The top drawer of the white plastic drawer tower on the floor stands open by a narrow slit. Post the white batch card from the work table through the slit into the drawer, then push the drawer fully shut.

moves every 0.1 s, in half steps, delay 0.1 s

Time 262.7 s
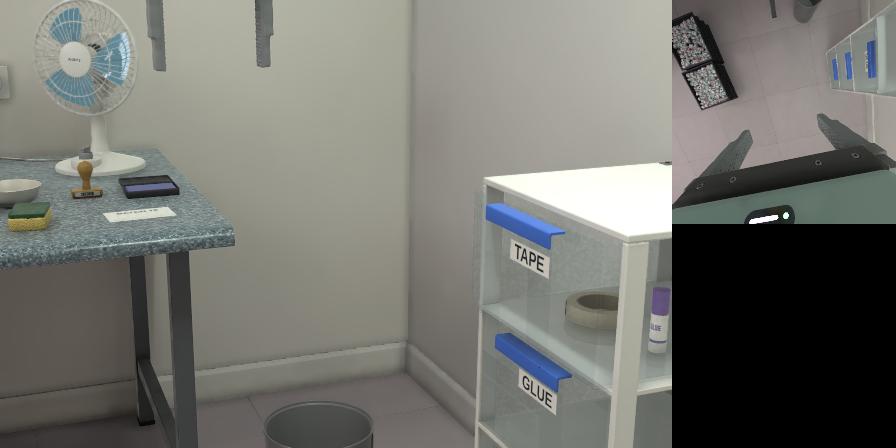C515 R468523527500600500594500533110e416453544

hold
B499497500
B495489500
B490478500
B485468500
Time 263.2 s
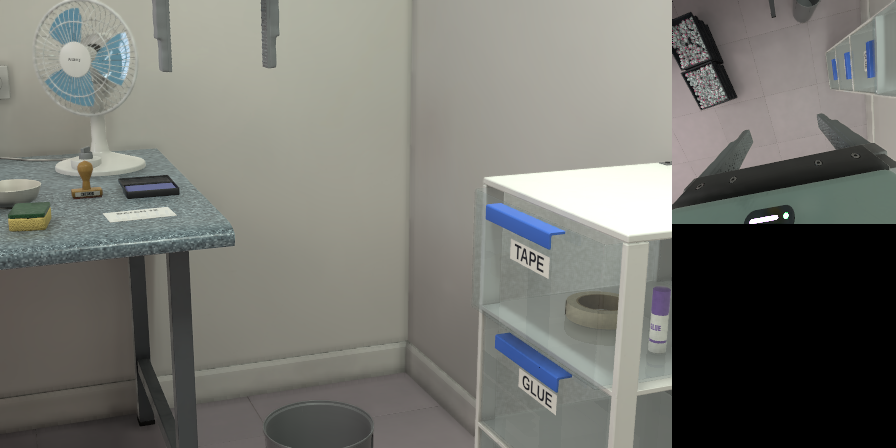C515 R471524527500600500594500533110e418453544

B482459500
B479452499
B476447499
B474444500
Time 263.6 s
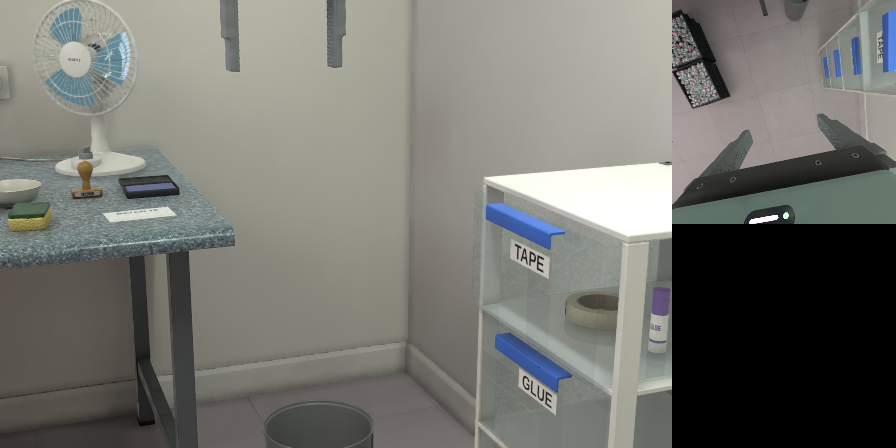C515 R492523525500600500594500533110e437453542

B474442500
B475443500
B476446500
B478451500
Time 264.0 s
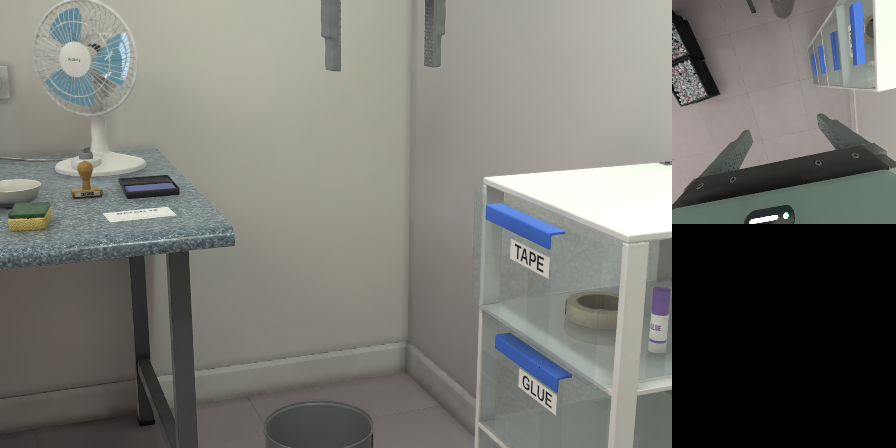C515 R520523523500600500594500533110e465453540

B482458499
B485467499
B489476500
B494487500
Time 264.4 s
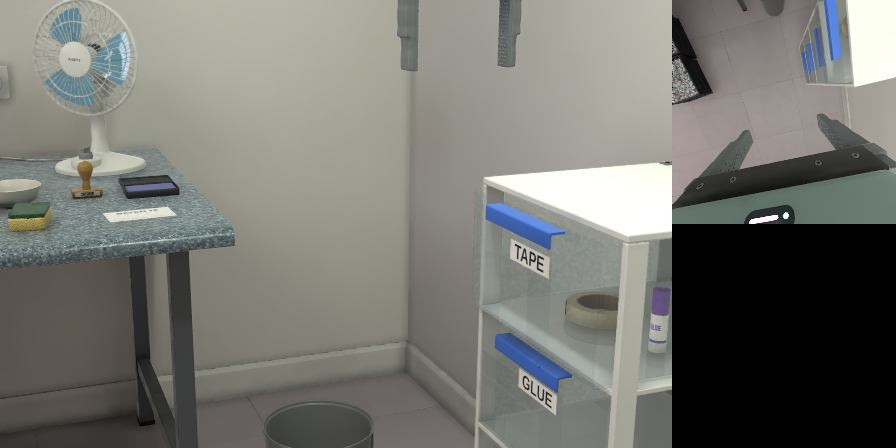C515 R538523521500600500594500533110e486453538

hold
hold
hold
hold
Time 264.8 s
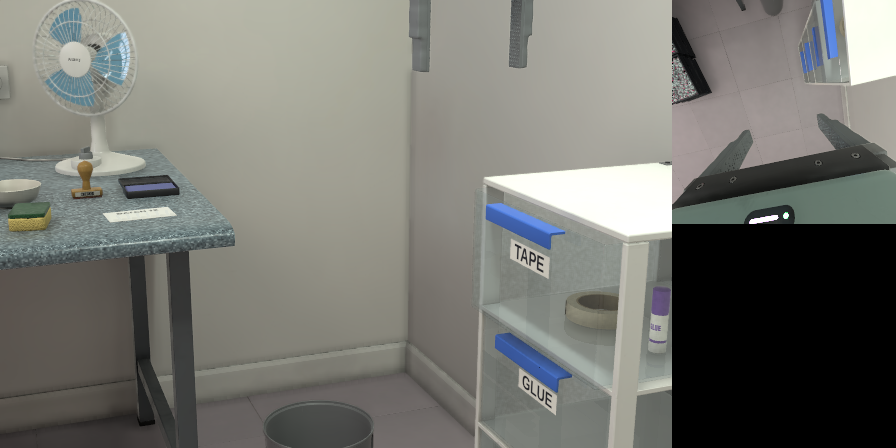C515 R541523520500600500594500533110e490453538

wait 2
R502502503
R503504510497504499500
R505506520494508501500
R507510533492510502500
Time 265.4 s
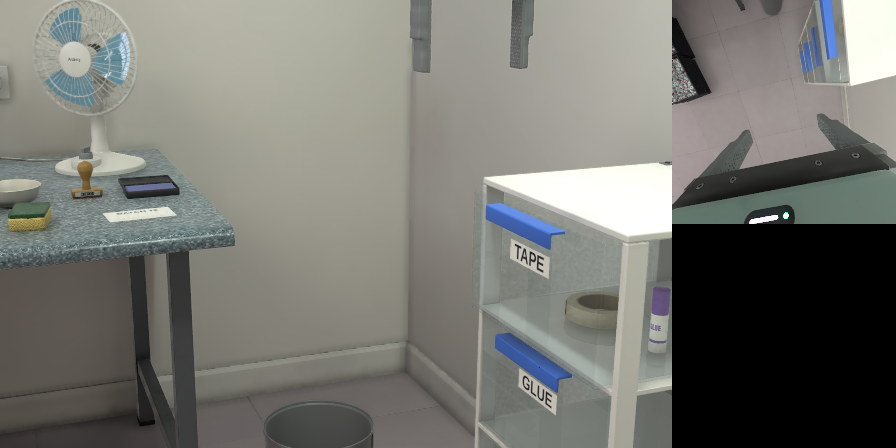C515 R541524521500600499595500532110e490453539

R511512540489512501500
R511516551486516499500e506518559
R511520560485518497500e504524567
R509524573484520496500e499530579
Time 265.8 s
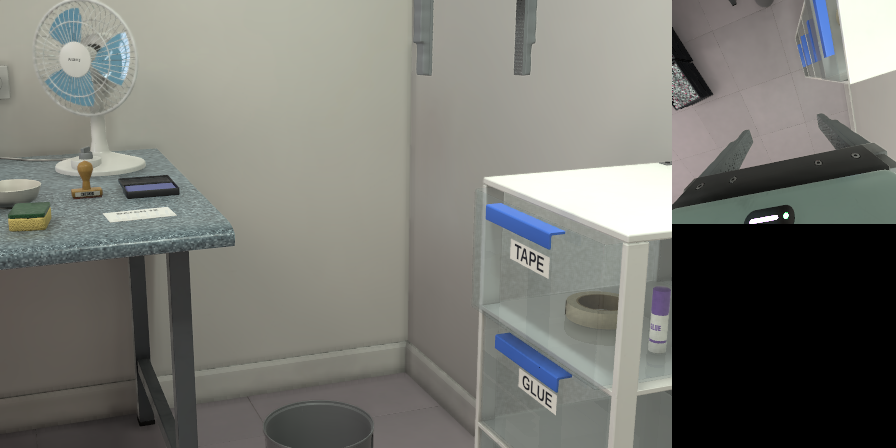C515 R544526530499600491597503522110e491456548

R510528582483522494500e498538584
R506532596482524492500e492546595
R505534605481524488500
R500538617482526485500
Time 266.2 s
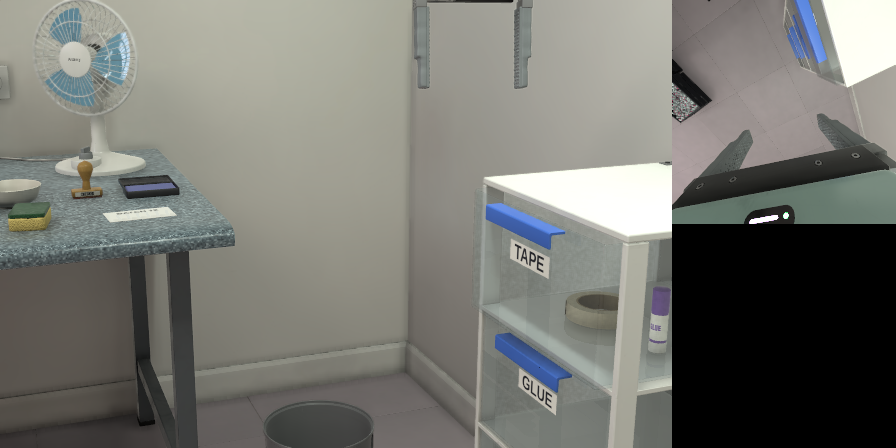C515 R545532547501598479600501506110e491464566

R492544627483526482500
R482544634484526477500
R472550645487526473500e445574614
R461558649491526473500e441570610
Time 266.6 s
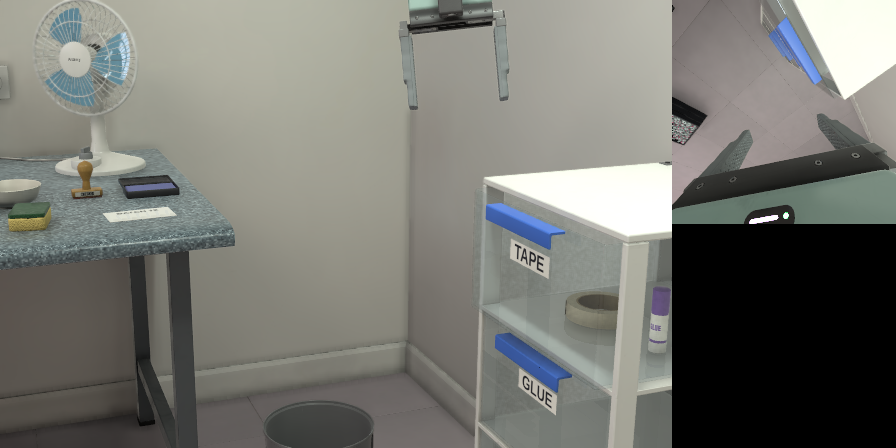C515 R544541574508593465598486487110e484475589

R451558652495526471500e432566603
R436562654500526468500e418572602
R421566656505524469500e410570593
R406568658511524471500e406566581
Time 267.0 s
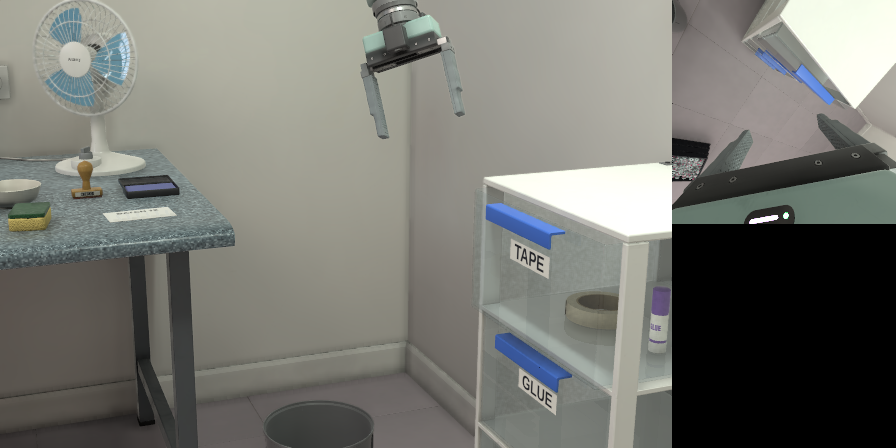C515 R533554607521588458589465470110e469489613

R390576655518522476500e405570571
R373576656524522482500e400558562
R358578650529522490500e403552551
R345572644533522497500e407546539
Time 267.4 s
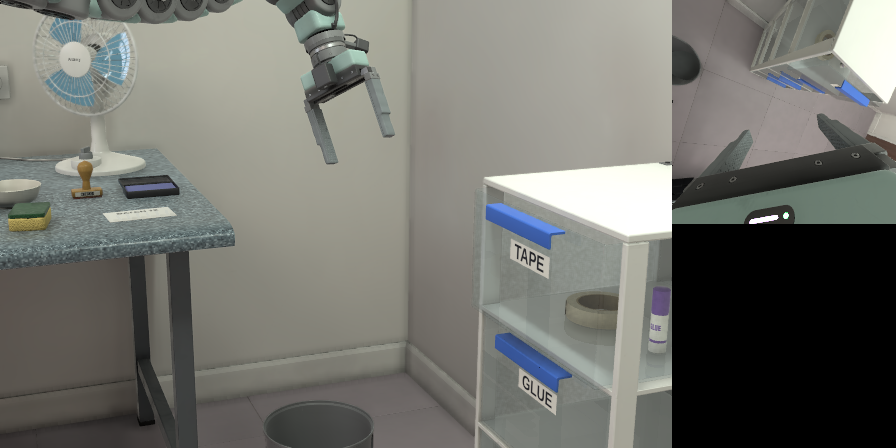C515 R509570641530588464574455451110e449503629

R335568631533524502500e410540528
R328562614531524505500e412538523
R327552601529524511500e418532517
R331540587527524515500e424526511
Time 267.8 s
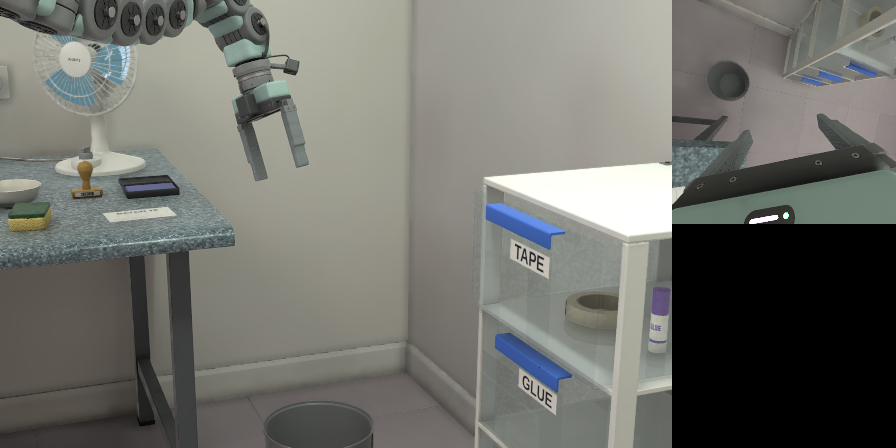C515 R474584669526595480563468430110e428511637

R338532572522522515500e429520508
R347526555518522515500e436514504
R362516544514520517500
R380510536512518516500
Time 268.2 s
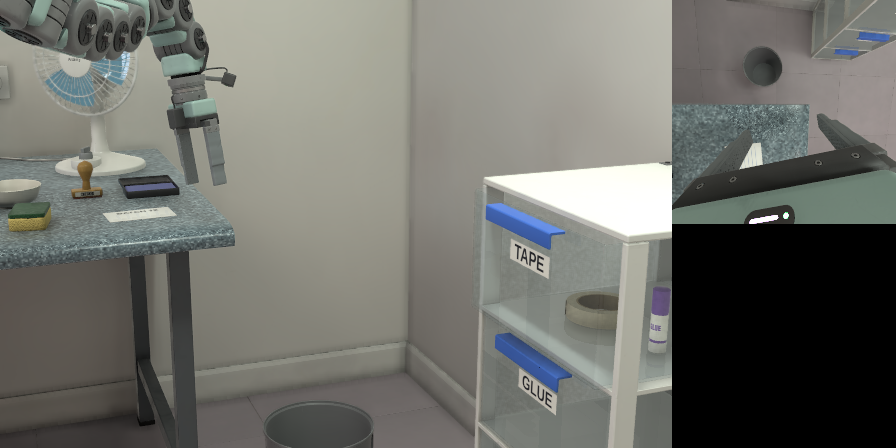C515 R439592685514599492552486416110e412515639

R398508526510516513500e458510499
R413506517507512512500e468506496
R434502513506510510500e475506496
R455500510504506507500e481506499
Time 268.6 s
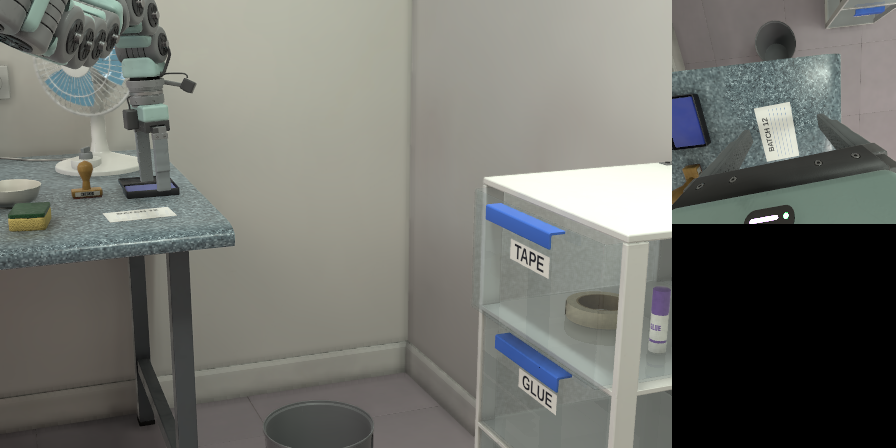C515 R415594692503600498543497410110e402517639

R475500505502504503500e493498500
Re498500501
hold
hold
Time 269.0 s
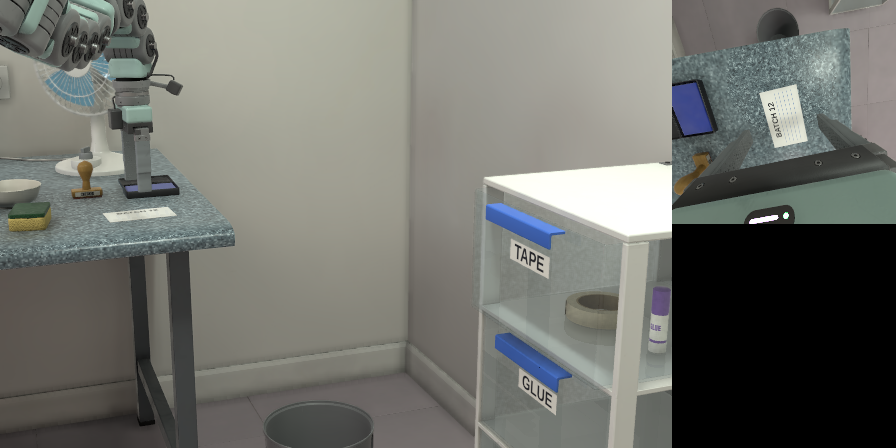C515 R409594693500600500539500408110e399518639

hold
R502516499500500500486e510498497
R502536499e520498498
R504550495e520506498
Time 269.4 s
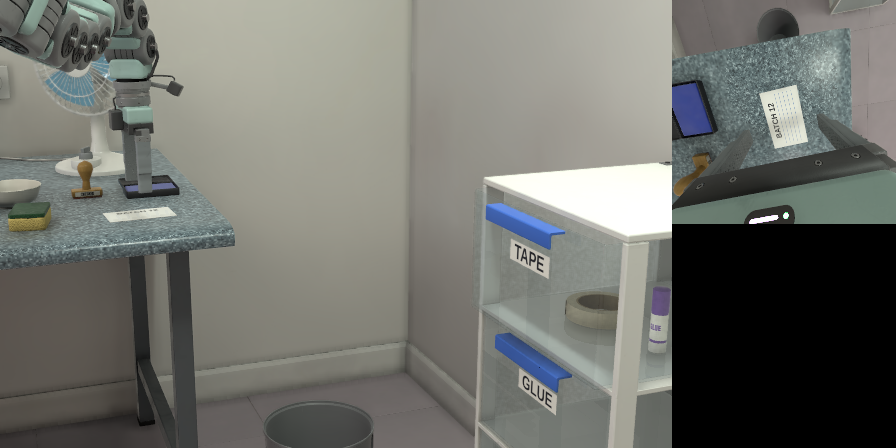C515 R409595693500600500539500408110e400518639

R502552496e512516498
R501546497e504522500
R500534500
R500524500
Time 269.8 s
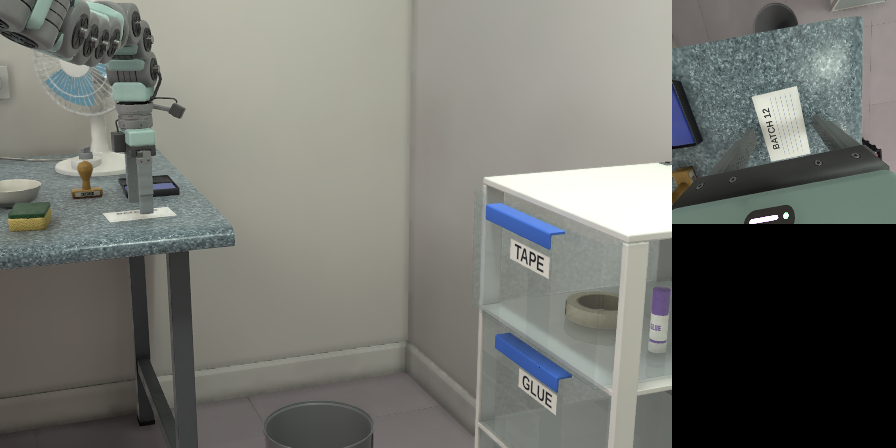C515 R410605692500600499539499408096e403520639

R500516500
R500508500
R500508500
hold
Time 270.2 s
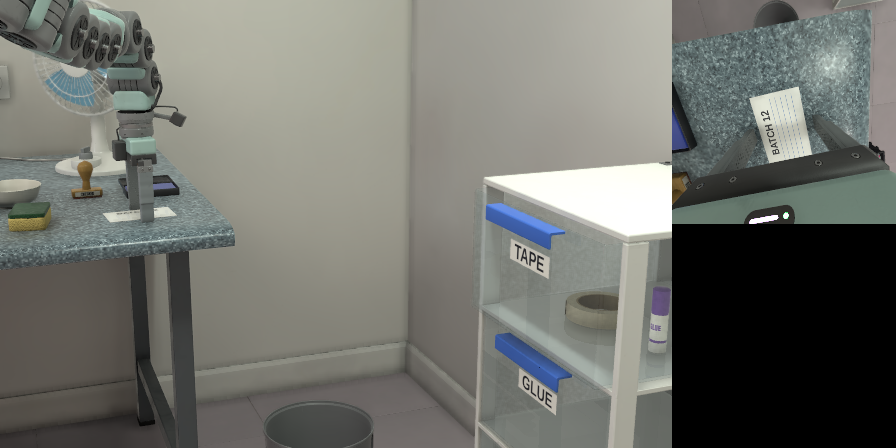C515 R410608692500600500539500408096e403521639

hold
R500504496
R500500496500500500476
hold
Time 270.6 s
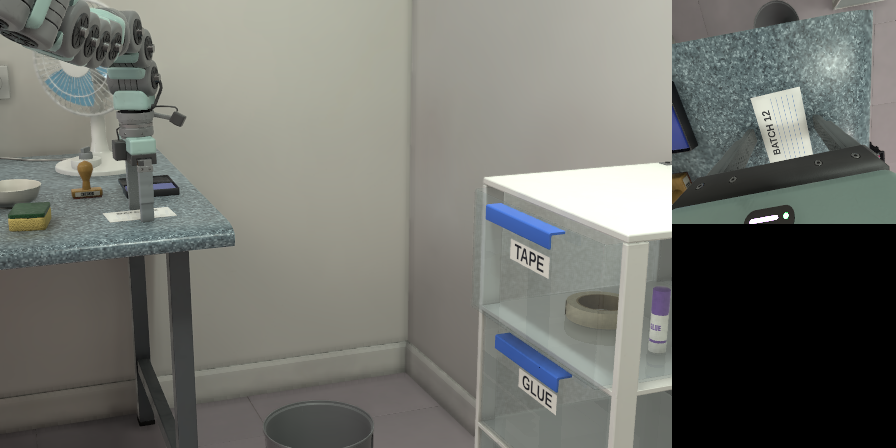C515 R410608693500600500539500408096e403521639

hold
hold
hold
hold
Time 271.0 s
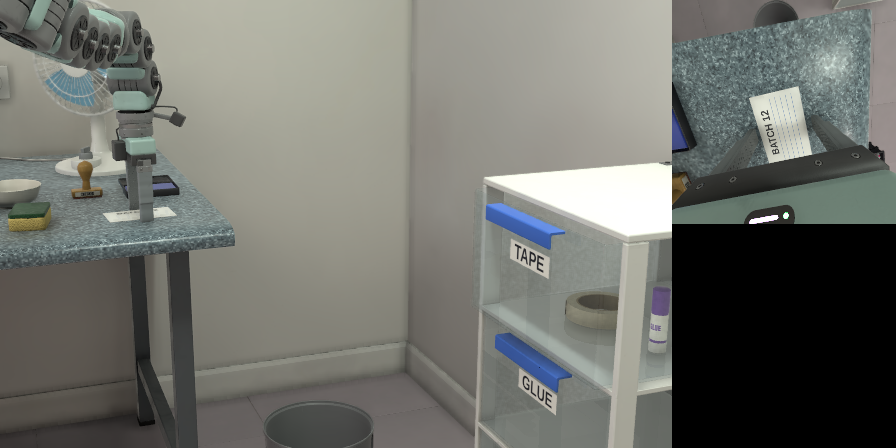C515 R410608692500600500539500408087e403522639

hold
hold
R500500500500500500497
hold
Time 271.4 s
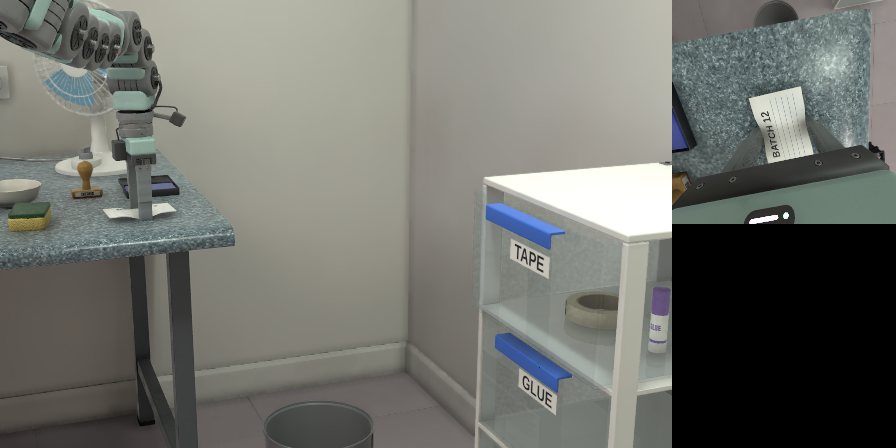C515 R410608692500600500539500408072e403522639

R500500500500500500496
R500500500500500500509
hold
hold
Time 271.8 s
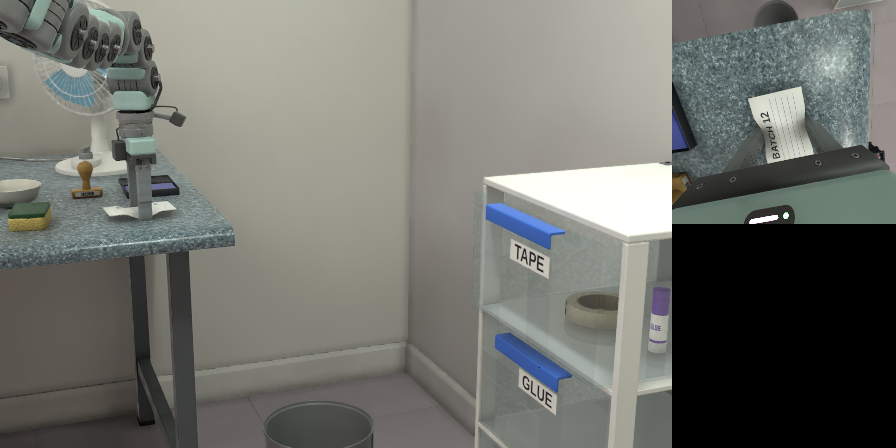C515 R410608692500600500539500408069e403522639

hold
hold
hold
hold
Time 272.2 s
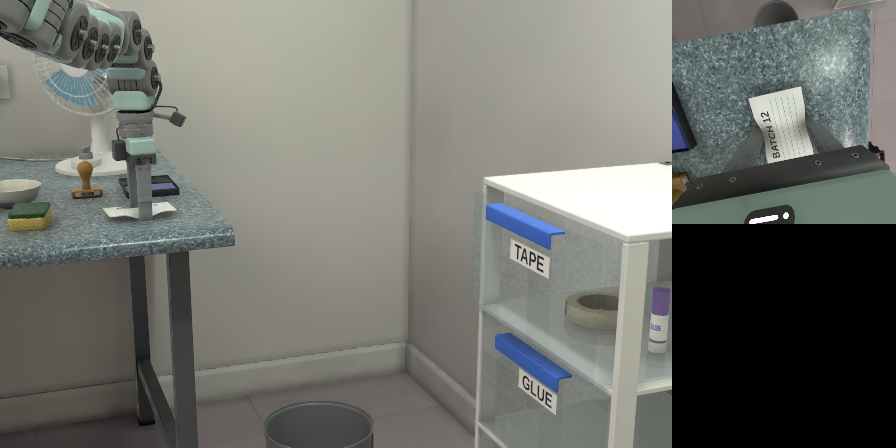C515 R410608692500600500539500408071e403522639

R507498489500510500500
R516496479501522502500
R520498470504530502500
R522498467504534502500
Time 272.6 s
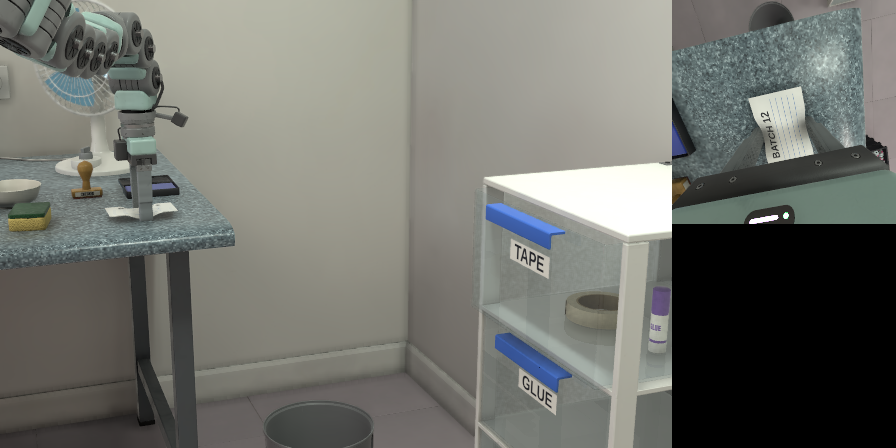C515 R411608690500600501532501405071e402525636

R523500464504536502500
R527500462504538502500
R526500465505538501500
R524502461504536502500
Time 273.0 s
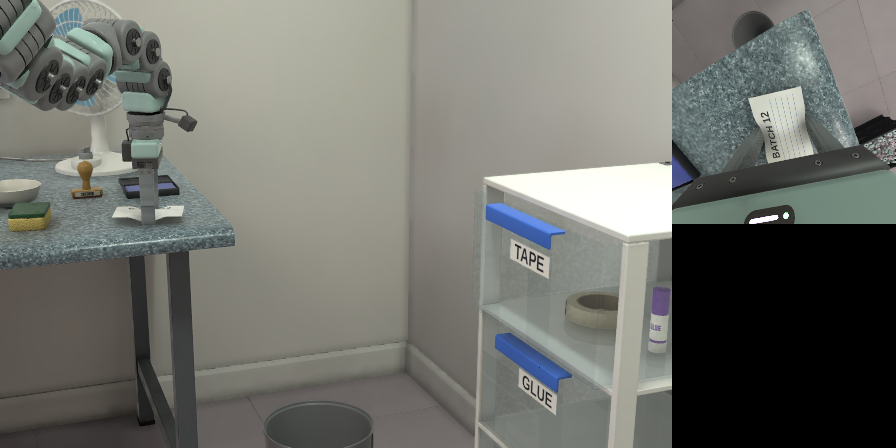C515 R416607683498600505506505400071e398533628

R525502463504536502500
R526504465506536503500
R527502466506536503500e488510470
R524506466506534503500e483502475
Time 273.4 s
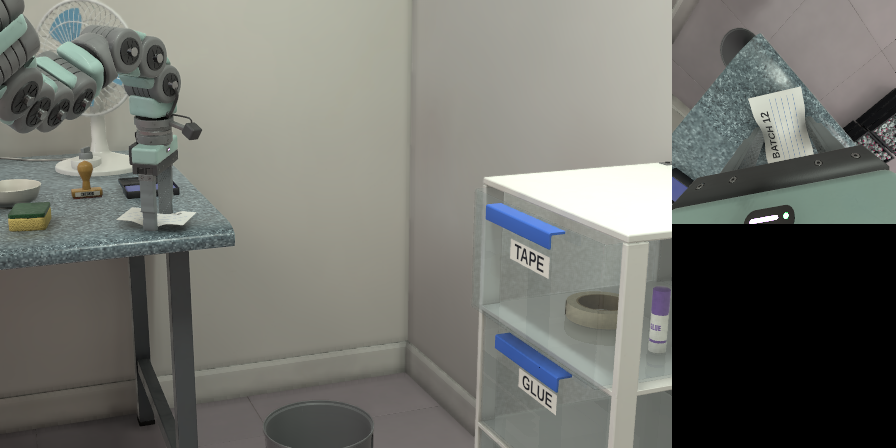C515 R422608674497599510479509403071e395539621

R519502473506528503500e484498479
R515502478505520504514e490498483
R506502487501512502500e493498492
R502502496500504500500e496498498
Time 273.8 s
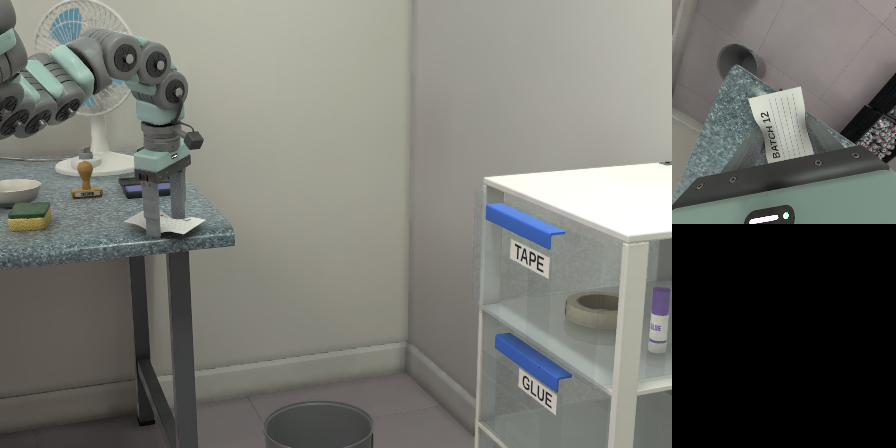C515 R426608668497599515459513410071e393539616

hold
hold
hold
hold
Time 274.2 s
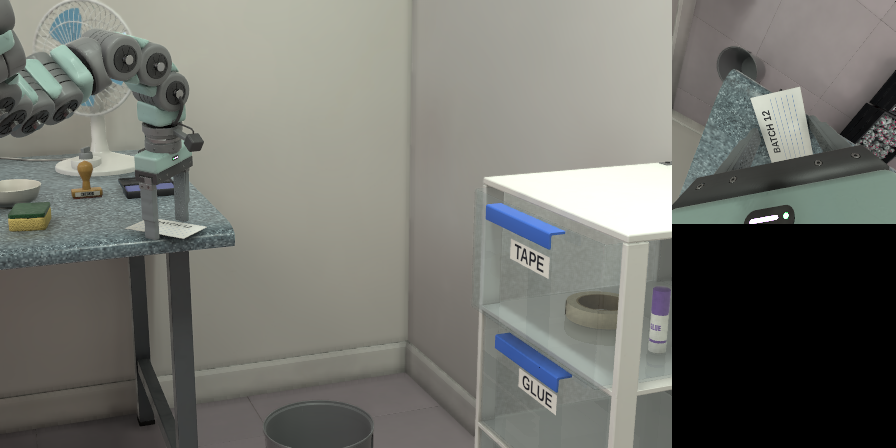C515 R426609668497599515457513411085e392539615

hold
hold
R498494497509496495500
R496488493516490488500
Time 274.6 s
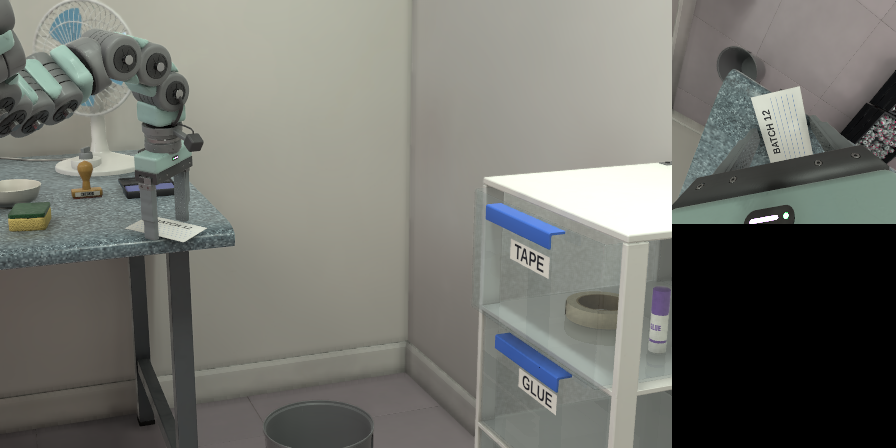C515 R426609668497599515457513411085e392539616

R493488488523488484500
R496488489529486481500
R497486486530484480500
R495490482530484483460
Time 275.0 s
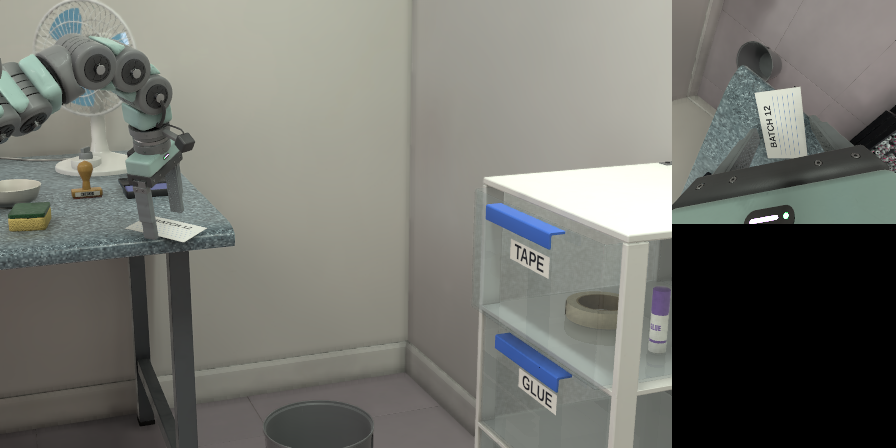C515 R426605666505595532467532411085e380543607

R500492484532484484500
R501498481532482488500
R500504479533482490500
R504504479534484495500
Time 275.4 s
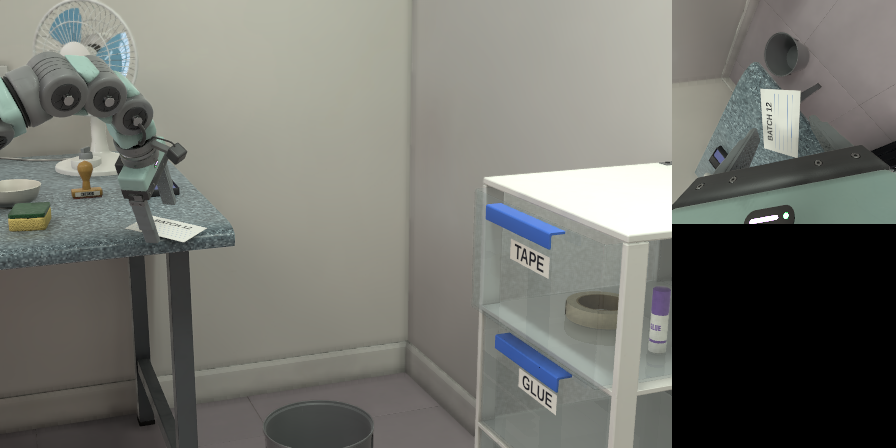C515 R425604663509586551481552417085e372548594

R503506477535484496500
R502506480535482496500
R502506483535482496500
R502506487534482499500
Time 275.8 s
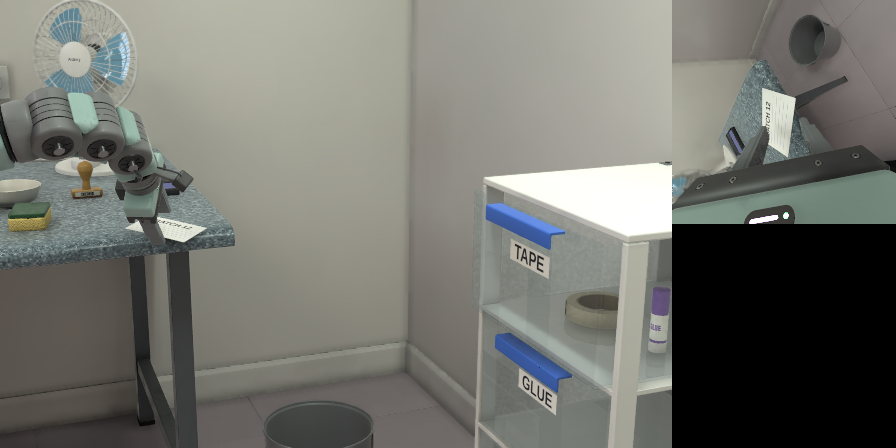C515 R425605657504568574495574433049e372556582

R506506490534482499500
R505506493533480502500
R504508495534480503500
R509506500535480505500
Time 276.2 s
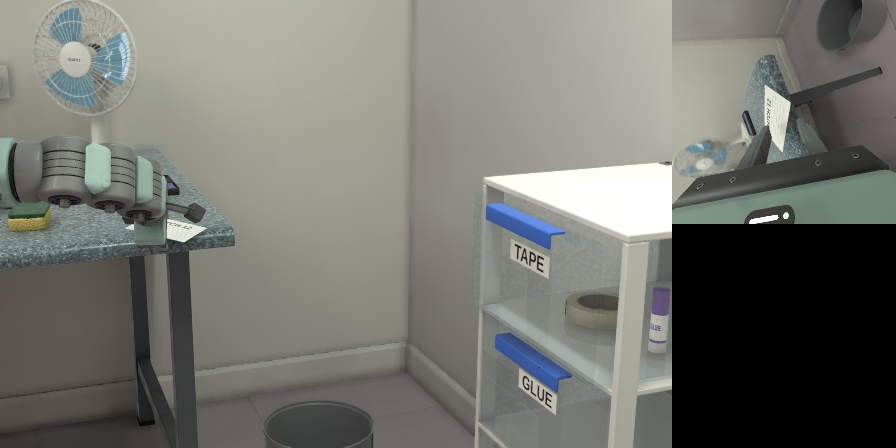C515 R426607655495550587502587450045e378565576

R510506501533480506500
R514504504532480507500
R520502507529482506500
R521500509526484506500e596530463
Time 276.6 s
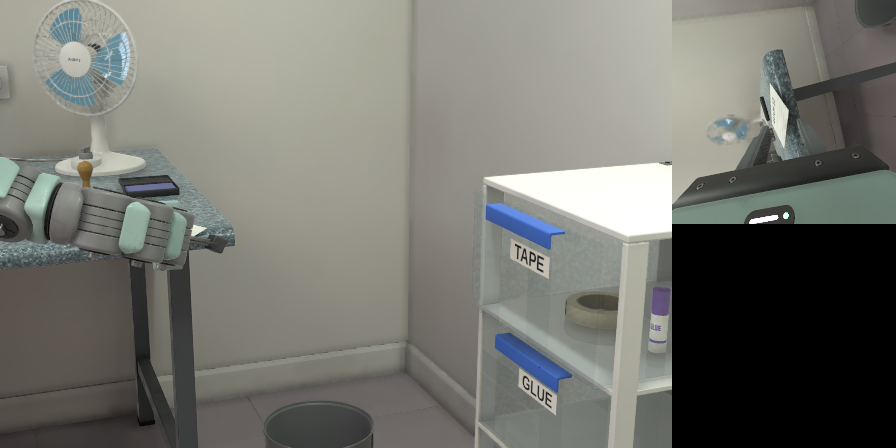C515 R427608656481526595504597475045e393574571

R520500507524484505500e600522461
R520500507519486505500e601508472
R517498509515490505500e587498483
R507500505506494503500
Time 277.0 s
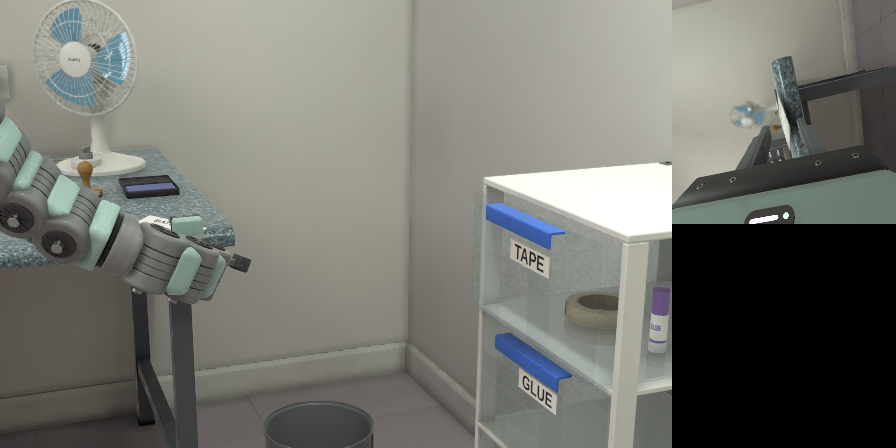C515 R433608658469503595501600497045e414579564

hold
hold
hold
hold
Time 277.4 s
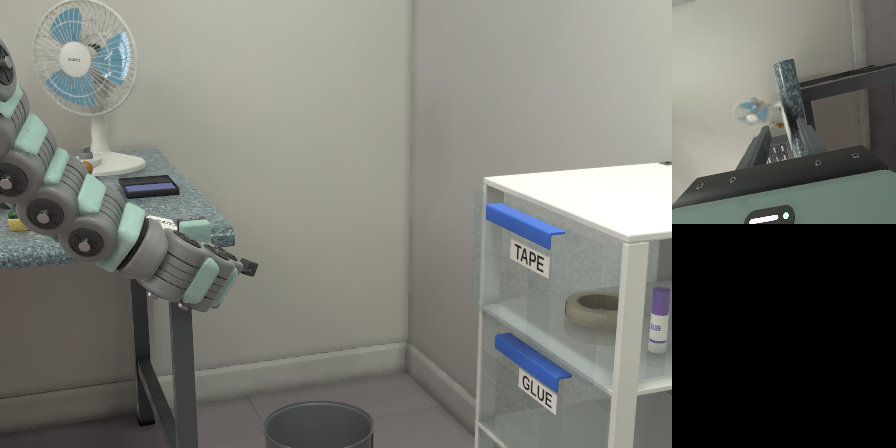C515 R433608658467500594500600500045e420578563

R500500500500500500460
R500500500500500500460
R501500502500500500460
hold
R500500500500500500461
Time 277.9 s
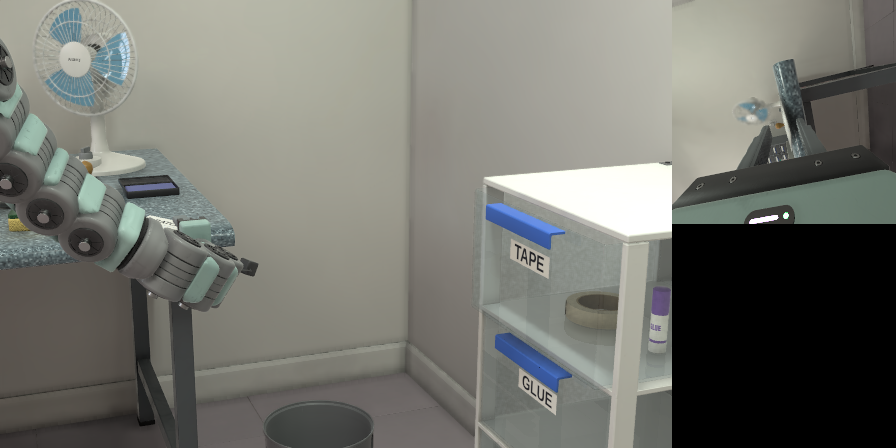C515 R434608658466500594500600500039e420578563

hold
hold
hold
hold
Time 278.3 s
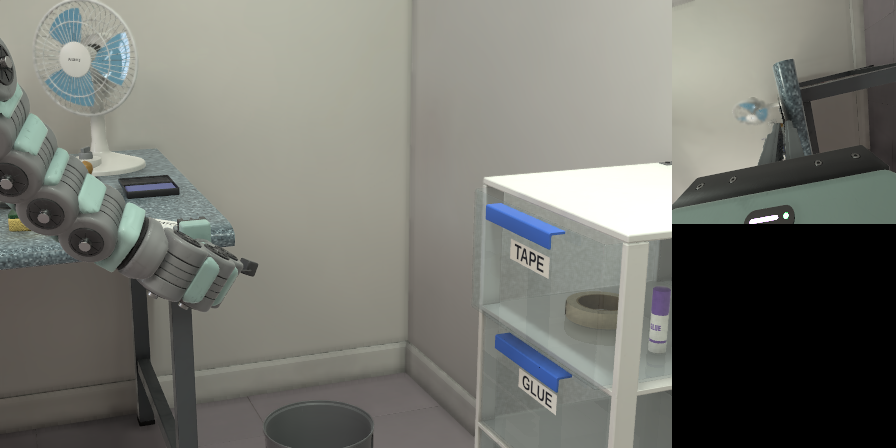C515 R433608658466500594500600500003e420578563

hold
hold
hold
R506480490
R514460476498502501500
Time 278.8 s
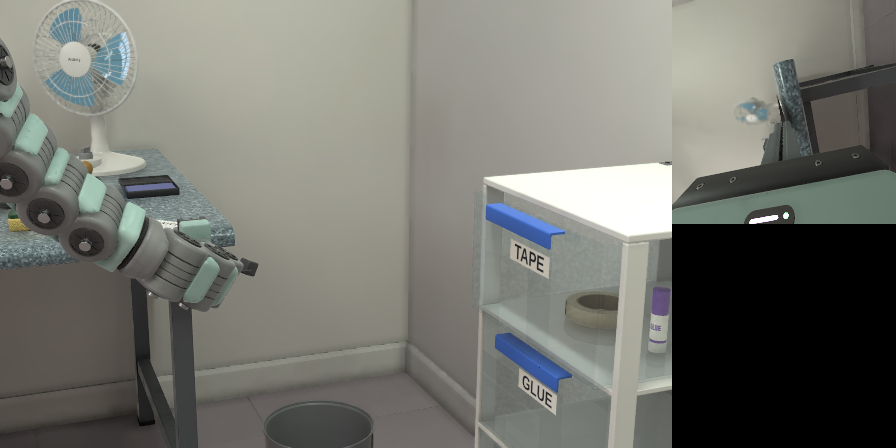C515 R434608658466500594500600500002e420578563

R528446464495508503500
R547440457494514506500
R569444456488520507500e480492477
R582454458484526509500e489490476
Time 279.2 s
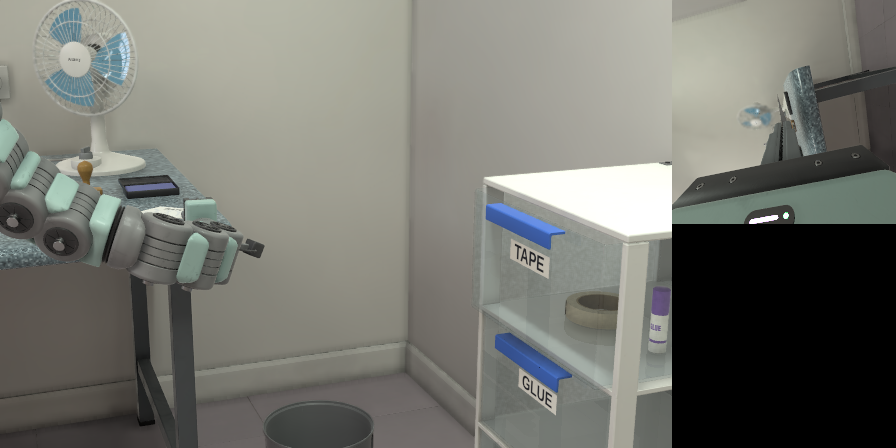C515 R440598651472504596498600495002e413577561

R586458458483528510500
R587460459483530510500
R589462458483532510500
R589464458483532510500
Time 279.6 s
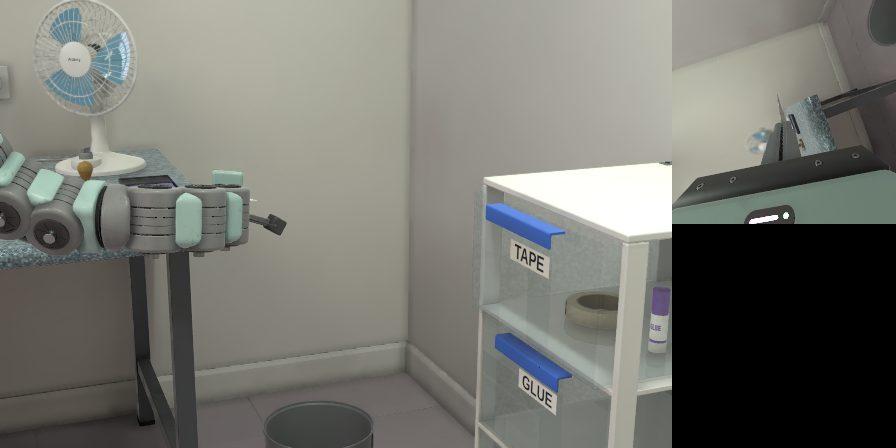C515 R458588642491516598490598483002e412574557

R588466457481532511500
R588464457481532511500
R588464457480530509500
R586464458480530509500
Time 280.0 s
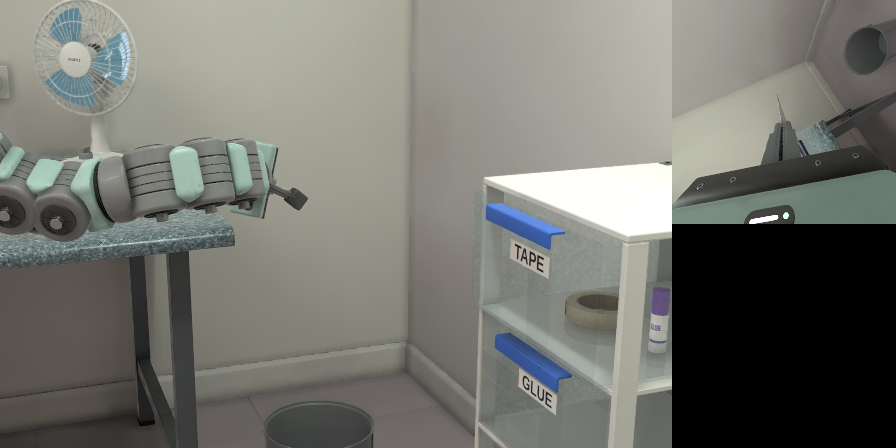C515 R478580632512530595478594473002e415568555

R590462456480530509500
R587462455482530508500
R587464455482530508500
R584464454480532509500
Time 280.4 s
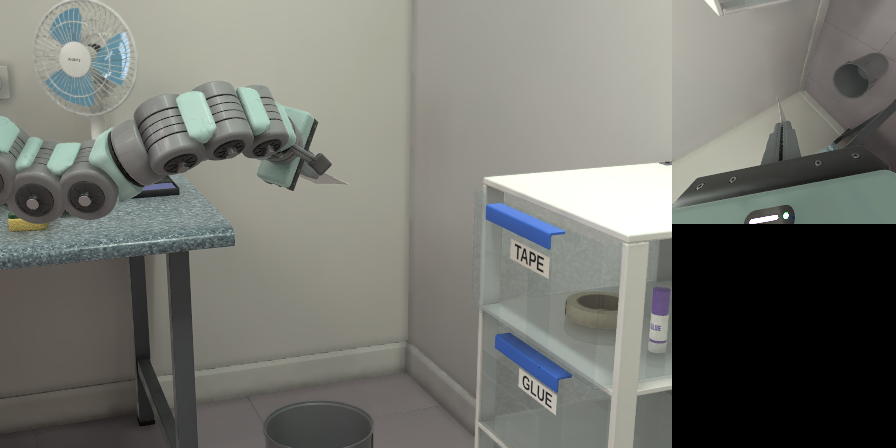C515 R497572623529545585465587466002e425561555

R588462452480532509500
R585464451480530509500
R585466451480530509500
R583468452480530509500
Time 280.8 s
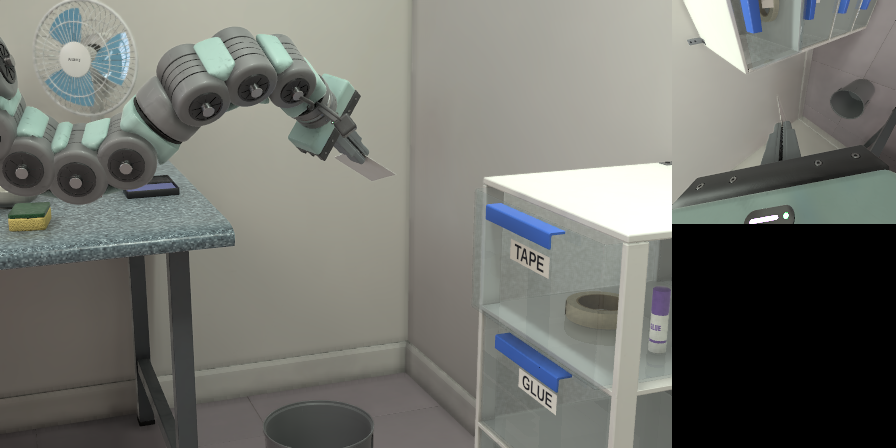C515 R515564612543558569451579464002e438551556

R583470452480530509500
R582472451480530509500
R584470450480532509500
R581474449478530510500
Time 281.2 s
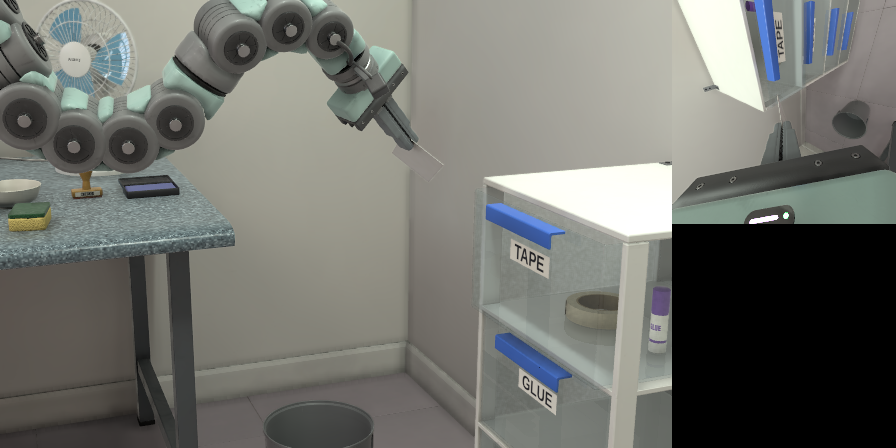C515 R533558602551571549437570465002e452539557

R578480451480528509500
R571482455481528506500
R554488465484522504500
R535492477489514504500
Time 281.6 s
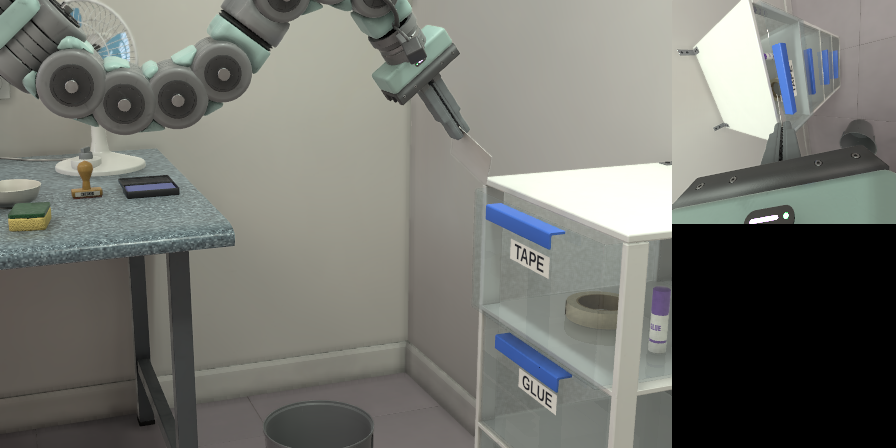C515 R550553592554580527426560471002e467525561

R518496487495508503500
hold
hold
hold
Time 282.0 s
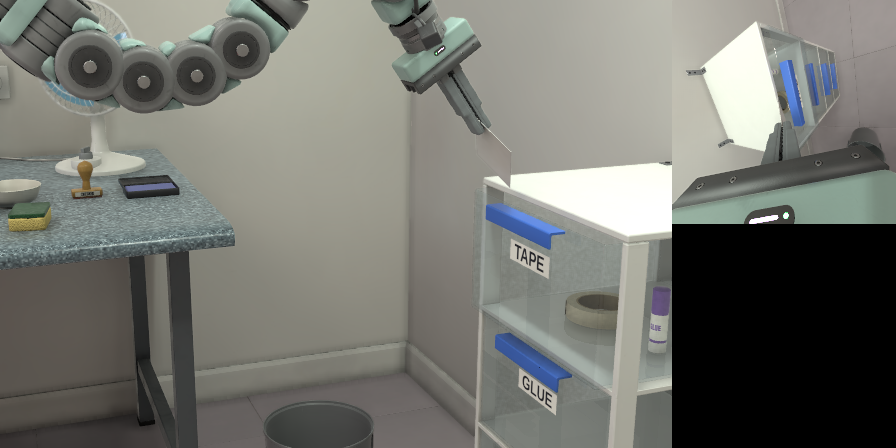C515 R556551588554582519422557474002e471520563

hold
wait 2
R498502501
hold
hold
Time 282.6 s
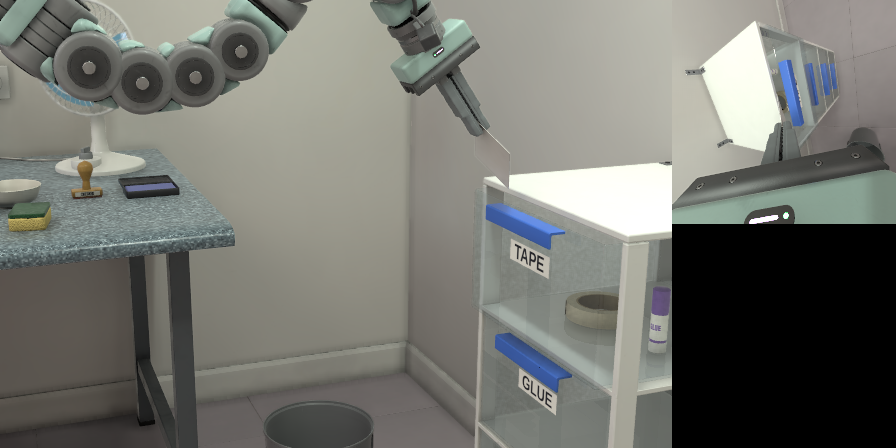C515 R555552588554582519422557474002e471520563

hold
R505512501
R514524504
R517530506499498498500
R521530509
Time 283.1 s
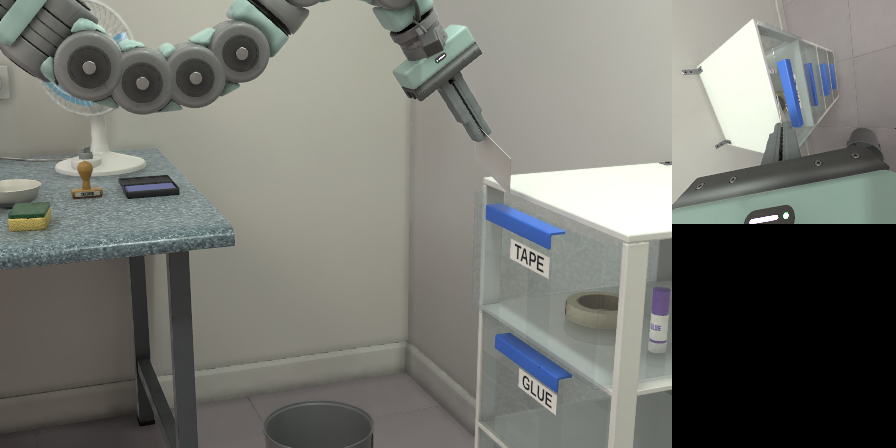C515 R556555589553582519422557474002e471521563

R523534508
R527538507
R531544510
R535550512
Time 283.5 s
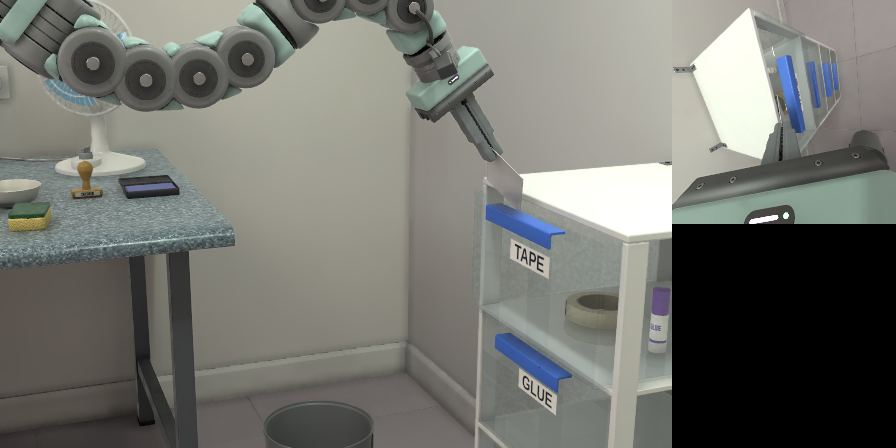C515 R561563591554582519422557472002e473523564

R536550511
R535548510
R530542508
R523532508502500499516
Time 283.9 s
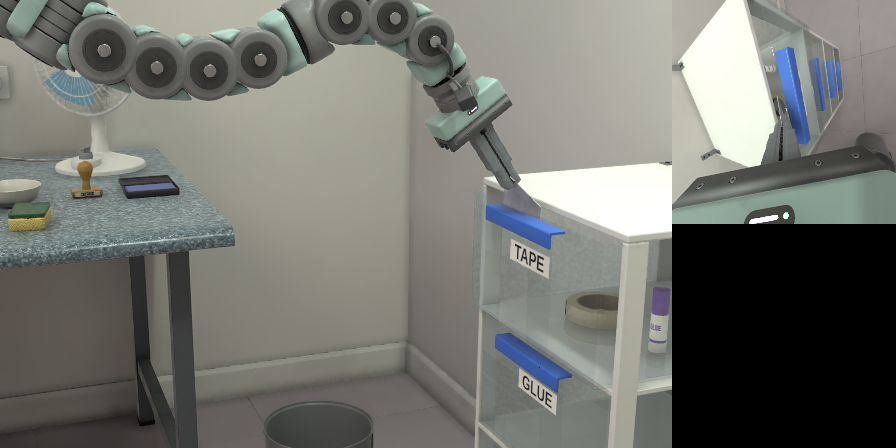C515 R568572593554582519422557473002e477523565

R514516504
hold
R500500500
hold
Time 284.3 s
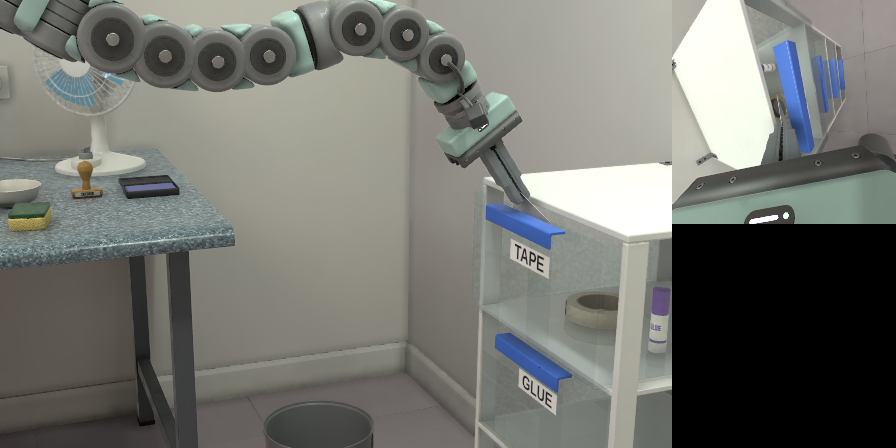C515 R572578594554582519422557473002e479522566

hold
hold
hold
hold
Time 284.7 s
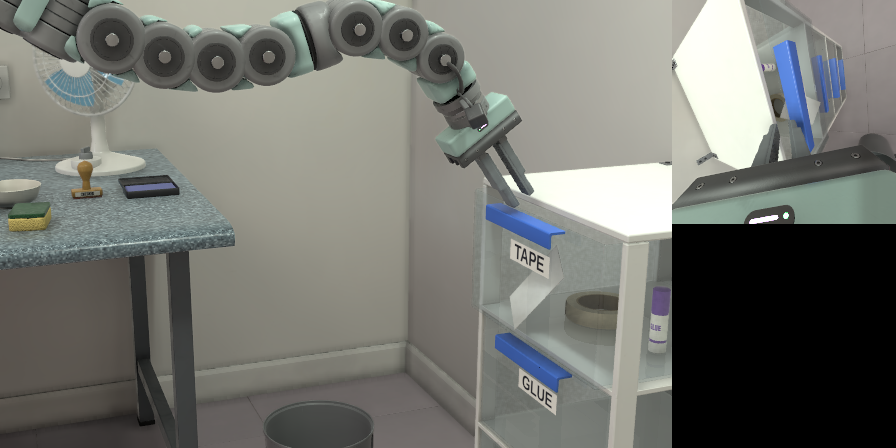C515 R572578594554582519423557473018e479523566

hold
R502500499
R502498499
hold
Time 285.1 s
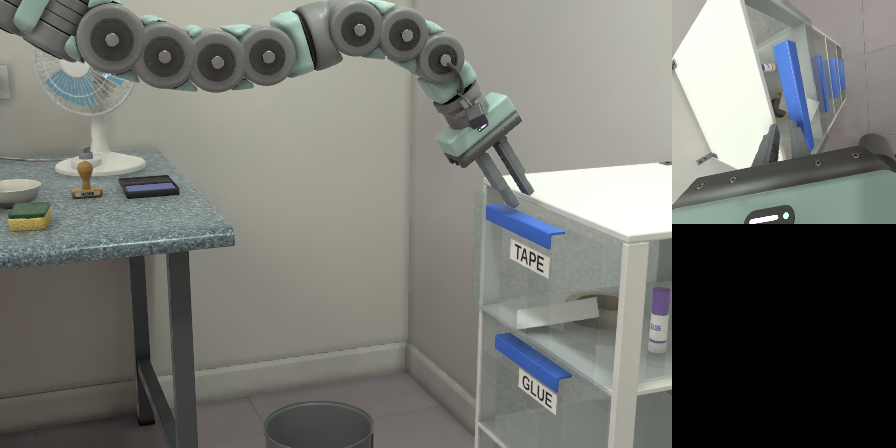C515 R572578594554582519423557473018e479522566

hold
hold
hold
hold
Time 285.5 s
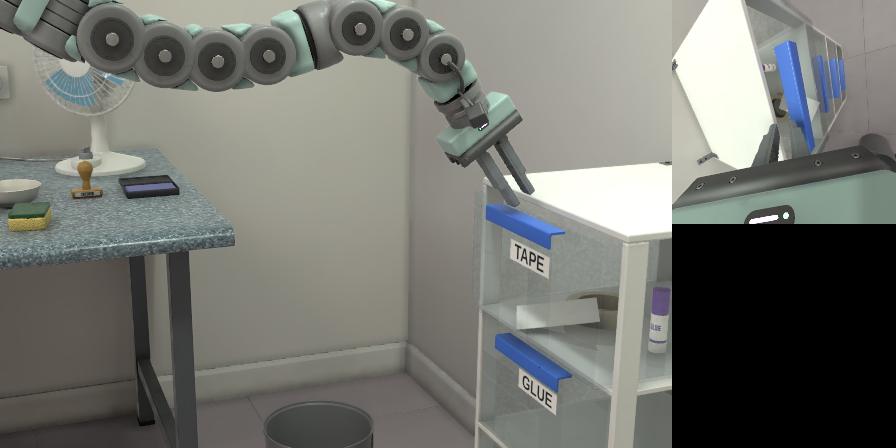C515 R572578594554582519423557473018e479522566

R480504493
R457506485
R437514478
R438518480
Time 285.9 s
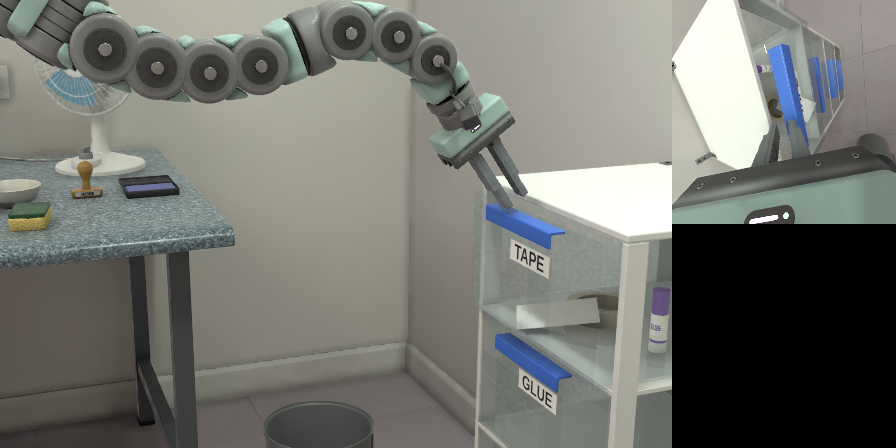C515 R568579593554582519423557473018e475527565

R454532485
R480544493
R505536501
R518526508
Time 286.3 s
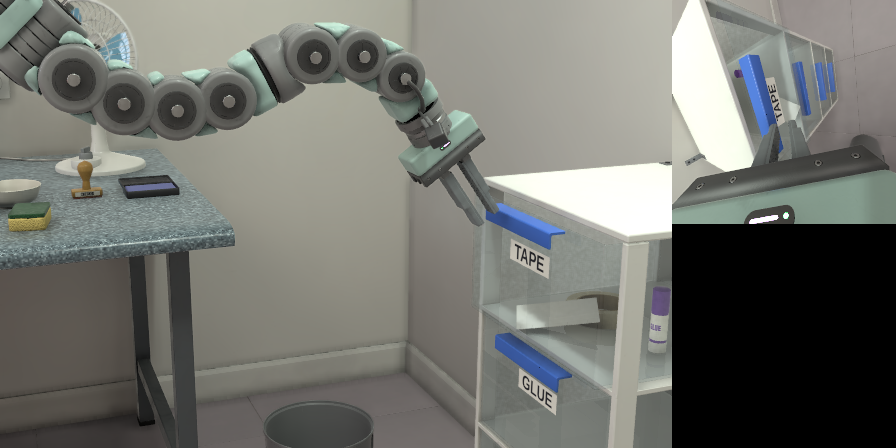C515 R558585589554582519423557473018e466537561

R527516510
R532504512
R532496512
R527496510
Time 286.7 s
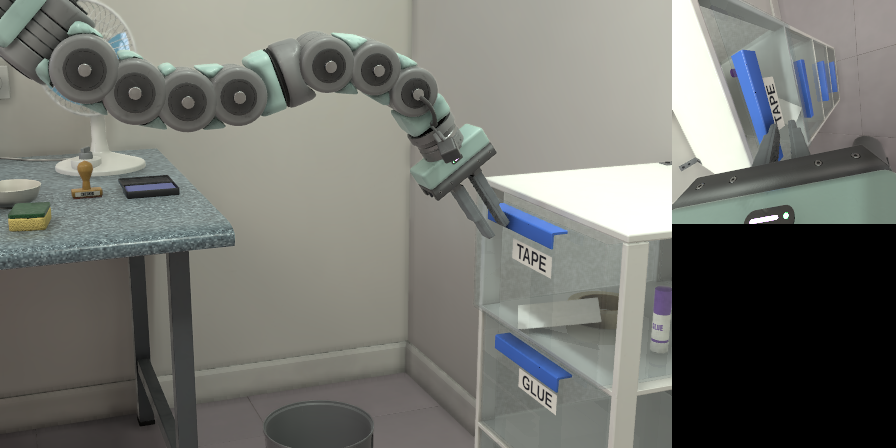C515 R564589591554582519422557473017e471534563

R521498509
R518498508
hold
R508498502
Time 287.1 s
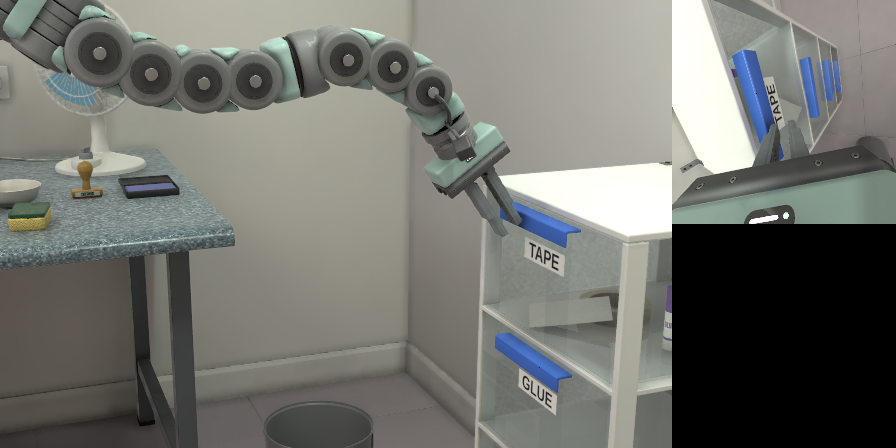C515 R568589593554582519422557473016e475530565

hold
hold
R495490499499500498540
R480480493499500498540
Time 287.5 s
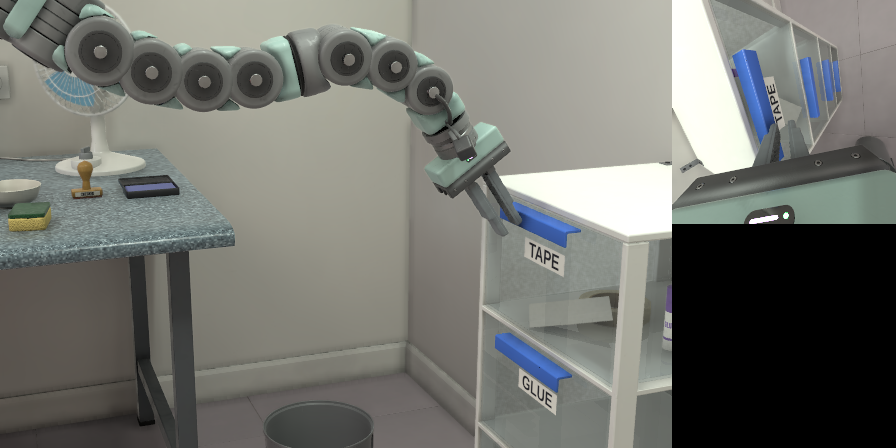C515 R568589593553582519422557473016e475530565

R460470486502500499540
R444466479502500499540
R439464477500500500540
R442466480498500501535
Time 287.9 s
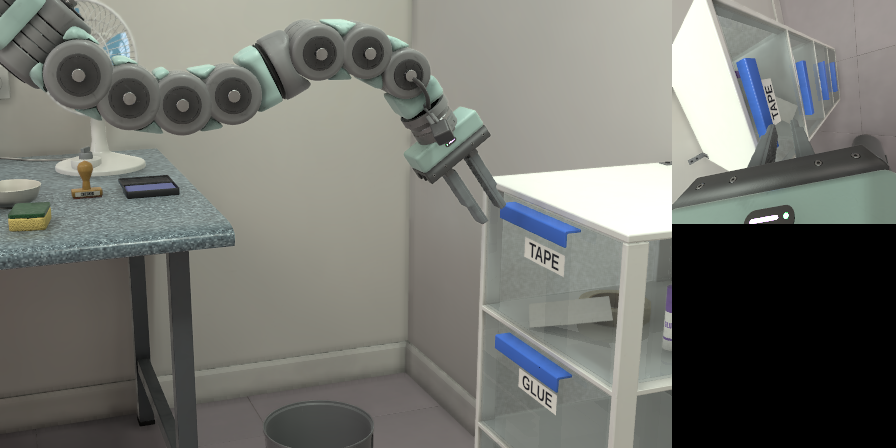C515 R559582590554582519423558473029e468535562

R456476484
R471480489e481504499
R484490493
hold
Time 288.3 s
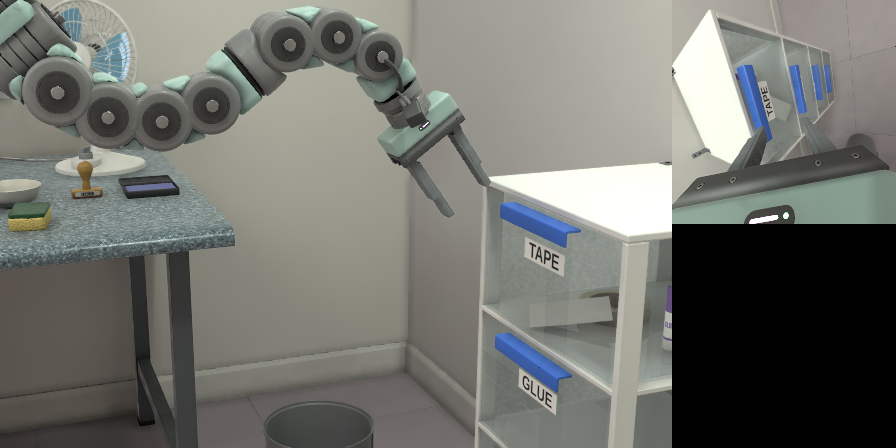C515 R550576587555582519423558473059e461537560

hold
hold
hold
hold
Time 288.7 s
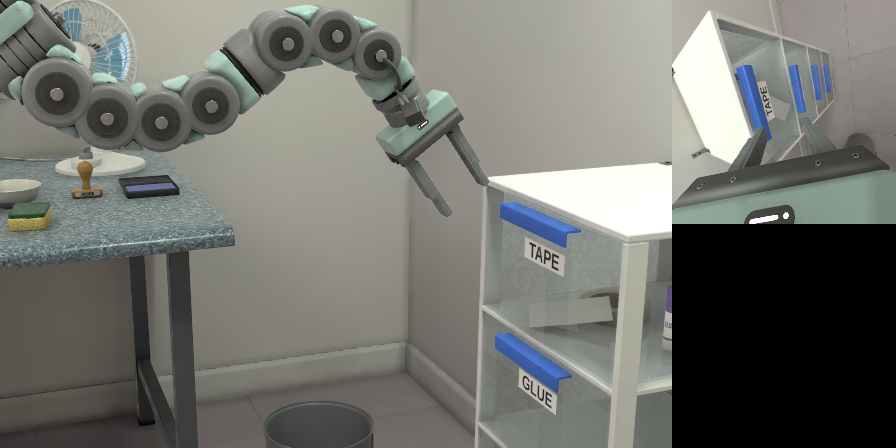C515 R550576587554582519423557473059e461537560

hold
hold
hold
hold
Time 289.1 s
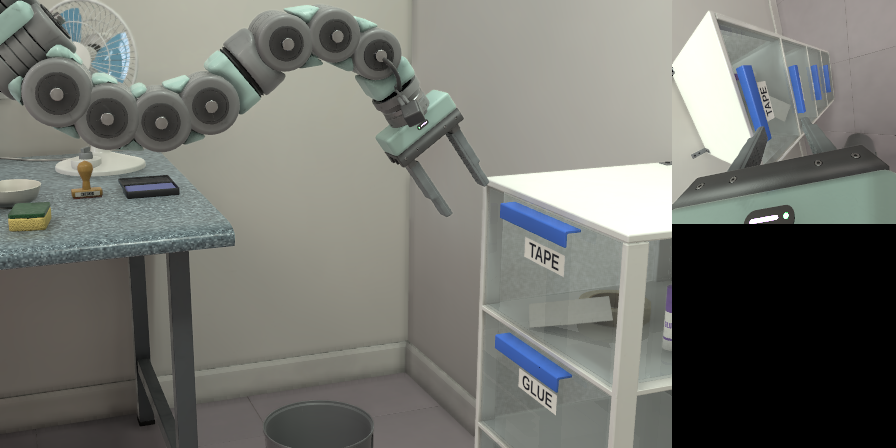C515 R550576587554582519423557473059e461537560

hold
hold
hold
hold
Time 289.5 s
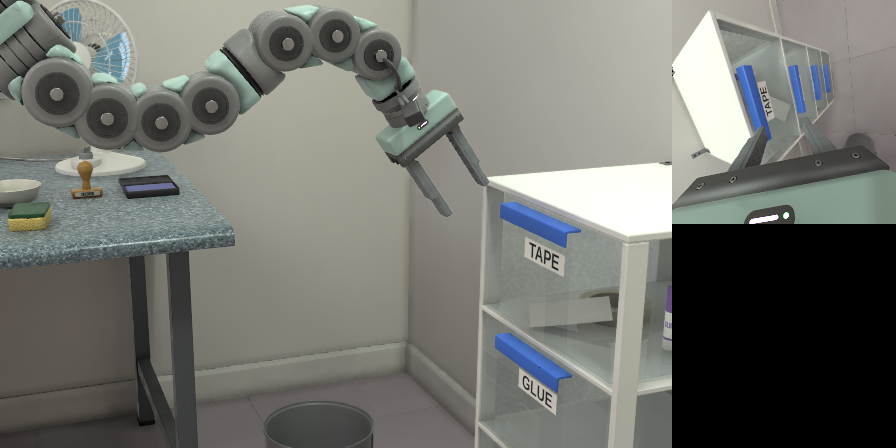C515 R550576587554582519423557473059e461537560

done
